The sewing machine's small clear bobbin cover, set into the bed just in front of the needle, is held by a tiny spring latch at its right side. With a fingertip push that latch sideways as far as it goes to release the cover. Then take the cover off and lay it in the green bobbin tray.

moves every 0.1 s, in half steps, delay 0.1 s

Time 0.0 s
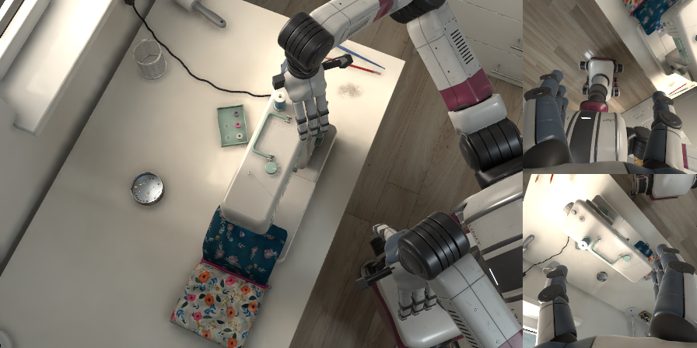C573 R516773374500600500535500406126t500425645i523574647m500574647r477574647e573748419 L555753285500600500465500594126t500576645i523426647m500426647r477426647e601717224

hold
Ri500503499r500503499
Ri500511495r500511495
Ri500517491r500517491
Ri500521487r500521487
Ri500517489r500517489
Ri500512492r500512492
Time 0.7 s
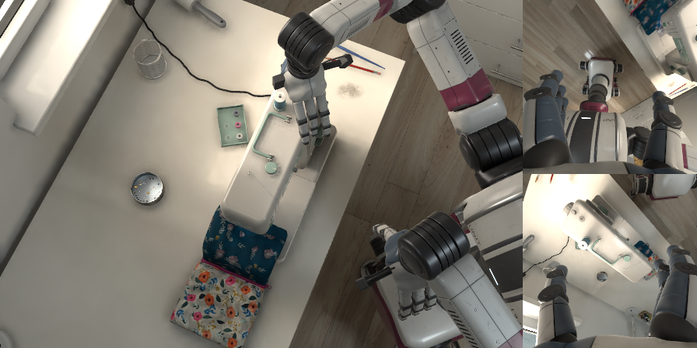C573 R516773374500600500535500406126t500424645i523595635m500574647r477595635e573748419 L555753285500600500465500594126t500576645i523426647m500426647r477426647e601717224

Ri500508494r500508494
hold
Rt500501500m500499500
R514514480500502500500t500509500m500491500e495510502
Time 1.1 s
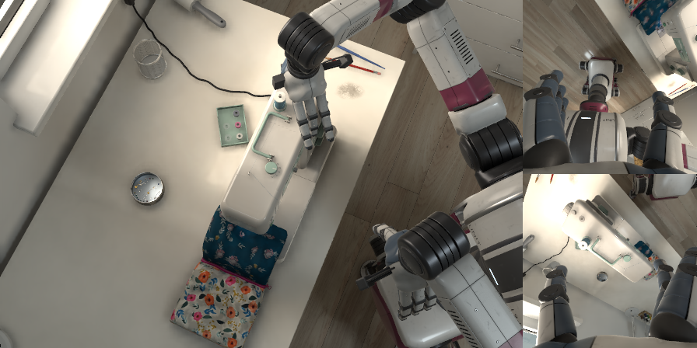C573 R517773374500600500535500406126t500425645i523602629m500573647r477602629e573748419 L555753285500600500465500594126t500576645i523426647m500426647r477426647e601717224

R533538450500508500500t500512500m500488500e487530506
R547554430500510500500t500511500m500489500e479540504
R550556425500512500500t500509499m500490499e481530501
R548560424498512499500t500507499m500489499
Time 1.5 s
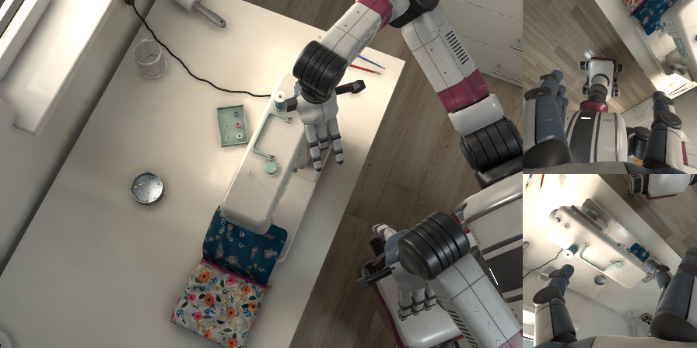C573 R525783361500600501529501404105t500437645i523603629m500560647r477603629e569755419 L555753285500600500465500594126t500576645i523426647m500426647r477426647e601717224

R544566426498512499500t500507500m500489500
R538576434497512501500t500507500m500488500
R528586442497510501500t500507500m500487495
R519594451496510502500t500508500m500488492
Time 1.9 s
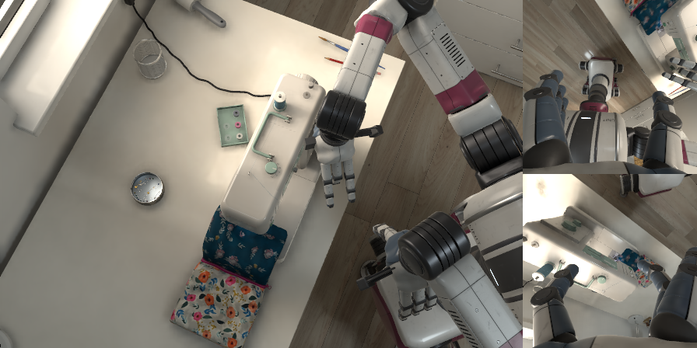C573 R533801346499600501520502402079t500445645i523603629m500542644r477603629e567754417 L555753285500600500465500594126t500576645i523426647m500426647r477426647e601717224

R509598459495508504500t500508500m500494494
R502602469496508507500t500509498m500496493
R494604478496508507500t500509495m500497494
R491602483496508507500t500510492m500498496
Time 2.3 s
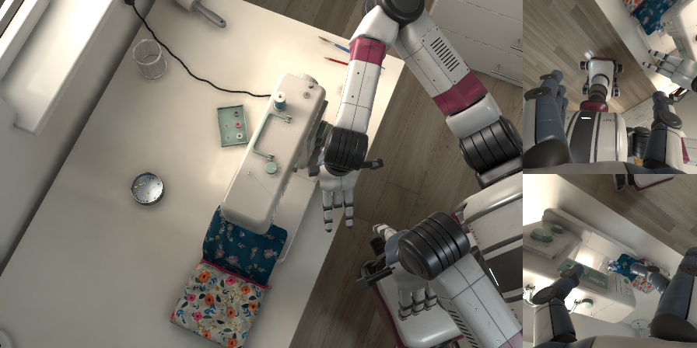C573 R533820340495600500514501401064t500454644i523603629m500536636r477603629e562757415 L555753285500600500465500594126t500576645i523426647m500426647r477426647e601717224

R491598488496508507500t500509490
R491594492499506511500t500505493
R492592498497504517500t500503495
R491588504496504523500t500501502m500496499
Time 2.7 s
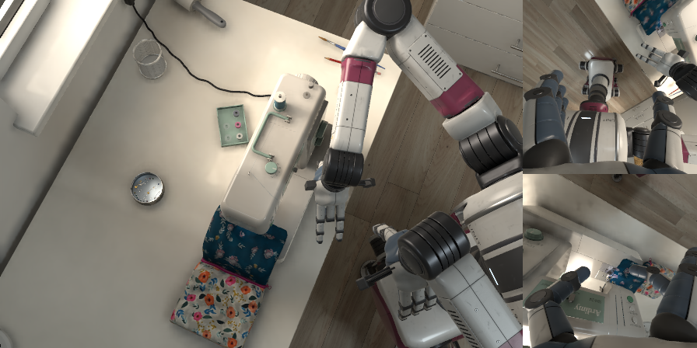C573 R531840339488599500510501400054t500463634i523603629m500535635r477603629e558760413 L555753285500600500465500594126t500576645i523426647m500426647r477426647e601717224

R491584508497506526500t500503503i500497502m500491498r500497502
R491582511497506526500t500500499i500500499m500501500r500500499e492540507
R490580513497504526500i500501499r500501499
R494560510498502520500m500505501
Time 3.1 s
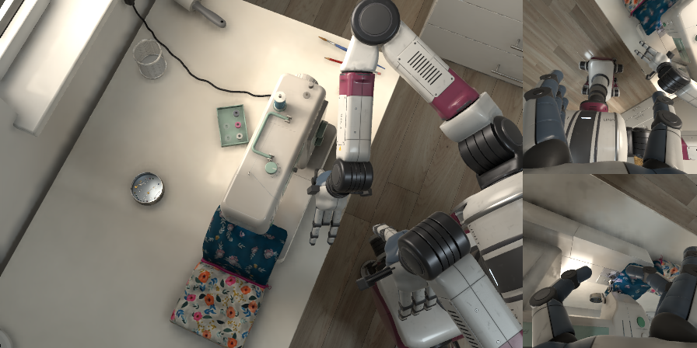C573 R529859341469595499505501400052t500464634i523602629m500534635r477602629e555768413 L555753285500600500465500594126t500576645i523426647m500426647r477426647e601717224

R497528505
R500506500498500503500
R500500500
Rm500498501
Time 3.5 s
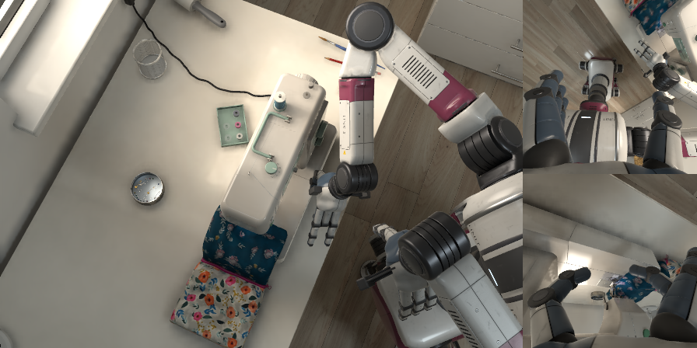C573 R529861341466594498505500400054t500464633i523603629m500535635r477603629e555770413 L555753285500600500465500594126t500576645i523426647m500426647r477426647e601717224

Rm500493504
hold
Rm500493504
Rm500493503
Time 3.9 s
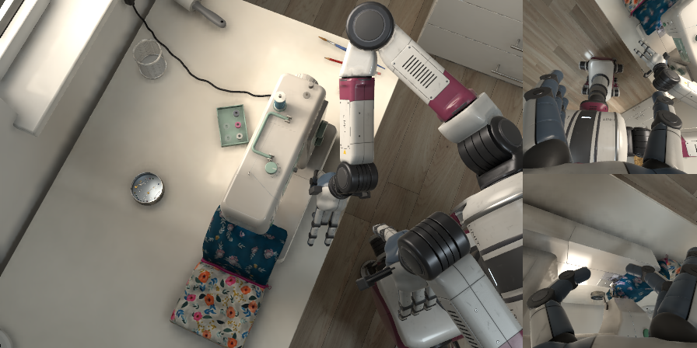C573 R528861341466594498505500400047t500464633i523603629m500528639r477603629e555770413 L555753285500600500465500594126t500576645i523426647m500426647r477426647e601717224

Rm500493503
Rm500493503
Rm500493502
Rm500491501
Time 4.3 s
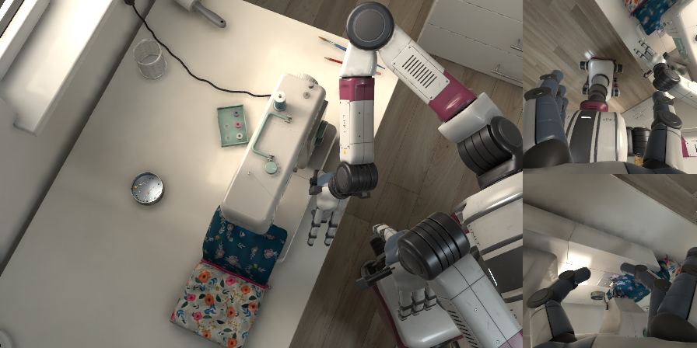C573 R528861341466594498505500400040t500463633i523603629m500521643r477603629e555770413 L555753285500600500465500594126t500576645i523426647m500426647r477426647e601717224

Rm500490499
Rm500489498
Rm500488498
Rm500489497
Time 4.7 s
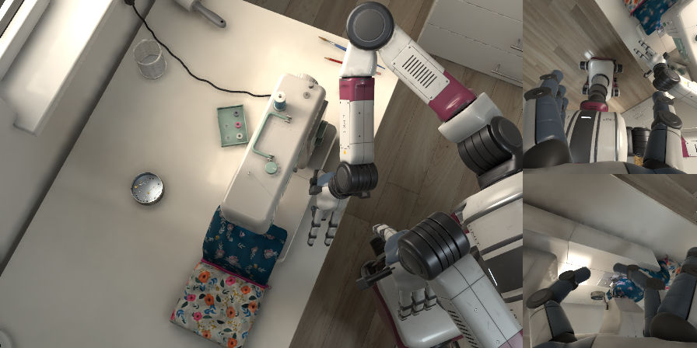C573 R528861341466594498505500400026t500463634i523603629m500507641r477603629e555770413 L555753285500600500465500594126t500576645i523426647m500426647r477426647e601717224

Rm500489497
R489504491497494505500m500490497
R473510478493482517500
R462516469490474522500
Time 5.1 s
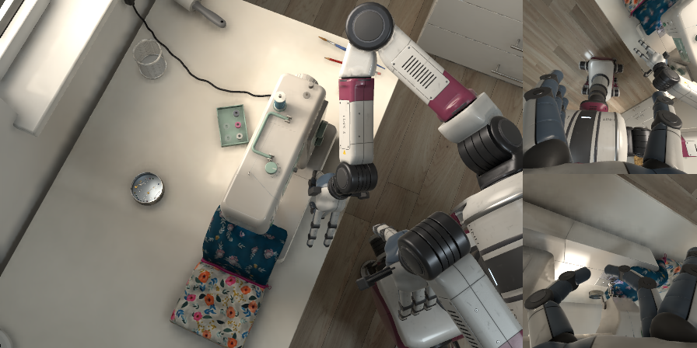C573 R525862338460591492513497401016t500464633i523603629m500497638r477603629e554770412 L555753285500600500465500594126t500576645i523426647m500426647r477426647e601717224

R459516467489474524500
R459516467486474524500
R460516466486472524500
R458516469487474523500
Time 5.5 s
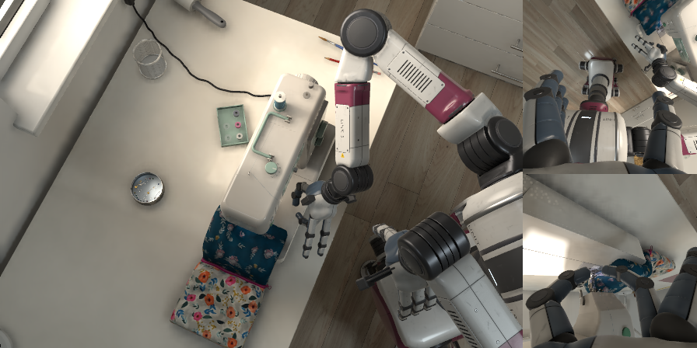C573 R516866331448582476533493406015t500463633i523603629m500496638r477603629e553774411 L555753285500600500465500594126t500576645i523426647m500426647r477426647e601717224

R459514470488474521500e505534507
R459514475488478516500e509540512
R458514481490482510500e507534508
R455514482490486506500e502530504
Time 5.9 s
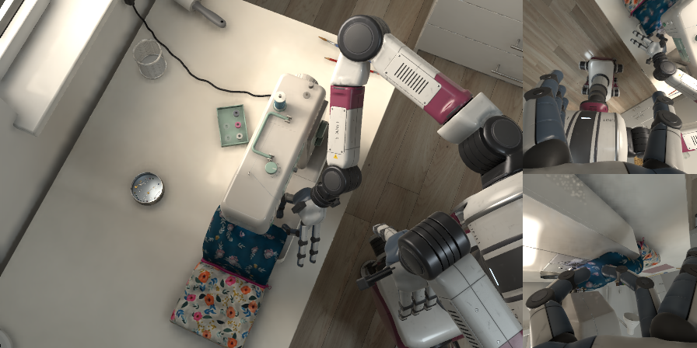C573 R508869326445575463546491412015t500463633i523603629m500496638r477603629e553781412 L555753285500600500465500594126t500576645i523426647m500426647r477426647e601717224

R454512481491486504500e498522499
R467510486492490502500e496514495
R485504494e500508500
hold
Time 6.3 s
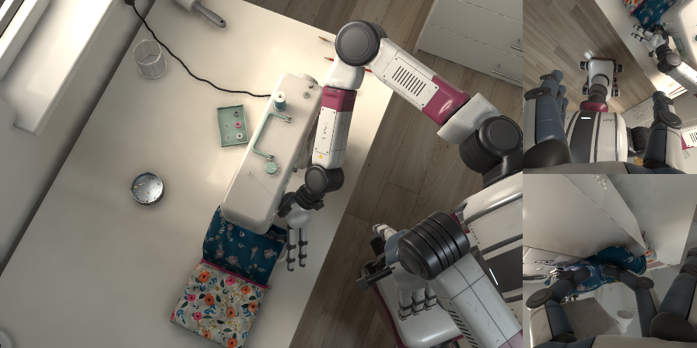C573 R501870323447572456552487416015t500463633i523603629m500496638r477603629e552784411 L555753285500600500465500594126t500576645i523426647m500426647r477426647e601717224

hold
hold
R500504500
R501508498e502512501
R500510496e502518501
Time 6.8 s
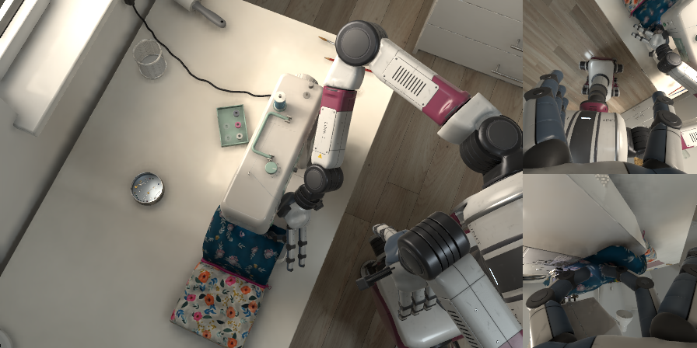C573 R501871323447572456552487416015t500463633i523603629m500496638r477603629e552785411 L555753285500600500465500594126t500576645i523426647m500426647r477426647e601717224

R501510498e502516501
R501510498e503516502
R501510498e503516502
R499510493
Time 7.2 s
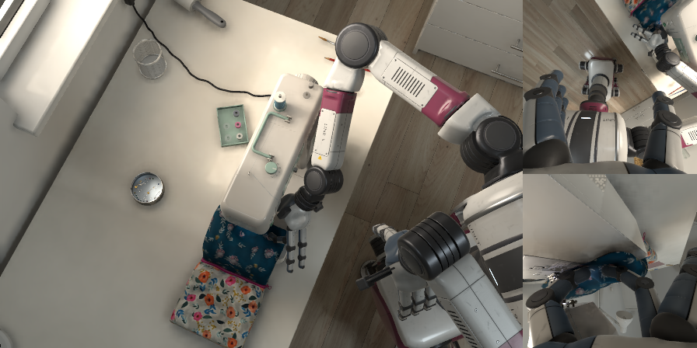C573 R501872322446572456552488416015t500463632i523603629m500496638r477603629e553788412 L555753285500600500465500594126t500576645i523426647m500426647r477426647e601717224

R496510486
R496508482498498499500
R494508478
R492508477
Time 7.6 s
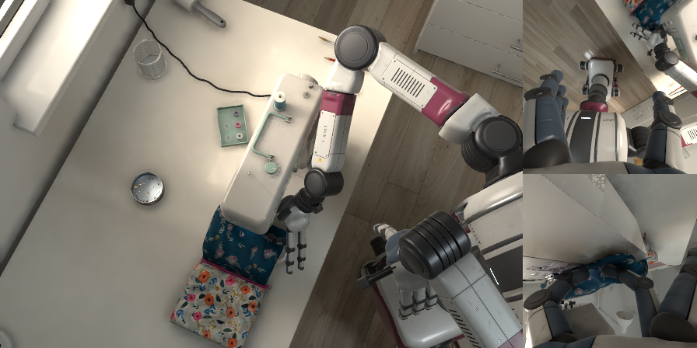C573 R501873320446572456552488416015t500463632i523603629m500496638r477603629e551789410 L555753285500600500465500594126t500576645i523426647m500426647r477426647e601717224

R496506482
R499500490
R502494497
R503488499
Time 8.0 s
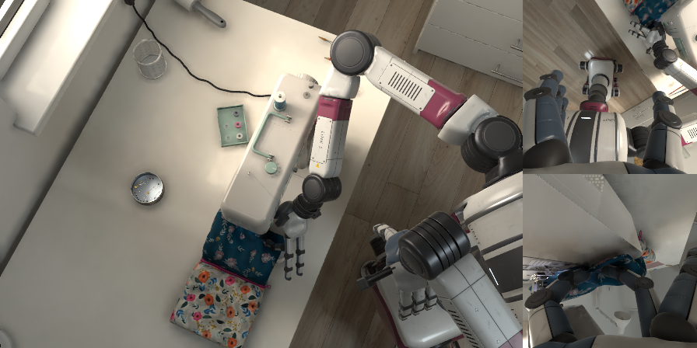C573 R500872317446572456553488416015t500463633i523603629m500496638r477603629e550789408 L555753285500600500465500594126t500576645i523426647m500426647r477426647e601717224

R504484500
hold
R502496501
hold
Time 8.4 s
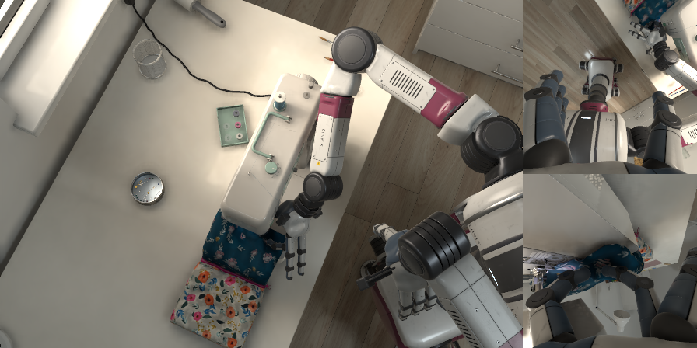C573 R501870317447572456553487416015t500463633i523603629m500496638r477603629e551788409 L555753285500600500465500594126t500576645i523426647m500426647r477426647e601717224

hold
hold
hold
hold
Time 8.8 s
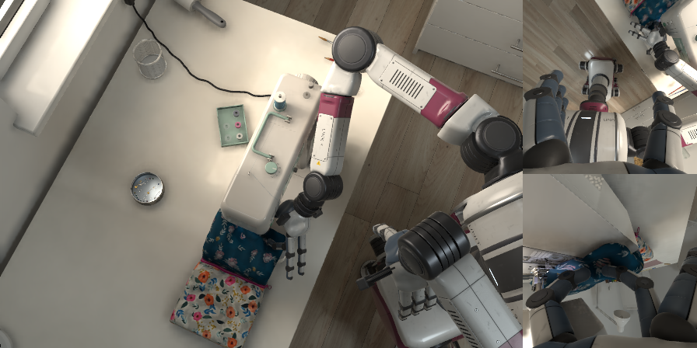C573 R501870317447572456553487416015t500463633i523603629m500496638r477603629e551788409 L555753285500600500465500594126t500576645i523426647m500426647r477426647e601717224

R508500530505502503500
R515500559509506508500
R513500567511506509500e547510543
R504502562511506509500e551524540
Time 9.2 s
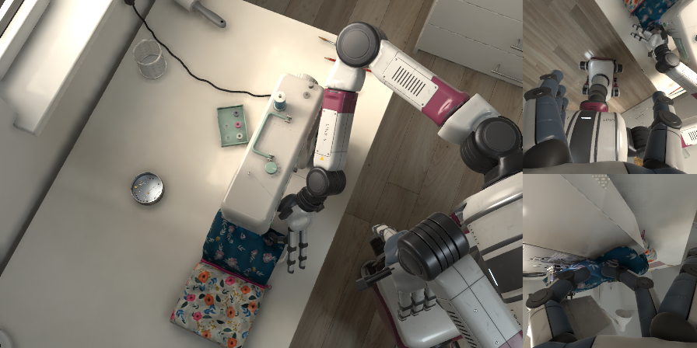C573 R502870325443572460551493414015t500463633i523603629m500496638r477603629e557788415 L555753285500600500465500594126t500576645i523426647m500426647r477426647e601717224

R493504553513506510500e546530536
R487506548513506510500e541538525
R483506541511504509500e537536521
R484506537509504508500e534534517
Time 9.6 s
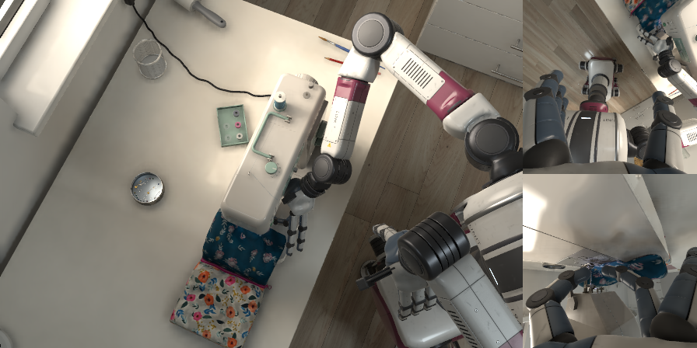C573 R500871338437571470548505412015t500463633i523603629m500496638r477603629e566795421 L555753285500600500465500594126t500576645i523426647m500426647r477426647e601717224

R487502527506504506500e526528510
R494502515
R495500504501502503500
hold
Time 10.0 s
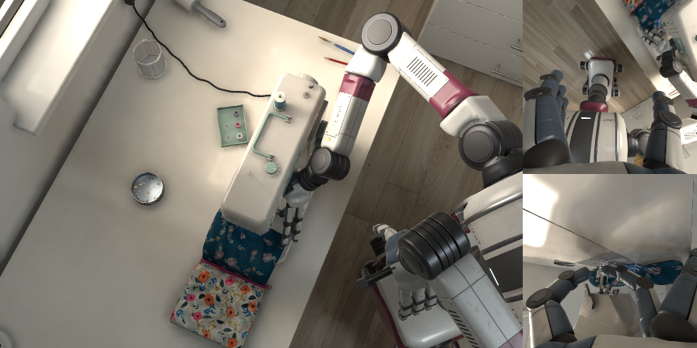C573 R499871341435571472546508412015t500463633i523606626m500496638r477603629e569799423 L555753285500600500465500594126t500576645i523426647m500426647r477426647e601717224

hold
R498506503
R497508505e506512501
R497510505e508514502
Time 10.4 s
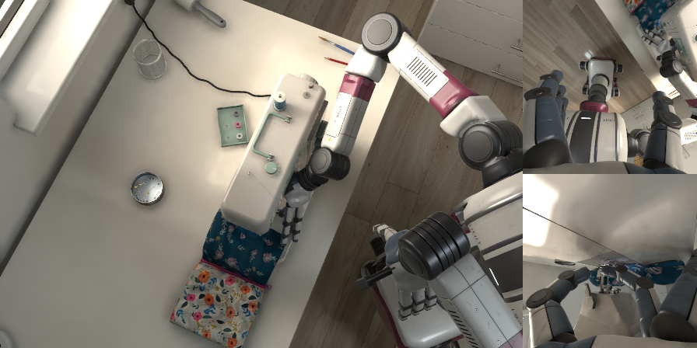C573 R499872342434570472546508412015t500463633i523607625m500496638r477603629e570800423 L555753285500600500465500594126t500576645i523426647m500426647r477426647e601717224

R498510503e507516499
R496508502e505516498
R498508503e505516498
hold
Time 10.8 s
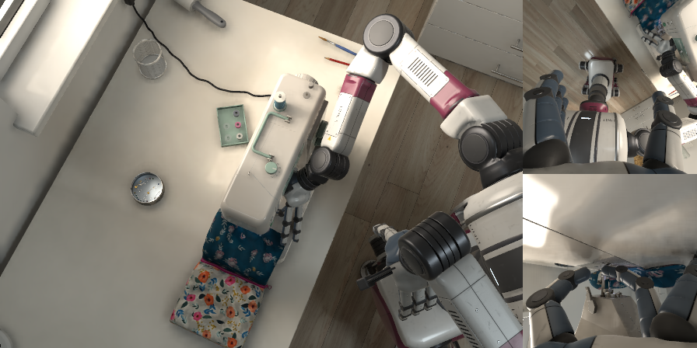C573 R499873342435570472546508411015t500463633i523609623m500495638r477603629e572802423 L555753285500600500465500594126t500576645i523426647m500426647r477426647e601717224

Rm500501500
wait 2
R497504501
hold
R498504503
Rm500501501
R500504504
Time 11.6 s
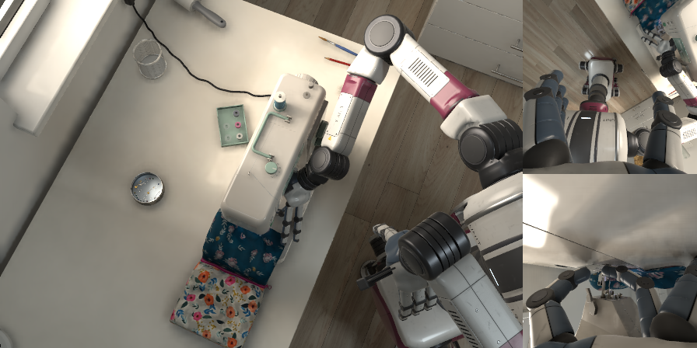C573 R499873342435570472546508411015t500463633i523609623m500496637r477603629e572802423 L555753285500600500465500594126t500576645i523426647m500426647r477426647e601717224

R499504506e506508501
R499504506m500501501
R499504506
R499504506
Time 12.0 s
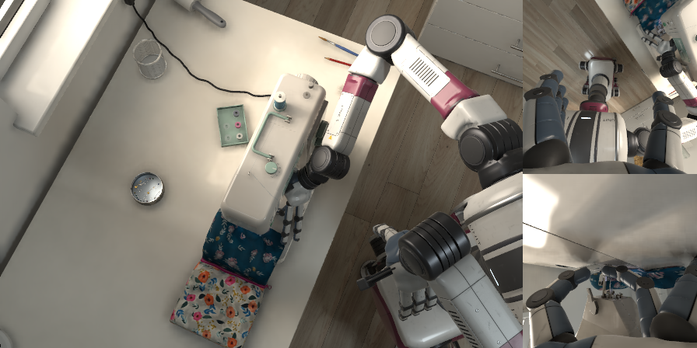C573 R499873343434570472546508411015t500463633i523609623m500496638r477603629e573803424 L555753285500600500465500594126t500576645i523426647m500426647r477426647e601717224

R499504506
R499504506
R499502506
R501492507
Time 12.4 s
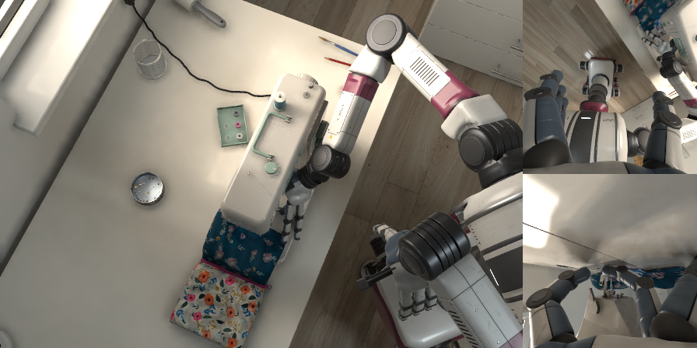C573 R499873344434570472546508411015t500463633i523609623m500496638r477603629e573802424 L555753285500600500465500594126t500576645i523426647m500426647r477426647e601717224

R500482504502498501500m500500499
R501486489499486502500m500499499
R504498472497474501500
R506506465496468500500
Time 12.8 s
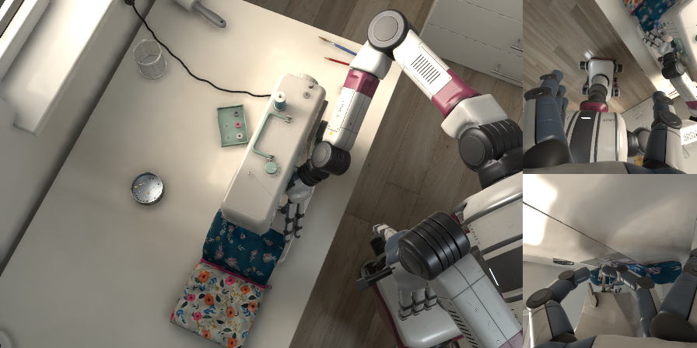C573 R500871340438570464556507418015t500463633i523604628m500496637r477603629e573799425 L555753285500600500465500594126t500576645i523426647m500426647r477426647e601717224

R505504466496468500500
R503502479497480501500
R499500493500492500500
hold
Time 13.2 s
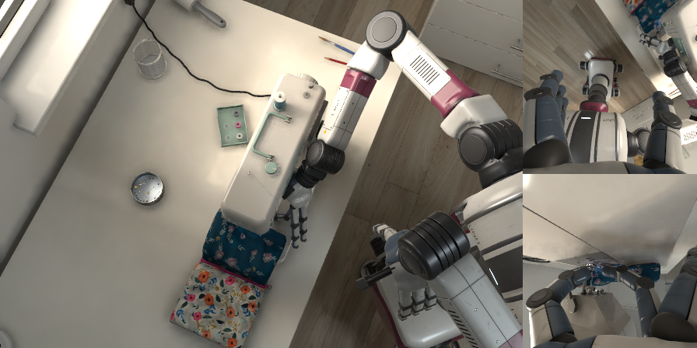C573 R501872336443569456566506425015t500463633i523603629m500496637r477603629e572800424 L555753285500600500465500594126t500576645i523426647m500426647r477426647e601717224

hold
R502498497494508494500
R503496495490518490500
R504496493489522487500
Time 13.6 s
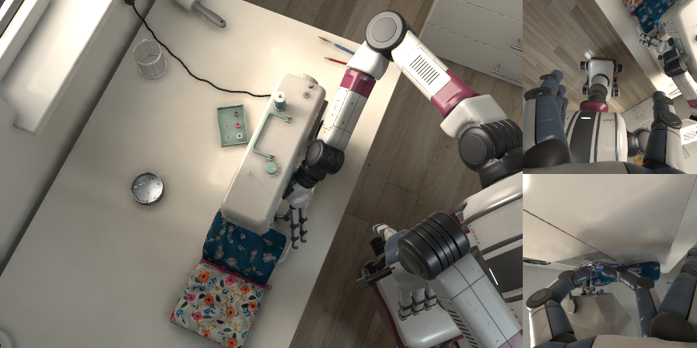C573 R501871336443570457562501421015t500463633i523603629m500496637r477603629e572800424 L555753285500600500465500594126t500576645i523426647m500426647r477426647e601717224

R501498494489520487500
R501496494489520487500
R501498494489520487500
R502502497493512492500
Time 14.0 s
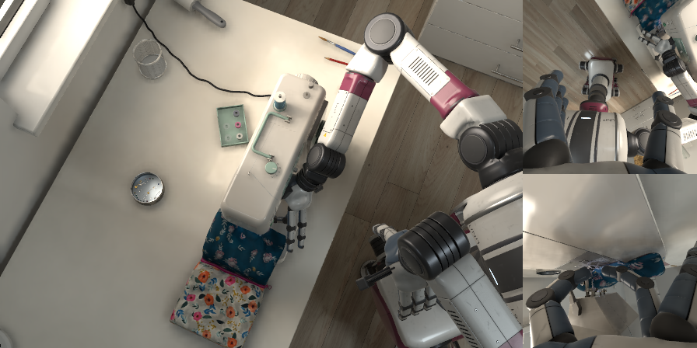C573 R501871335444572459549489413015t500463633i523603629m500496637r477603629e571801423 L555753285500600500465500594126t500576645i523426647m500426647r477426647e601717224

R501508498497504498500
R500508500
R500506500
R500506500
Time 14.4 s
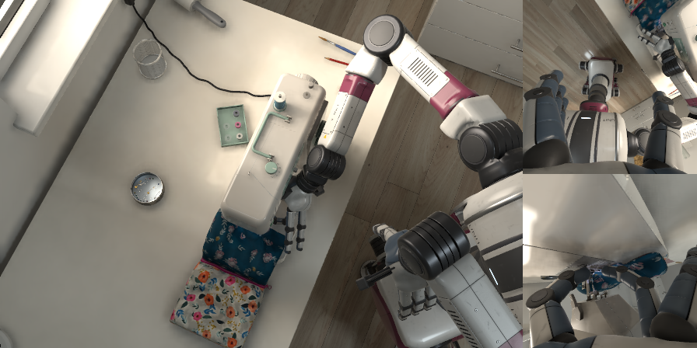C573 R501872335444572459547487413015t500463633i523603629m500496637r477603629e571802423 L555753285500600500465500594126t500576645i523426647m500426647r477426647e601717224

hold
R502506501
R502506504
hold
R502506504
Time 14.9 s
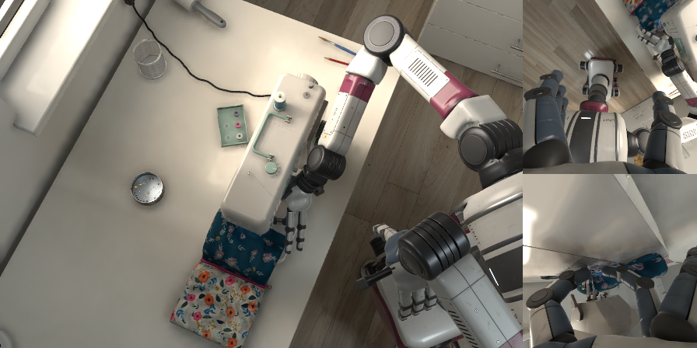C573 R502872335443572459547488413014t500464632i523603629m500496637r477603629e571802423 L555753285500600500465500594126t500576645i523426647m500426647r477426647e601717224

R502506504
R502506504
R504506505
R503506506
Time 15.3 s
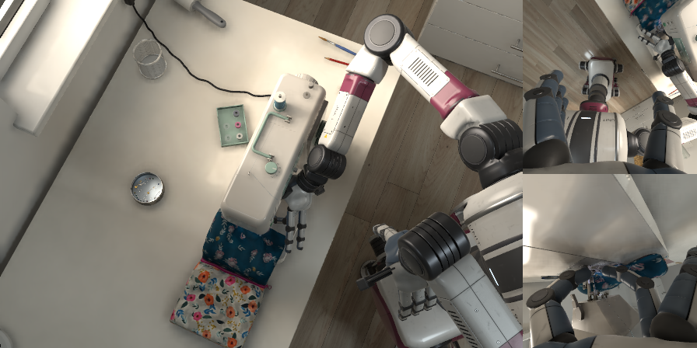C573 R502872335443572459547488413013t500465632i523603629m500496637r477603629e572802423 L555753285500600500465500594126t500576645i523426647m500426647r477426647e601717224

hold
hold
hold
hold
R501506503
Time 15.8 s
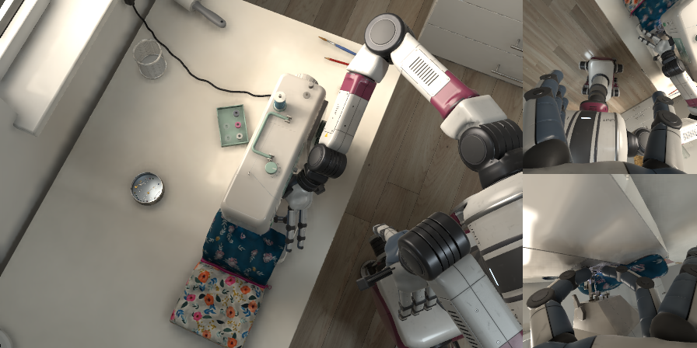C573 R502872336443572459547488413013t500465632i523603629m500496637r477603629e572801424 L555753285500600500465500594126t500576645i523426647m500426647r477426647e601717224

hold
R502508504
hold
R504506505
R503506506
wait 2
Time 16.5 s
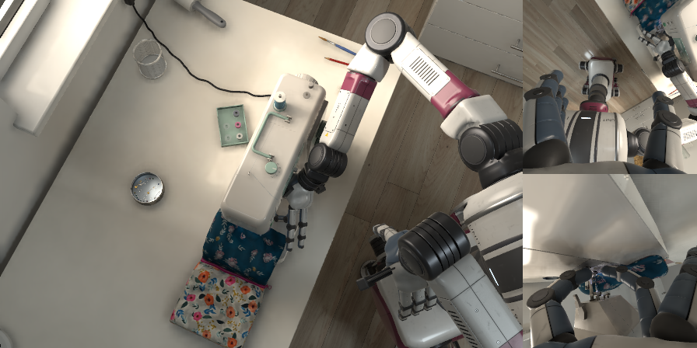C573 R502872336443572459547488413012t500466632i523603629m500496637r477603629e572801424 L555753285500600500465500594126t500576645i523426647m500426647r477426647e601717224

hold
R500498500
R500490500501500498500
R499490497508492502500
R500494496512484507500
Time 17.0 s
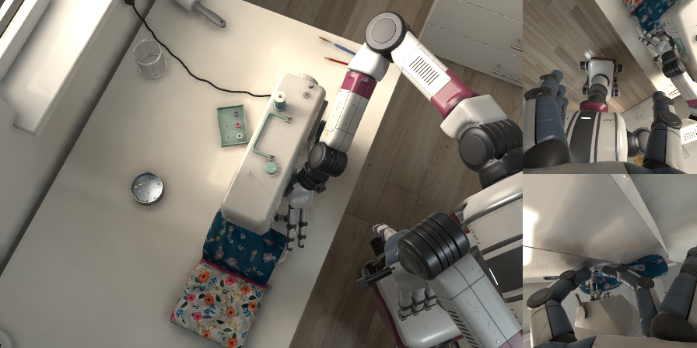C573 R502871336444572460548488413014t500464633i523603629m500496637r477603629e572800424 L555753285500600500465500594126t500576645i523426647m500426647r477426647e601717224

R500500496516480509500
R499506497518478508500
R499508497520478509500
R500508496518480508500
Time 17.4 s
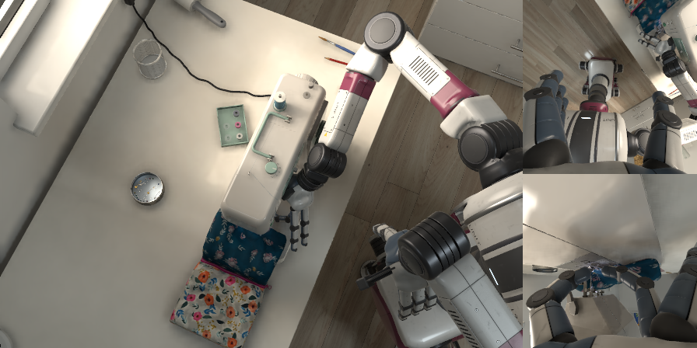C573 R502872336445574460560502420014t500464633i523603629m500496637r477603629e571800423 L555753285500600500465500594126t500576645i523426647m500426647r477426647e601717224

R500504496512486507500
hold
hold
Rm500494494
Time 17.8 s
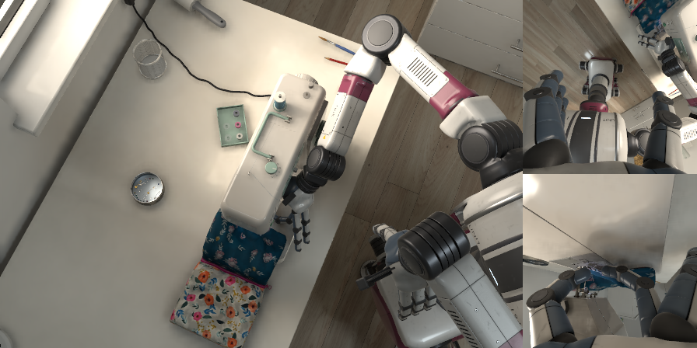C573 R502873335446575461567510426014t500464633i523603629m500496637r477603629e570801423 L555753285500600500465500594126t500576645i523426647m500426647r477426647e601717224

Rm500489491
Rm500490491
Rm500492492
Rm500495493
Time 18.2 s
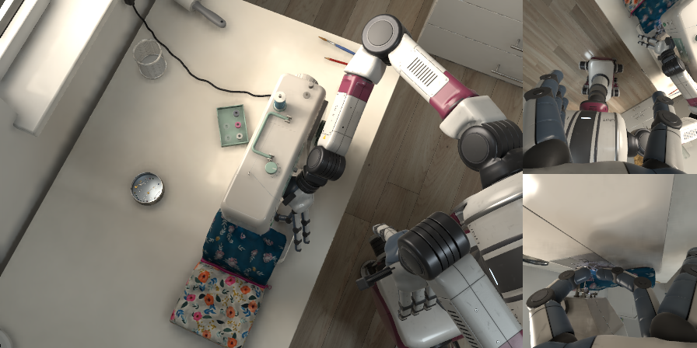C573 R503873335446575461566510426005t500464633i523603629m500486629r477603629e570801423 L555753285500600500465500594126t500576645i523426647m500426647r477426647e601717224

Rm500497494
Rm500498494
Rm500499495
Rm500499495
Rm500499494
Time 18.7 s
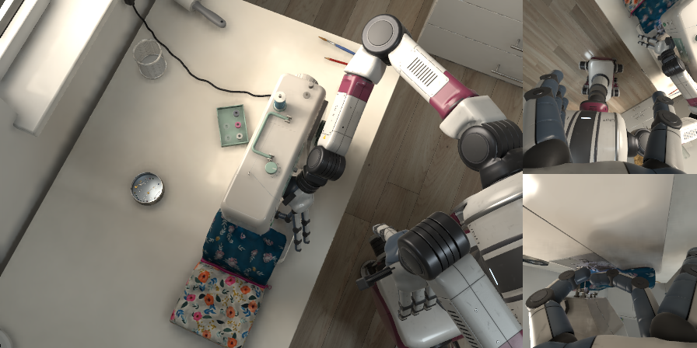C573 R503873335446575461566510426000t500464633i523603629m500481614r477603629e570801423 L555753285500600500465500594126t500576645i523426647m500426647r477426647e601717224

Rm500499494
Rm500499495
hold
R500504500
R500510500
R500510500
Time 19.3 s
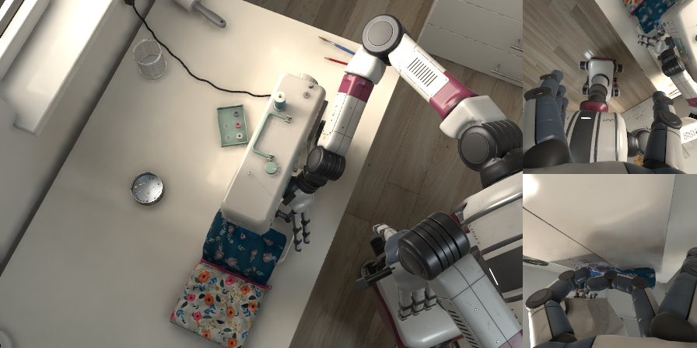C573 R502873335446575461566510426000t500464633i523603629m500480612r477603629e570801423 L555753285500600500465500594126t500576645i523426647m500426647r477426647e601717224

R500506500e504510500
R502504501
R502504501
hold
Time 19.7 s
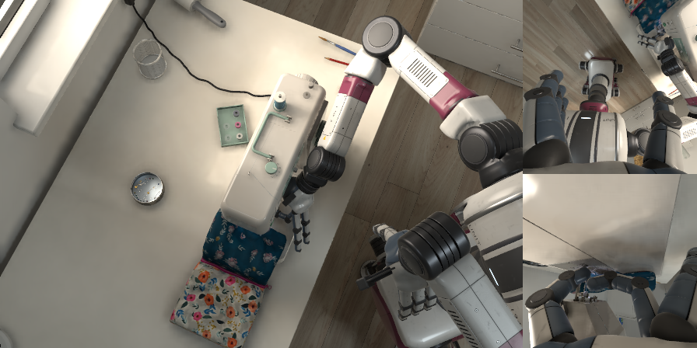C573 R503874335445574461567510426000t500463633i523603629m500480612r477603629e571803423 L555753285500600500465500594126t500576645i523426647m500426647r477426647e601717224

R501504503
R502504504
R502504505
R502504505
R503504506
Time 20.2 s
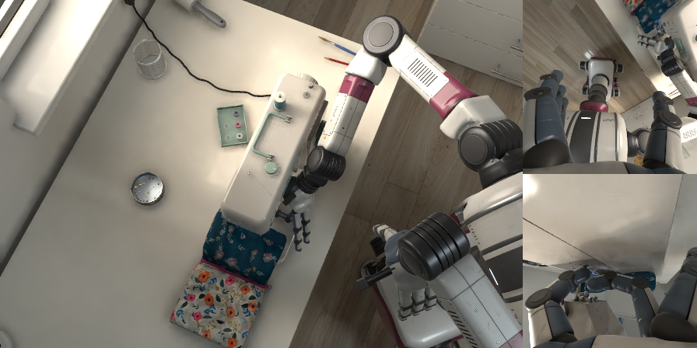C573 R503874336445574461567511426000t500464633i523603629m500480612r477603629e571802423 L555753285500600500465500594126t500576645i523426647m500426647r477426647e601717224

hold
R503504506
hold
R503504506
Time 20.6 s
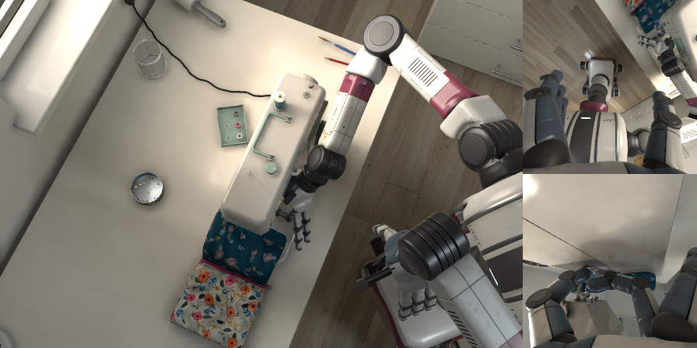C573 R503874336446574461567511426000t500464633i523603629m500480612r477603629e571802423 L555753285500600500465500594126t500576645i523426647m500426647r477426647e601717224

hold
hold
R503502506
R505498507
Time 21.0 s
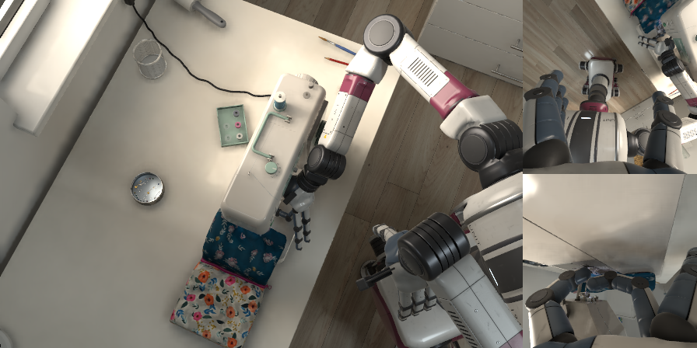C573 R503874336446574461567511426000t500464633i523603629m500480612r477603629e571801423 L555753285500600500465500594126t500576645i523426647m500426647r477426647e601717224

R504490509
R501484507498502499500
R489486499489500503500
R482496492483496506500
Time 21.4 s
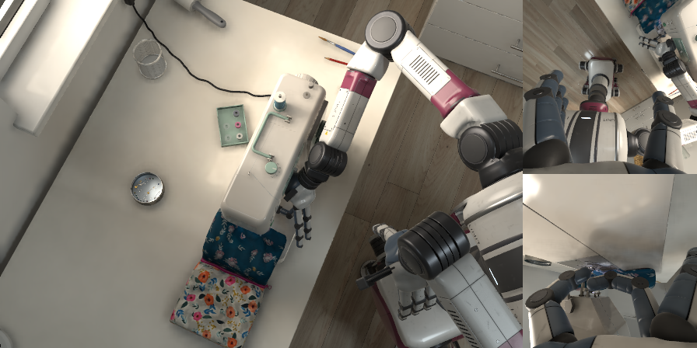C573 R503872337445573459566509426000t500464633i523603629m500480612r477603629e572799424 L555753285500600500465500594126t500576645i523426647m500426647r477426647e601717224

R487502495486496504500
hold
R500500500
hold
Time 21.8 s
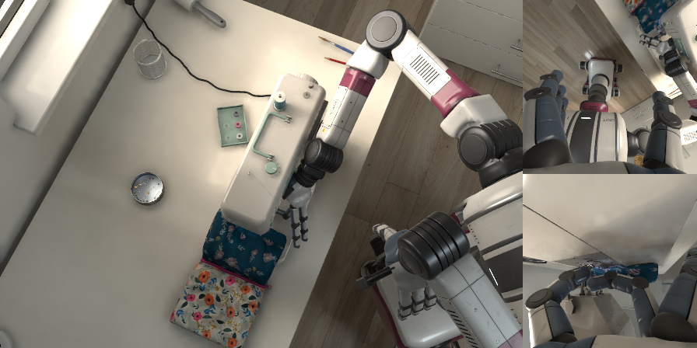C573 R501872336445570454568505427000t500464633i523603629m500480612r477603629e572799424 L555753285500600500465500594126t500576645i523426647m500426647r477426647e601717224

Rm500504508
Rm500508510
Rm500508510
Rm500506508
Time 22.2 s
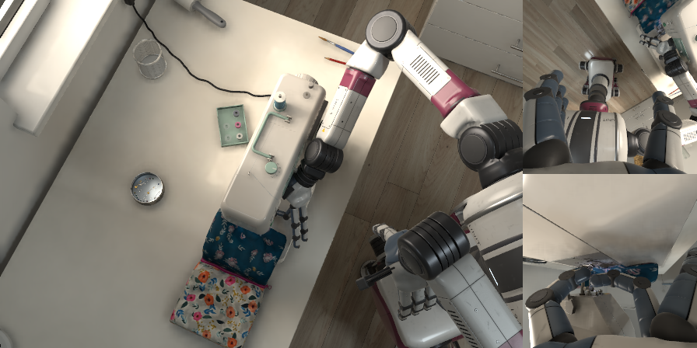C573 R501872336445570454568505427005t500464633i523603629m500486621r477603629e572799424 L555753285500600500465500594126t500576645i523426647m500426647r477426647e601717224

Rm500504506
Rm500503506
Rm500503505
Rm500502505
Rm500503505
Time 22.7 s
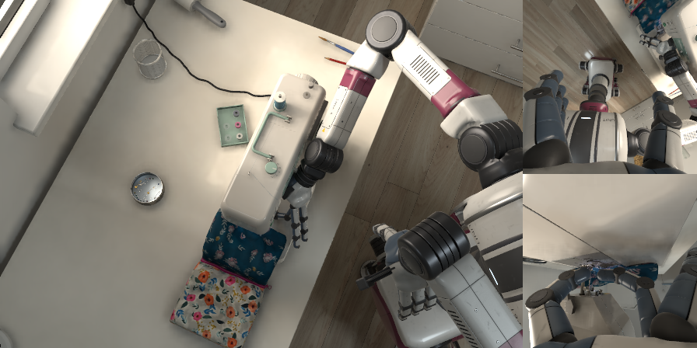C573 R501872336445570454568505427012t500463633i523603629m500493633r477603629e572799424 L555753285500600500465500594126t500576645i523426647m500426647r477426647e601717224

Rm500503505
Rm500503505
Rm500503505
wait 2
R500504500
R498508499501502498500
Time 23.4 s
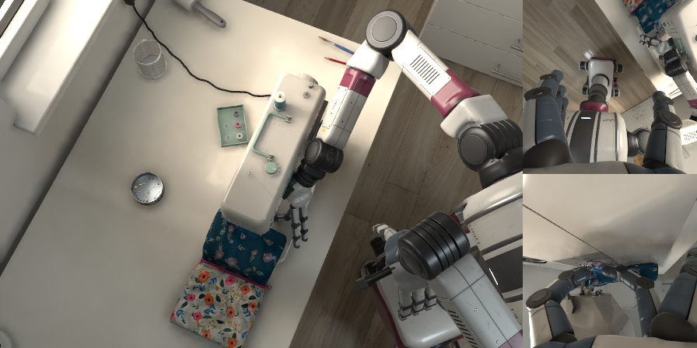C573 R501872336445570454568506427015t500463633i523603629m500496638r477603629e572799424 L555753285500600500465500594126t500576645i523426647m500426647r477426647e601717224

R497508501
R497506501
R499506502
R500508500
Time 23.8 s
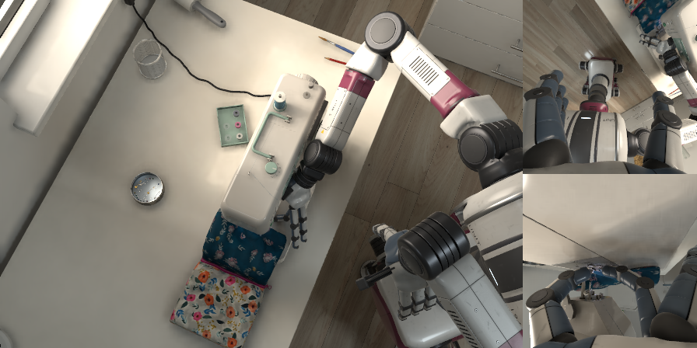C573 R501873336445570455567505426015t500463633i523603629m500496637r477603629e572800424 L555753285500600500465500594126t500576645i523426647m500426647r477426647e601717224

hold
R503506499
R503506499501500498500m500502501
R502506501m500503502
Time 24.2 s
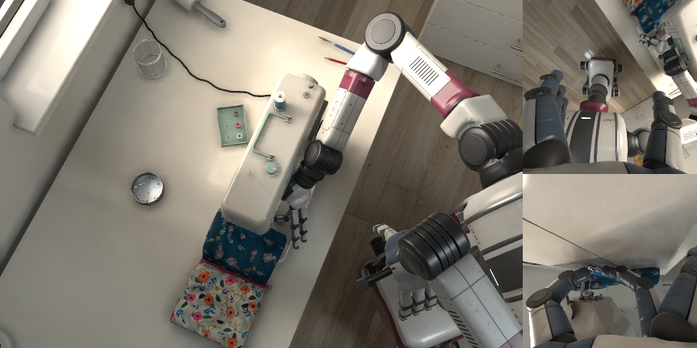C573 R501874336445570455567506426014t500463633i523603629m500495636r477603629e572801424 L555753285500600500465500594126t500576645i523426647m500426647r477426647e601717224

Rm500504503
Rm500505504
Rm500496494
Rm500491492
hold
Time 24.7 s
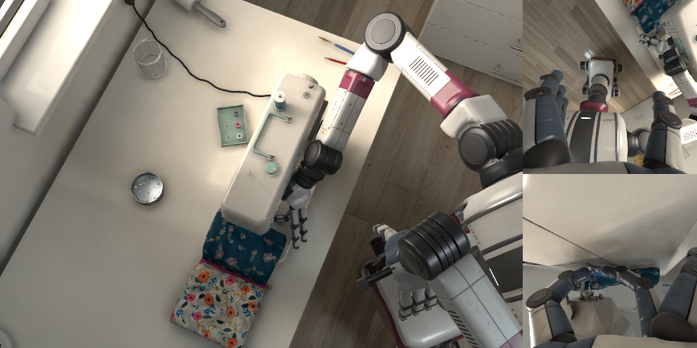C573 R501874336445570455567506426013t500463633i523603629m500493634r477603629e572801424 L555753285500600500465500594126t500576645i523426647m500426647r477426647e601717224

hold
Rm500496497
Rm500497496
Rm500497496
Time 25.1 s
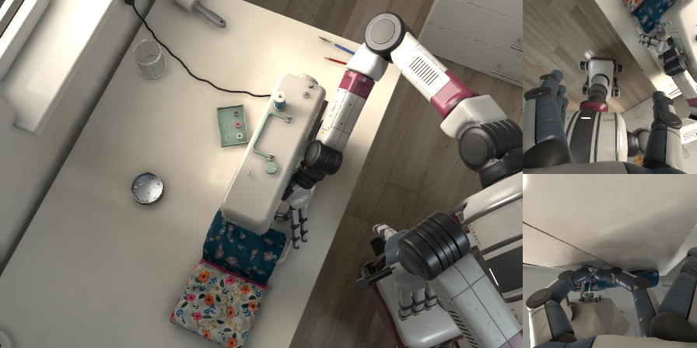C573 R501874336445570455567506426006t500463633i523603629m500487629r477603629e572801424 L555753285500600500465500594126t500576645i523426647m500426647r477426647e601717224

Rm500497496
hold
Rm500497497
hold
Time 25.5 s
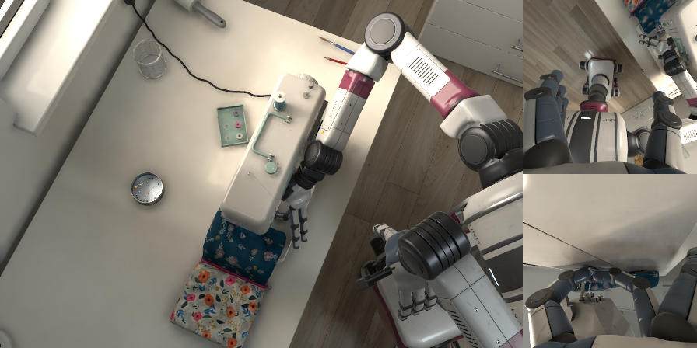C573 R501874336445570455567506426004t500463633i523603629m500485626r477603629e572801424 L555753285500600500465500594126t500576645i523426647m500426647r477426647e601717224

hold
Rm499499498
Rt500499501m499499498
Rt500500501m500495493
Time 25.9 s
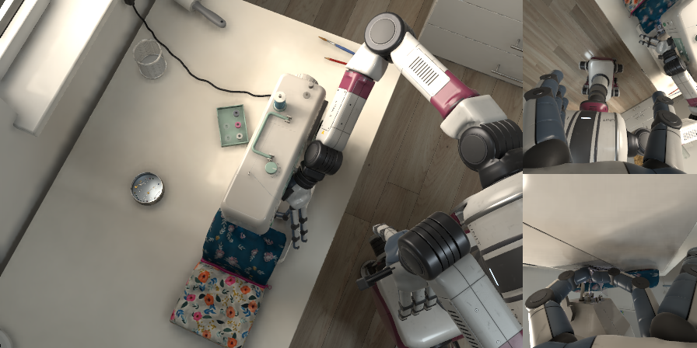C573 R501874336445570455567506426002t500463633i523603629m500483624r477603629e572801424 L555753285500600500465500594126t500576645i523426647m500426647r477426647e601717224

hold
hold
hold
Rt500499500
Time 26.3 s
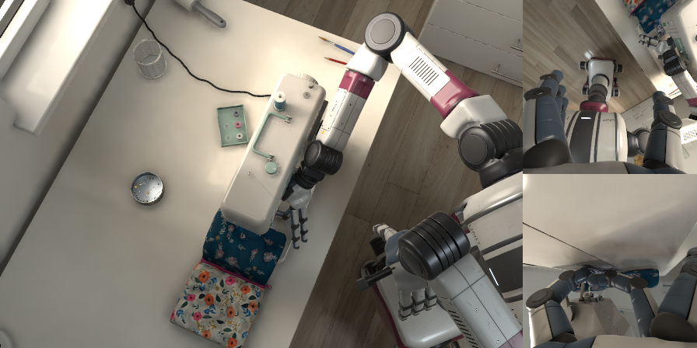C573 R501874336445570455567506426000t500464633i523603629m500479618r477603629e572801424 L555753285500600500465500594126t500576645i523426647m500426647r477426647e601717224

hold
hold
R497500498501502498500t500512495m500520509
R494498499501504498500t500507496m500550513
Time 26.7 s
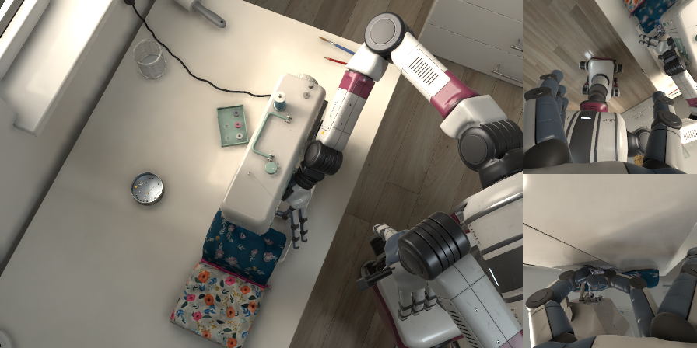C573 R501874336445571456567506426000t500465632i523603629m500482620r477603629e572801424 L555753285500600500465500594126t500576645i523426647m500426647r477426647e601717224

R493498496499506497500t500505497
R492500493499508497500t500499500
R493502492499506497500t500497500m500515500
R494502494501506498500
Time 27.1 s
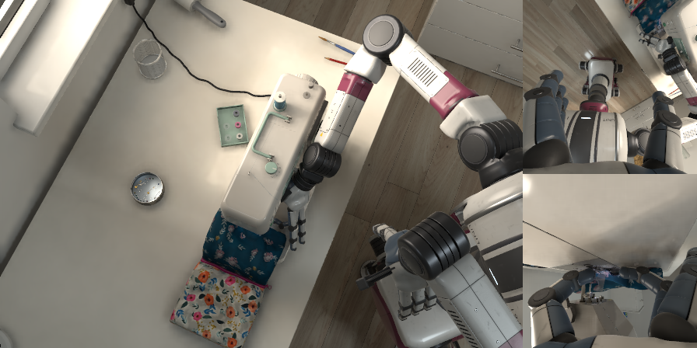C573 R499874335444572458564504423038t500470630i523603629m500526631r477603629e570803422 L555753285500600500465500594126t500576645i523426647m500426647r477426647e601717224

R498502496m500504500
R499502497501504498500
R499502497
Rm500502501
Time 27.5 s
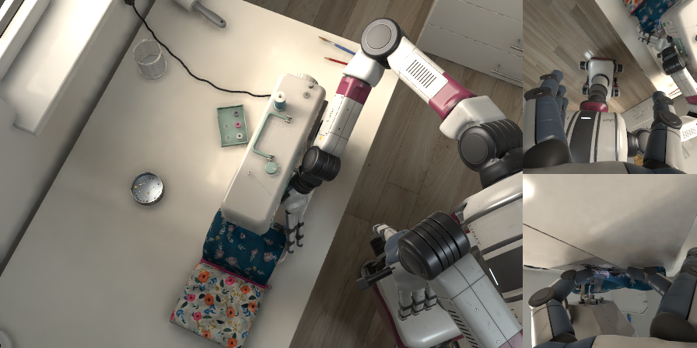C573 R499874334444573460561504421044t500468629i523603629m500529630r477603629e570804422 L555753285500600500465500594126t500576645i523426647m500426647r477426647e601717224

Rt500501500m500502501
hold
hold
Rm500493504
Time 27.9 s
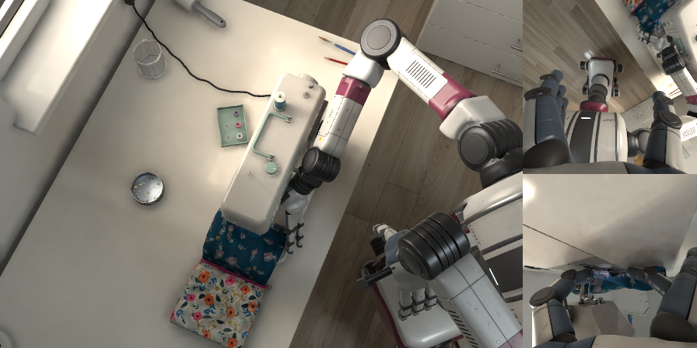C573 R499874334444573460561504421043t500469629i523603629m500530630r477603629e570804422 L555753285500600500465500594126t500576645i523426647m500426647r477426647e601717224

hold
Rm500494503
hold
hold
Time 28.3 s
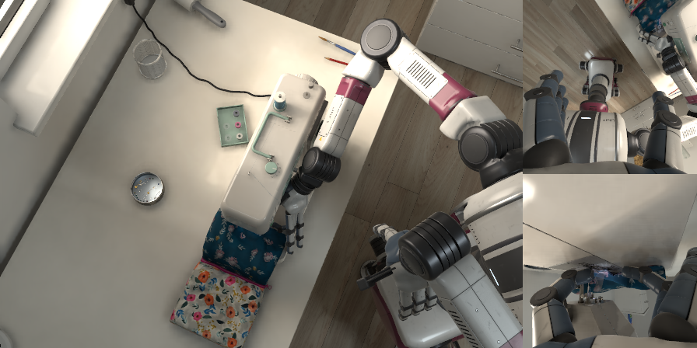C573 R499874334444573460561504421036t500469629i523603629m500523632r477603629e570804422 L555753285500600500465500594126t500576645i523426647m500426647r477426647e601717224

hold
hold
hold
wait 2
R497502501497506498500
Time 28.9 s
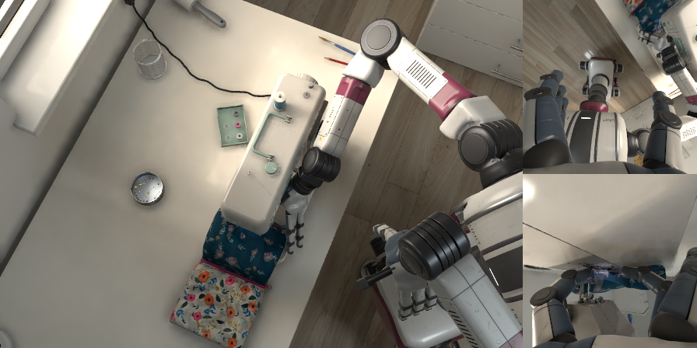C573 R499874334444573460561503421036t500469629i523603629m500522632r477603629e570804422 L555753285500600500465500594126t500576645i523426647m500426647r477426647e601717224

R497500498491512495500
R497498498491514492500m500500501
R497498498491512492500m500498502
R497498498493508496500m500498501
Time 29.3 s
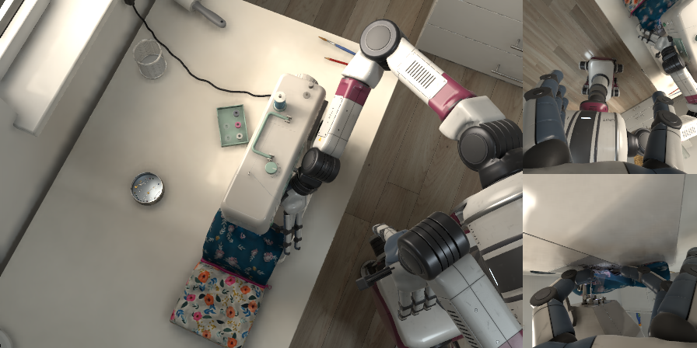C573 R498874334444573460554495416036t500469629i523603629m500522634r477603629e570804421 L555753285500600500465500594126t500576645i523426647m500426647r477426647e601717224

hold
hold
R500500500
Rm500493503
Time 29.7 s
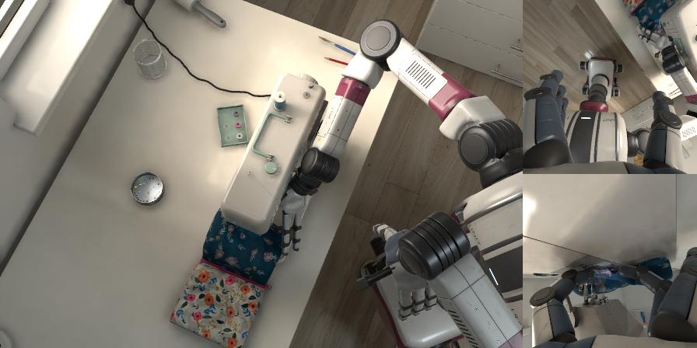C573 R498874334444572460553494415034t500469629i523603629m500521634r477603629e570805421 L555753285500600500465500594126t500576645i523426647m500426647r477426647e601717224

Rm500492502
Rm500489497
Rm500486493
Rm500487493
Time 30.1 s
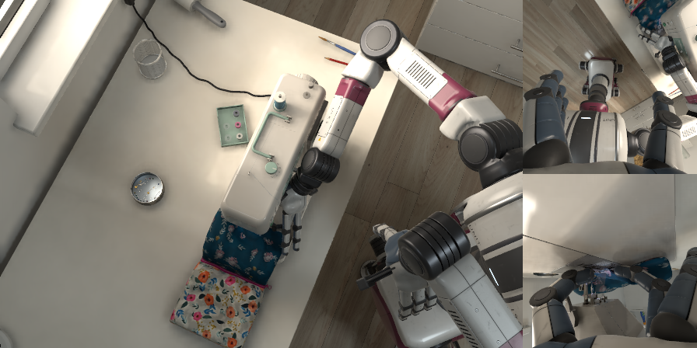C573 R498874334444572460553494415021t500469629i523603629m500507632r477603629e570805421 L555753285500600500465500594126t500576645i523426647m500426647r477426647e601717224

Rm500489496
Rm500490497
Rm500490496
Rm500490495
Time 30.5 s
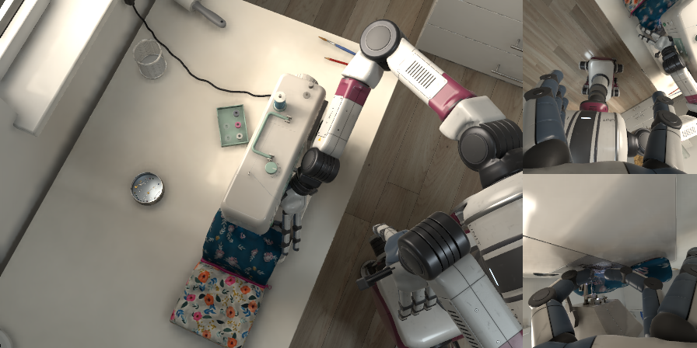C573 R498874334444572460553494415010t500469630i523603629m500497628r477603629e570805421 L555753285500600500465500594126t500576645i523426647m500426647r477426647e601717224

Rm500490495
Rm500491495
Rm500493496
hold
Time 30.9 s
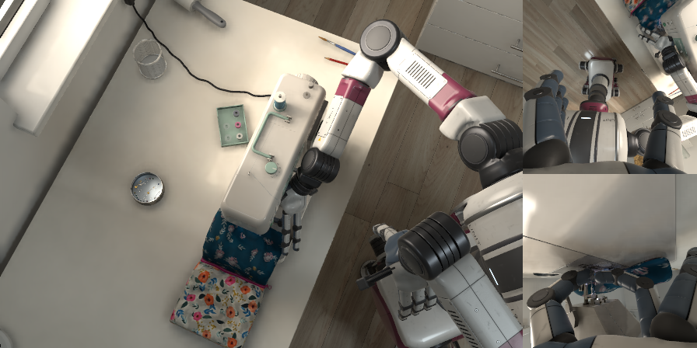C573 R498874334444572460553494415000t500469630i523603629m500486623r477603629e570805421 L555753285500600500465500594126t500576645i523426647m500426647r477426647e601717224

Rm500495497
Rm500494495
R500496500m500493494
R503494499m500493493
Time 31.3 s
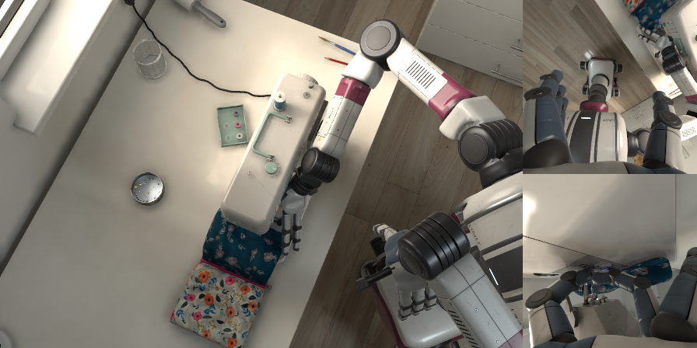C573 R498873334444572460553494415000t500467630i523603629m500484621r477603629e570805421 L555753285500600500465500594126t500576645i523426647m500426647r477426647e601717224

R504492500
R507496499m500495494
R504498500
hold
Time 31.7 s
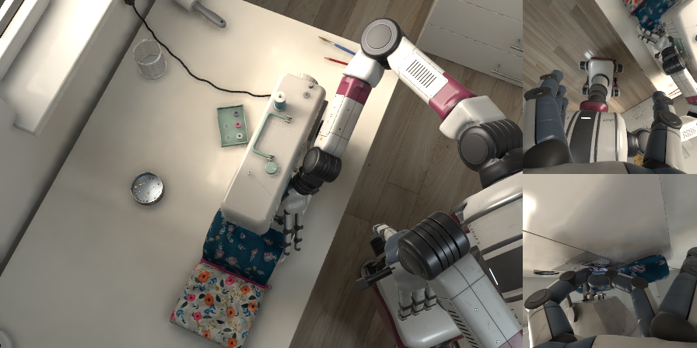C573 R499872334444572460553494415000t500467630i523603629m500479616r477603629e570804422 L555753285500600500465500594126t500576645i523426647m500426647r477426647e601717224

Rm500508508
Rm500511511
R502500501m500511511
R508500502m500511510
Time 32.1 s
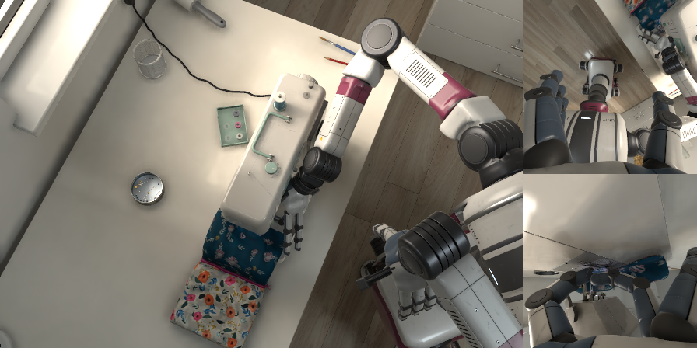C573 R499872334444572460553494415002t500468630i523603629m500487624r477603629e570804422 L555753285500600500465500594126t500576645i523426647m500426647r477426647e601717224

R517500503m500501502
R523498504m500496496
R528498504m500493494
R536498502503506495500m500495495
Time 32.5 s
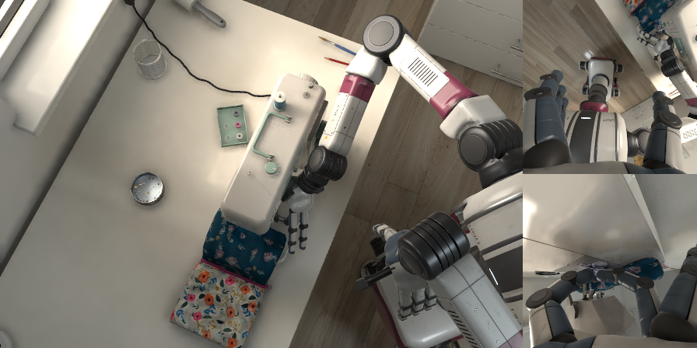C573 R504872335444572460553494415001t500469629i523603629m500487624r477603629e572801423 L555753285500600500465500594126t500576645i523426647m500426647r477426647e601717224

R543496501505512491500m500496497
R548492500506516490500m500495495e506506501
R548492500506516490500m500494493
R533496498505510491500m500494492
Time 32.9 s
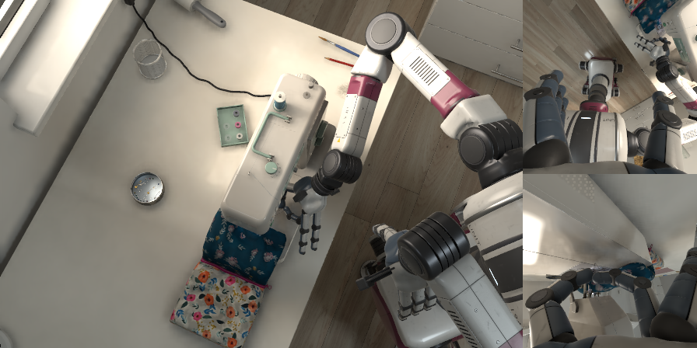C573 R515870335445578469543494410000t500468629i523603629m500483619r477603629e573802424 L555753285500600500465500594126t500576645i523426647m500426647r477426647e601717224

R510498499502504497500m500498497
Rm500501502
Rm500503504
hold
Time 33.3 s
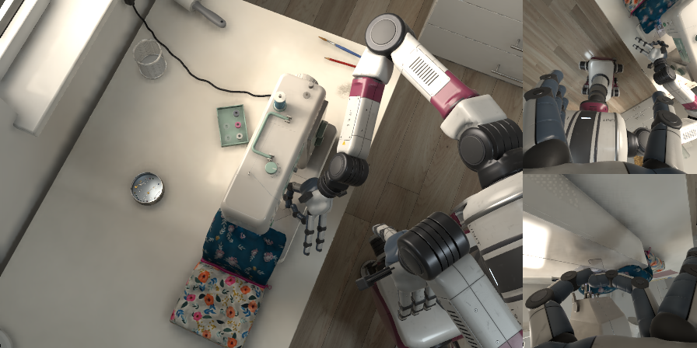C573 R515870335446579470542494409000t500468630i523603629m500482618r477603629e572802424 L555753285500600500465500594126t500576645i523426647m500426647r477426647e601717224

R497500501t500508501m500517509
R483502509506504494500t500502499m500546512
R468502516513510489500e477506484
R461504519514512487500t500498499
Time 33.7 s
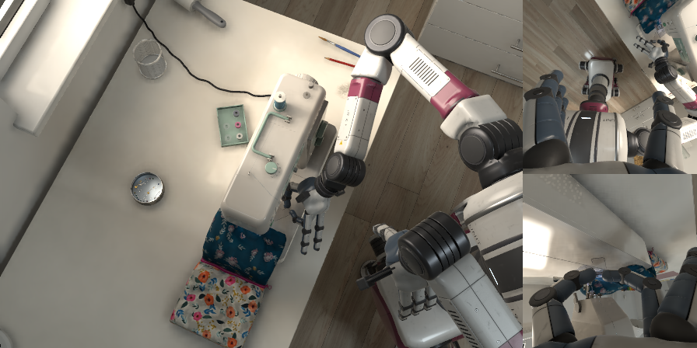C573 R512871337448582476539497408026t500471629i523603629m500515630r477603629e570802422 L555753285500600500465500594126t500576645i523426647m500426647r477426647e601717224

R463506516511510488500
R477506512507506492500
R487504506
hold
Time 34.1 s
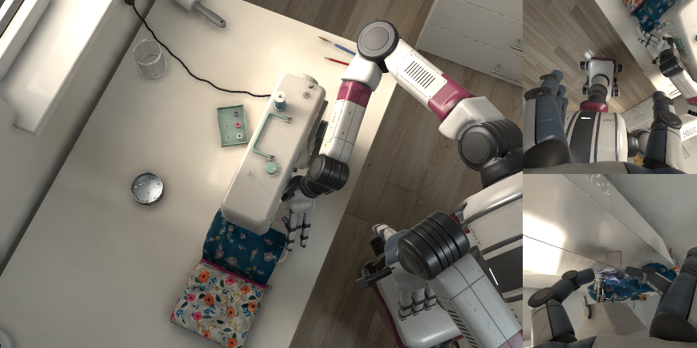C573 R506872340452586482534500406041t500470629i523603629m500528631r477603629e567804420 L555753285500600500465500594126t500576645i523426647m500426647r477426647e601717224

hold
hold
R496506500500498500500
R494512499500494500500
R496512500
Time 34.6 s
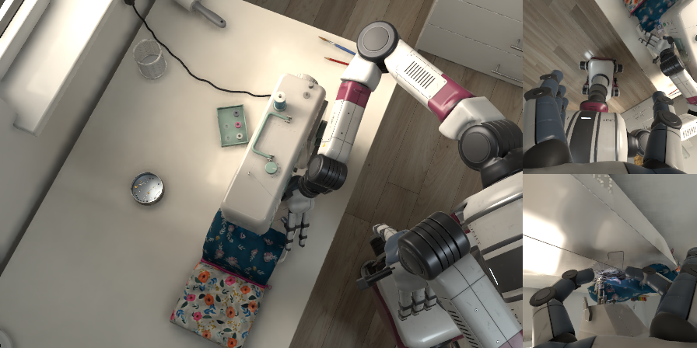C573 R505873340452586481536500407041t500470629i523603629m500528631r477603629e567804420 L555753285500600500465500594126t500576645i523426647m500426647r477426647e601717224

R498508499
R501506498
R501506498
R500504500
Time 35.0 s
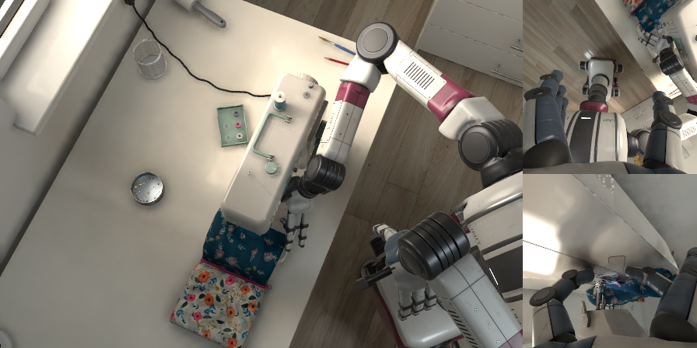C573 R505875339452586481537500407041t500470629i523603629m500528630r477603629e567805420 L555753285500600500465500594126t500576645i523426647m500426647r477426647e601717224

R500504500498500499500
Rm500501500
hold
Rt500506501m500496500
hold
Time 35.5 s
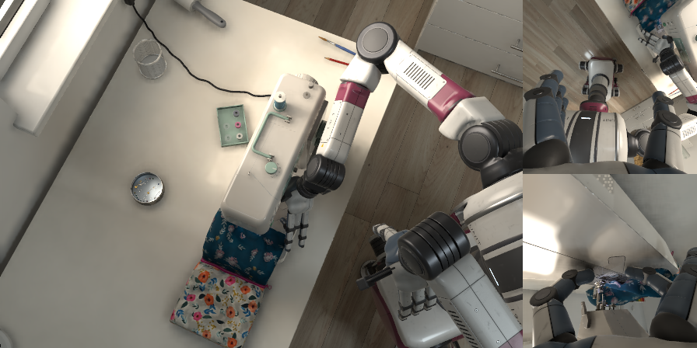C573 R505875339452586481537499407039t500471628i523603629m500528630r477603629e567805420 L555753285500600500465500594126t500576645i523426647m500426647r477426647e601717224

Rm500495501
Rm500495500
Rm500495500
Rt500499500m500500501
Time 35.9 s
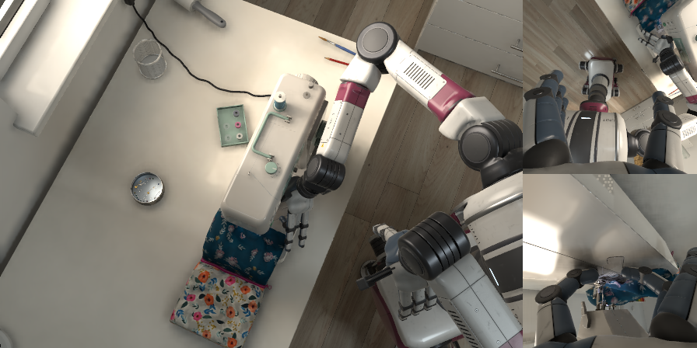C573 R505875339452586480537499407030t500475629i523603629m500523631r477603629e567805420 L555753285500600500465500594126t500576645i523426647m500426647r477426647e601717224

Ri500498502m500497499r500498501
Rt500500499i500494505m500495498r500494505
Ri500494505r500494505
Rt500502499i500494505m500494498r500494505
Ri500494505r500494505
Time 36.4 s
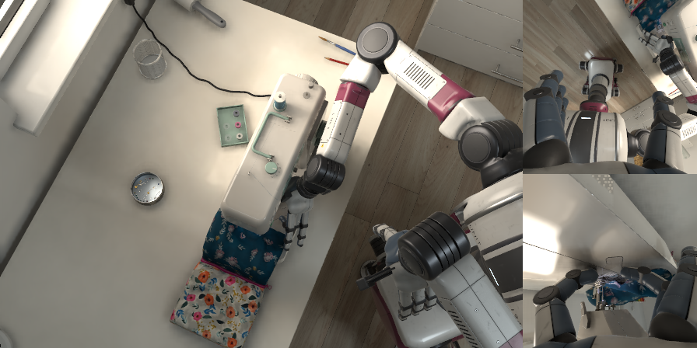C573 R505875339452586480537499407030t500475628i523597634m500522630r477597634e567805420 L555753285500600500465500594126t500576645i523426647m500426647r477426647e601717224

Rt500503500i500494505r500493505
Ri500494504r500493504
Ri500497502r500494504
R499498502r500493504
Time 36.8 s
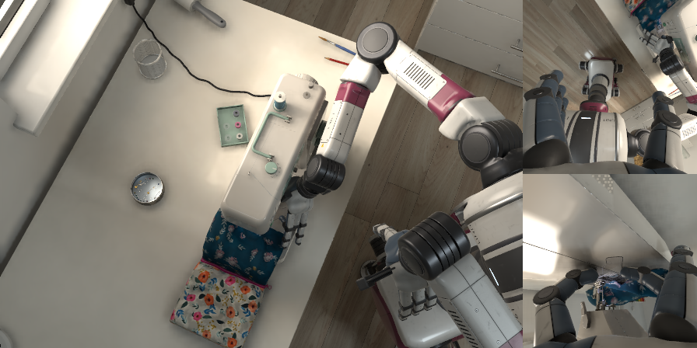C573 R505875339452586480537499407030t500475628i523591639m500522630r477589639e567805420 L555753285500600500465500594126t500576645i523426647m500426647r477426647e601717224

R502492501i500497502r500493504
R506486501m500495498r500496502
R515484502t500502499i500499501m500497499r500501500
R528488507i500502499r500504498
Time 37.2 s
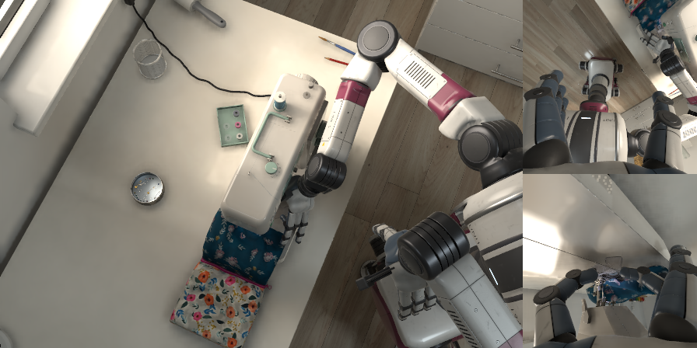C573 R507872340452586480537499407029t500474629i523589640m500521630r477584642e568803421 L555753285500600500465500594126t500576645i523426647m500426647r477426647e601717224

R536492509i500504497r500505497
R527494506i500505496
hold
Ri500505496r500502499
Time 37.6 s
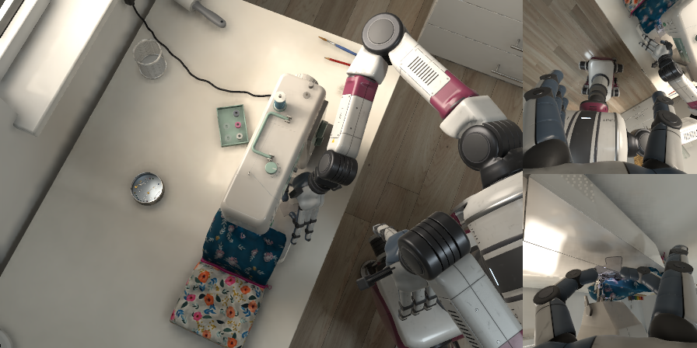C573 R512871341452586480537499407030t500474629i523590639m500521630r477589639e570800423 L555753285500600500465500594126t500576645i523426647m500426647r477426647e601717224

hold
R506500501501502498500
R535498506502508488500
R567496515504514477500
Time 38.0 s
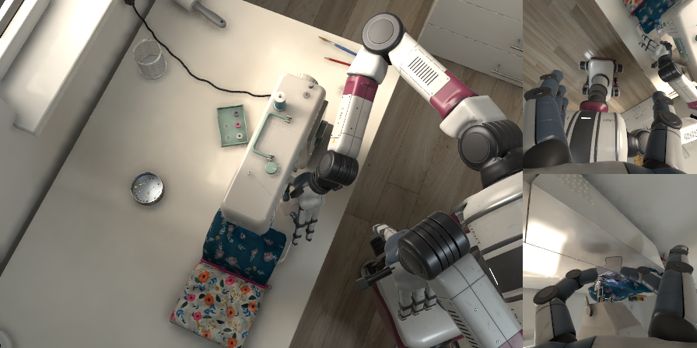C573 R515871341455587482534498406030t500474629i523591639m500521630r477590639e570799423 L555753285500600500465500594126t500576645i523426647m500426647r477426647e601717224

R584496522505518471500
R586498531506520469500
R582504546509520468500t500503499m500496499
R576508564509520468500i500504497r500499500
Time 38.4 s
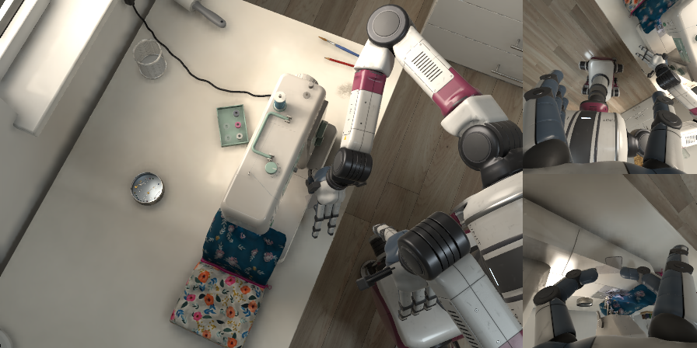C573 R533871348472596491520497402029t500474629i523591639m500521631r477590639e573793426 L555753285500600500465500594126t500576645i523426647m500426647r477426647e601717224

R570512579508518470500t500504498i500503498m500495498r500498501
R566514590507516472500i500502498m500494498r500497502
R561510595507514476500i500501499r500495503e548414520
R558504597506512481500e546402512
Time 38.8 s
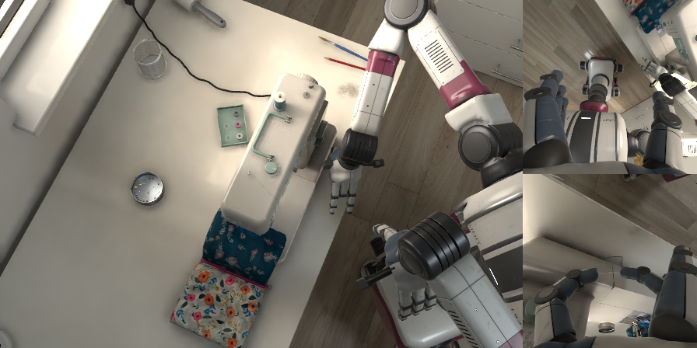C573 R548873366491600498508499400029t500475629i523592638m500522631r477587641e582778431 L555753285500600500465500594126t500576645i523426647m500426647r477426647e601717224

R552496599505506487500t500503499i500496502m500495498
R548492601503504490500i500496502r500499500
R547488603502504492500m500496498r500503498
R546486602504502493500r500505497
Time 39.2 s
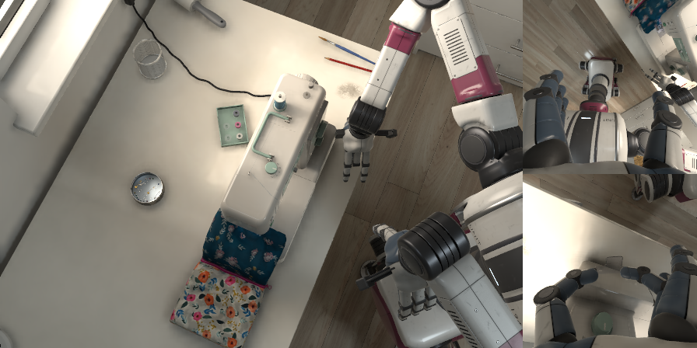C573 R560872391499600501504501400029t500475629i523588640m500522631r477585641e593756431 L555753285500600500465500594126t500576645i523426647m500426647r477426647e601717224

R540484603504502493500i500501499e536420477
R531484607504502493500i500502499r500504498e526430474
R518480609502500497500e525442475
R504476610499498502500
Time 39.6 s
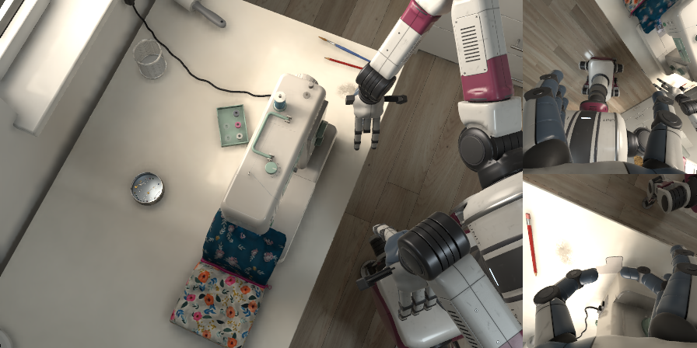C573 R566868413502600503503503400029t500475629i523590639m500522631r477590639e600741426 L555753285500600500465500594126t500576645i523426647m500426647r477426647e601717224

R487474608499494506500
R475472605500492509500
R461472602497490510500
R452472597496490511500
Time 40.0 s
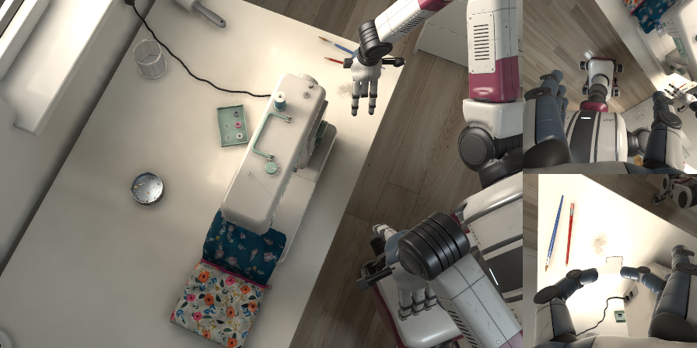C573 R560862433496600501508501400029t500475629i523590639m500522631r477590639e610740426 L555753285500600500465500594126t500576645i523426647m500426647r477426647e601717224

R439474587496490511500
R426476578497488514500
R411478564495484518500
R403482553492482518500
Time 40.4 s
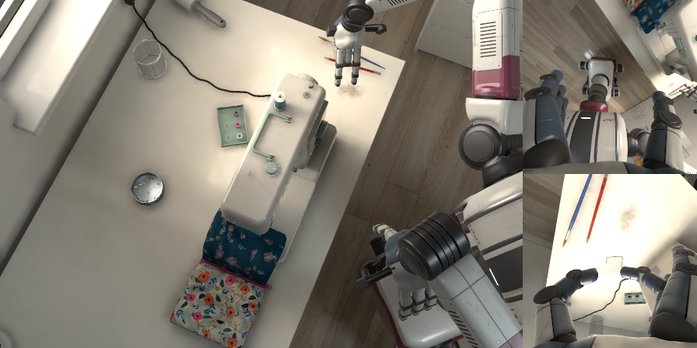C573 R542857451484599494519497402029t500475629i523590639m500522631r477590639e613752431 L555753285500600500465500594126t500576645i523426647m500426647r477426647e601717224

R397484540492482518500m500495498
R393486531492482518500i500499501r500499501
R391488526494482519500i500497502m500494498r500498501
R392490519494482519500t500504499i500496502r500497502
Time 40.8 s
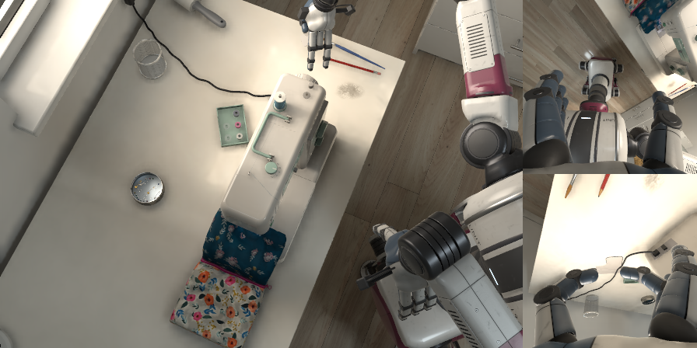C573 R519853457473595485533494406029t500475629i523589640m500522631r477589640e604766435 L555753285500600500465500594126t500576645i523426647m500426647r477426647e601717224

R394492504492480518500
R394494488492480518500i500496502m500494497r500497502
R401496467494480515500i500497502
R411498450494478510500
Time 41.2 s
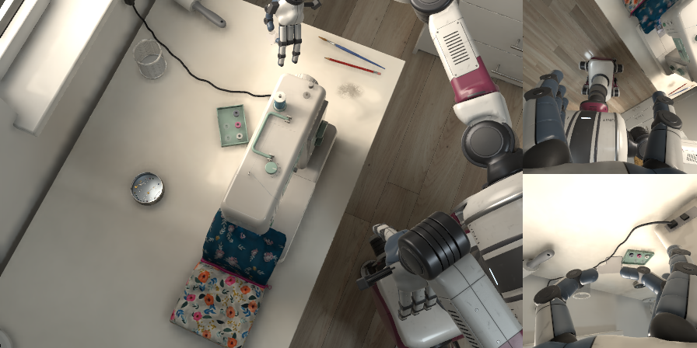C573 R500852454466591475546493411029t500475629i523585642m500522631r477587641e588778433 L555753285500600500465500594126t500576645i523426647m500426647r477426647e601717224

R422500435496478507500
R429502427496480507500t500503498m500495498
R433504423496482507500t500502499i500503498m500496499r500502499
R437504421496482507500i500505497r500503498
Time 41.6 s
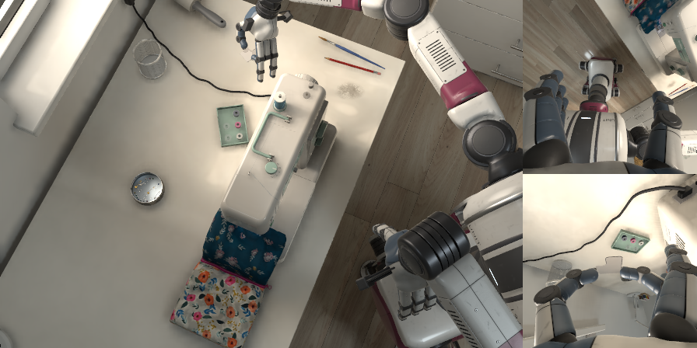C573 R483852437466588466561492421029t500475629i523585642m500522631r477587641e576785428 L555753285500600500465500594126t500576645i523426647m500426647r477426647e601717224

R437502421496480507500t500503499i500506497r500503497
R441502425496482507500i500504497m500496498r500504497
R462502453497488505500i500502498r500502498
R487502483499496502500
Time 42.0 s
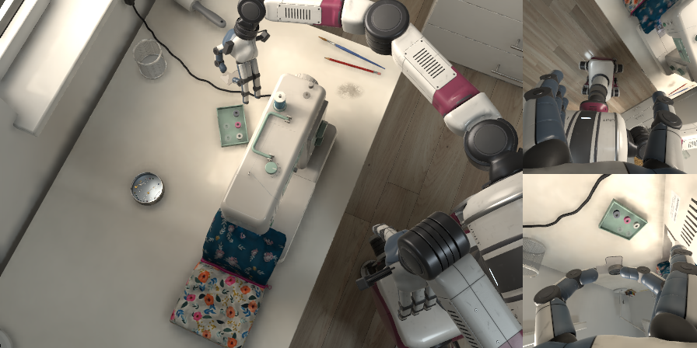C573 R473853425467586460569493428029t500475629i523589639m500522631r477590638e566789422 L555753285500600500465500594126t500576645i523426647m500426647r477426647e601717224

hold
R502500501
hold
R500500500
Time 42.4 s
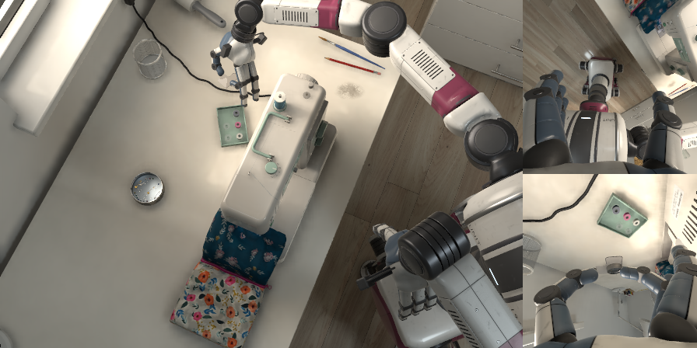C573 R473853425467586460569493428029t500475629i523590638m500522631r477590638e566789422 L555753285500600500465500594126t500576645i523426647m500426647r477426647e601717224

R500504500 L500504500
R500516500e496512500 L498516499e491518495
R500534500e495522502 L495532497501500498500e482538492
R498550499501500498500e495530502 L490548497e475550488
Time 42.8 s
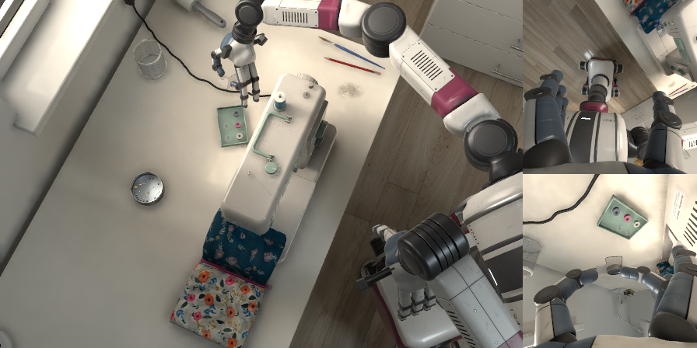C573 R473858425468586460569493428029t500475629i523590638m500522631r477590638e565791422 L554758284501600500465500594126t500576645i523426647m500426647r477426647e599721223

R499558502e491532500 L492556498501500498500e475550483
R502552501e493532501 L498552499e478544485
R502540501500500500500e496532502 L500540500e481540489
R500538500e498532503 L497538501501500498500e480540491
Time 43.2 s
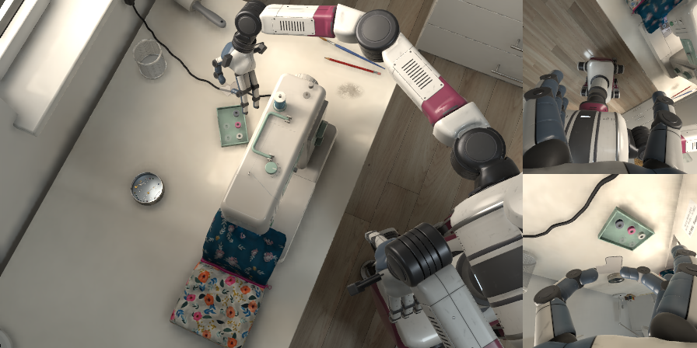C573 R473868425468586460569492428029t500475629i523590638m500522631r477590638e564798423 L553768284501600501465500594126t500576645i523426647m500426647r477426647e594731219

R500540500e498534503 L498540499e478542490
R500540500498500499500e500536504 L500540500e476542489
R502540501e500538504 L500538500e476542489
R500538500e502540505 L502538501e476542489
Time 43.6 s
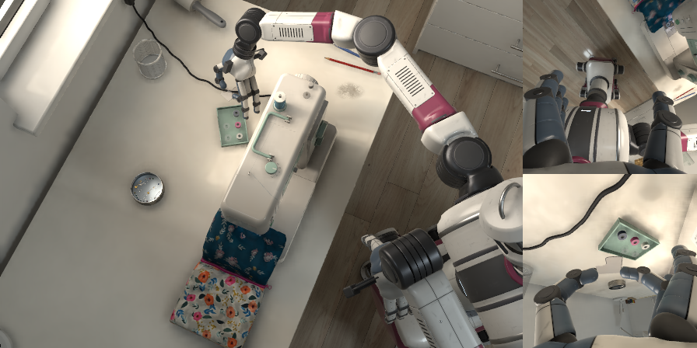C573 R473878425469586460569492428029t500475629i523590638m500522631r477590638e564805424 L553778284502600501465500594126t500576645i523426647m500426647r477426647e590739217

R500540500e504542505 L503540502e475542488
R500534500499500502500e506544506 L506536501499500502500e476540489
R498520499e510544506 L508522502e481534494
R498502499498500503500e511528504 L510506503499500502500e493516501
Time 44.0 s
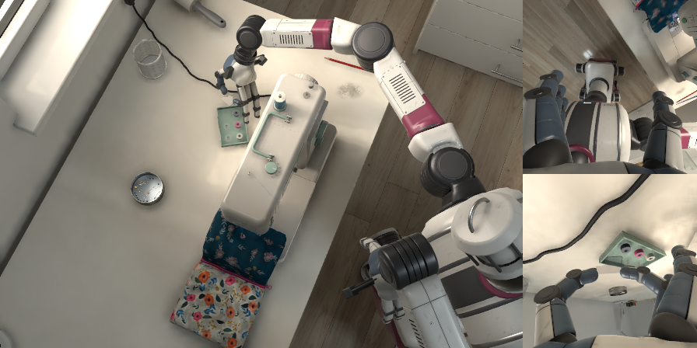C573 R473883425468586460569492428029t500475629i523590638m500522631r477590638e565815425 L554784284501600501465500594126t500576645i523426647m500426647r477426647e585748214

L507498504499500502500e501502503
hold
hold
hold
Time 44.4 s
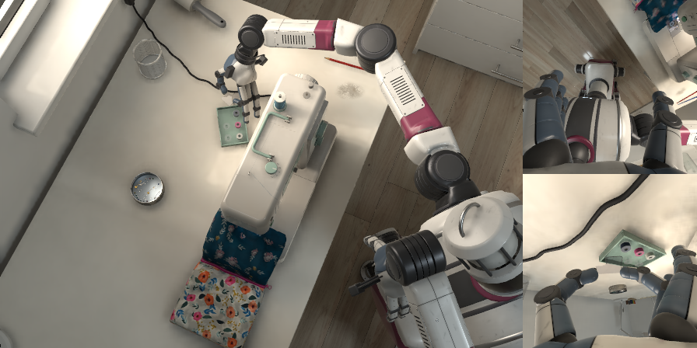C573 R473883425467585459569492428029t500475629i523590638m500522631r477590638e566816425 L555783285500600500465500594126t500576645i523426647m500426647r477426647e585748215

R495512484500496500500
R493518471500492500500
R493524464499490497500
R492524466499492497500 L498502499
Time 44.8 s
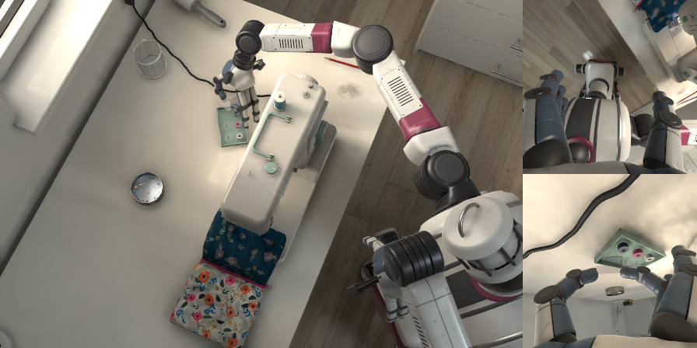C573 R472886420470585458572492431029t500475629i523590638m500522631r477590638e564816424 L555783285500600500465500594126t500576645i523426647m500426647r477426647e585748215

R492522473
R495522484
R499518493
R499512497
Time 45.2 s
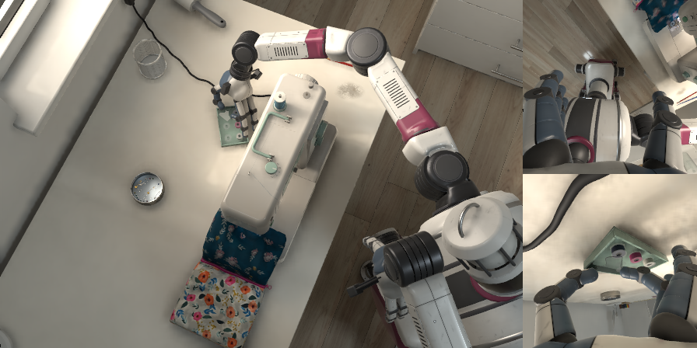C573 R471890416471585457573491433029t500475629i523590638m500522631r477590638e562816423 L555783285500600500465500594126t500576645i523426647m500426647r477426647e585748215

hold
hold
hold
R499502502
R499504502
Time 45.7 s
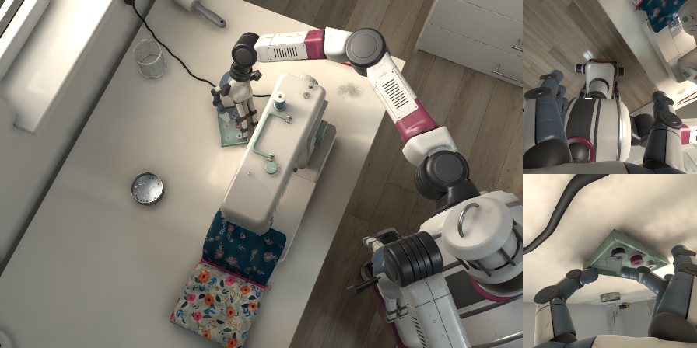C573 R471891416471585457573491433029t500475629i523590638m500522631r477590638e561816423 L555783285500600500465500594126t500576645i523426647m500426647r477426647e585748215

hold
R500502500
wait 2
Rt500501499m500498499
Rt500500501m500499500
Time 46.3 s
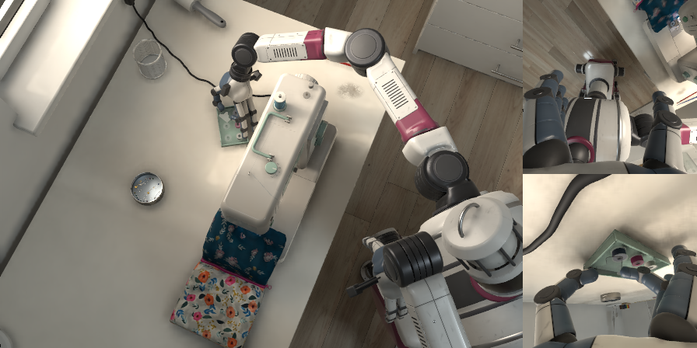C573 R471891416471586457573491433029t500475629i523590638m500522631r477590638e561816423 L555783285500600500465500594126t500576645i523426647m500426647r477426647e585748215

Rt500498500m500502500
Rt500497500m500503500
Rt500495500m500505500
hold
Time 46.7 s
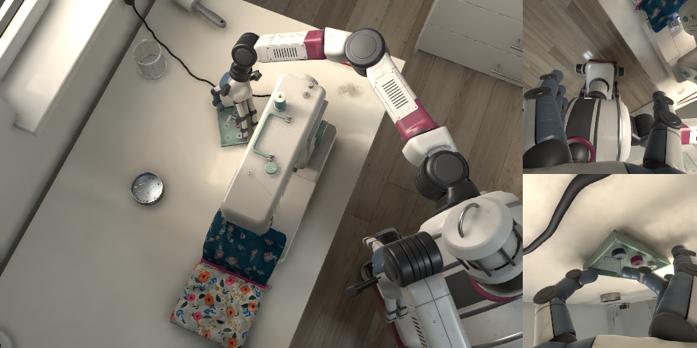C573 R471891416471586457573491433035t500473629i523590638m500525631r477590638e561816423 L555783285500600500465500594126t500576645i523426647m500426647r477426647e585748215

R500502500t500495501
hold
hold
Rt500497501
hold
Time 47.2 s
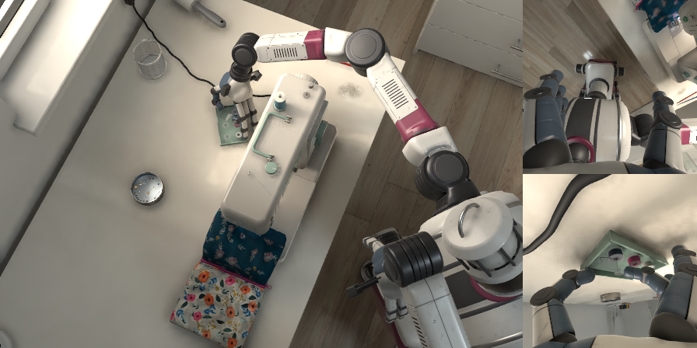C573 R471891416471586457573492433040t500470629i523590638m500527631r477590638e561816423 L555783285500600500465500594126t500576645i523426647m500426647r477426647e585748215

hold
hold
R501490498
R501474498
R503454506t500501501i500504498m500501500r500504498
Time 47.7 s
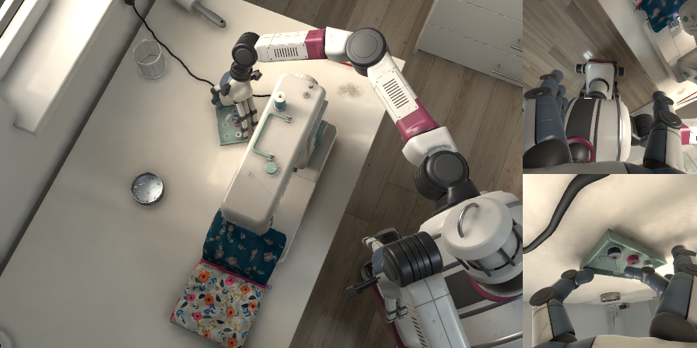C573 R471889416471586457573491432041t500468629i523590638m500527631r477590638e562816423 L555783285500600500465500594126t500576645i523426647m500426647r477426647e585748215

R506442517t500502500i500508495r500508495
R510432531t500503499i500508494m500500499r500509494
R511424541t500502499i500508494r500507494
R515418546r500505496
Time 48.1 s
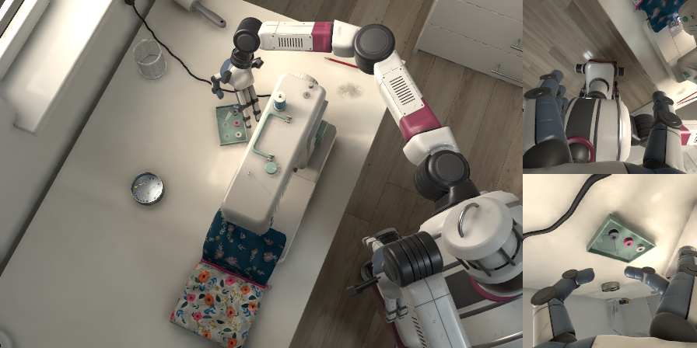C573 R473872423471585457573491432039t500470629i523600631m500527630r477600632e566815425 L555783285500600500465500594126t500576645i523426647m500426647r477426647e585748215

R515424543i500504497
R508452527r500504496
Rr500502498
Rr500502498
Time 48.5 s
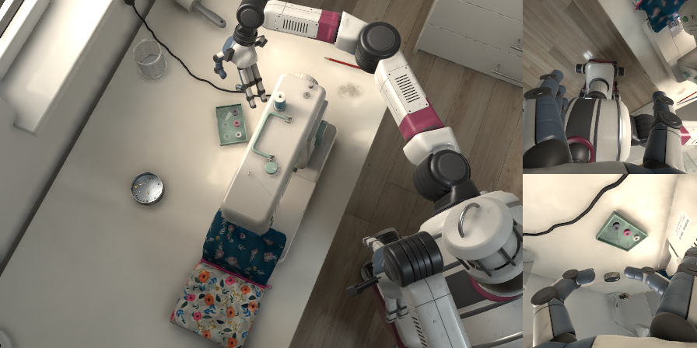C573 R475864428471585457573491432039t500471629i523602629m500527630r477600631e567815425 L555783285500600500465500594126t500576645i523426647m500426647r477426647e585748215

Rr500503497
hold
hold
hold
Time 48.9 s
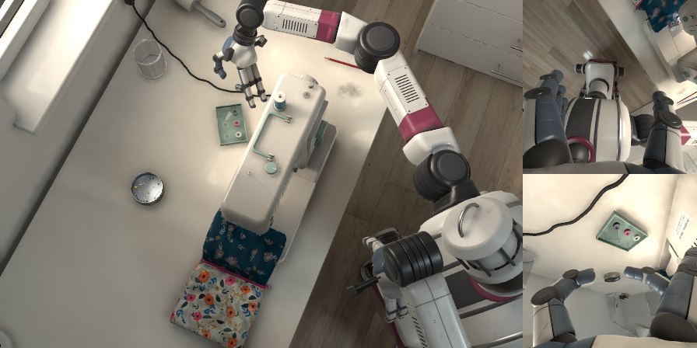C573 R475864428471585457573491432039t500471629i523602629m500527630r477600631e566815425 L555783285500600500465500594126t500576645i523426647m500426647r477426647e585748215

hold
hold
hold
hold
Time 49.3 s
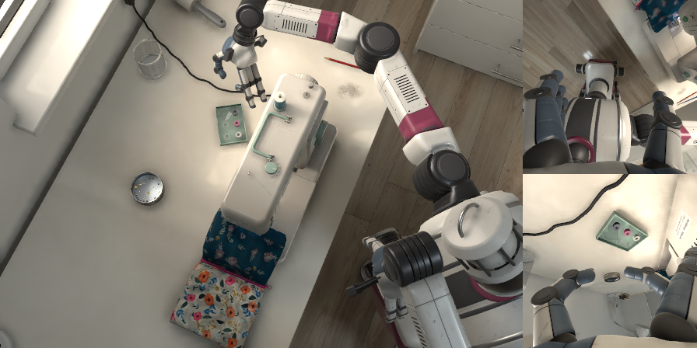C573 R475864428471585457573491433039t500471629i523602629m500527630r477600631e566815425 L555783285500600500465500594126t500576645i523426647m500426647r477426647e585748215

done
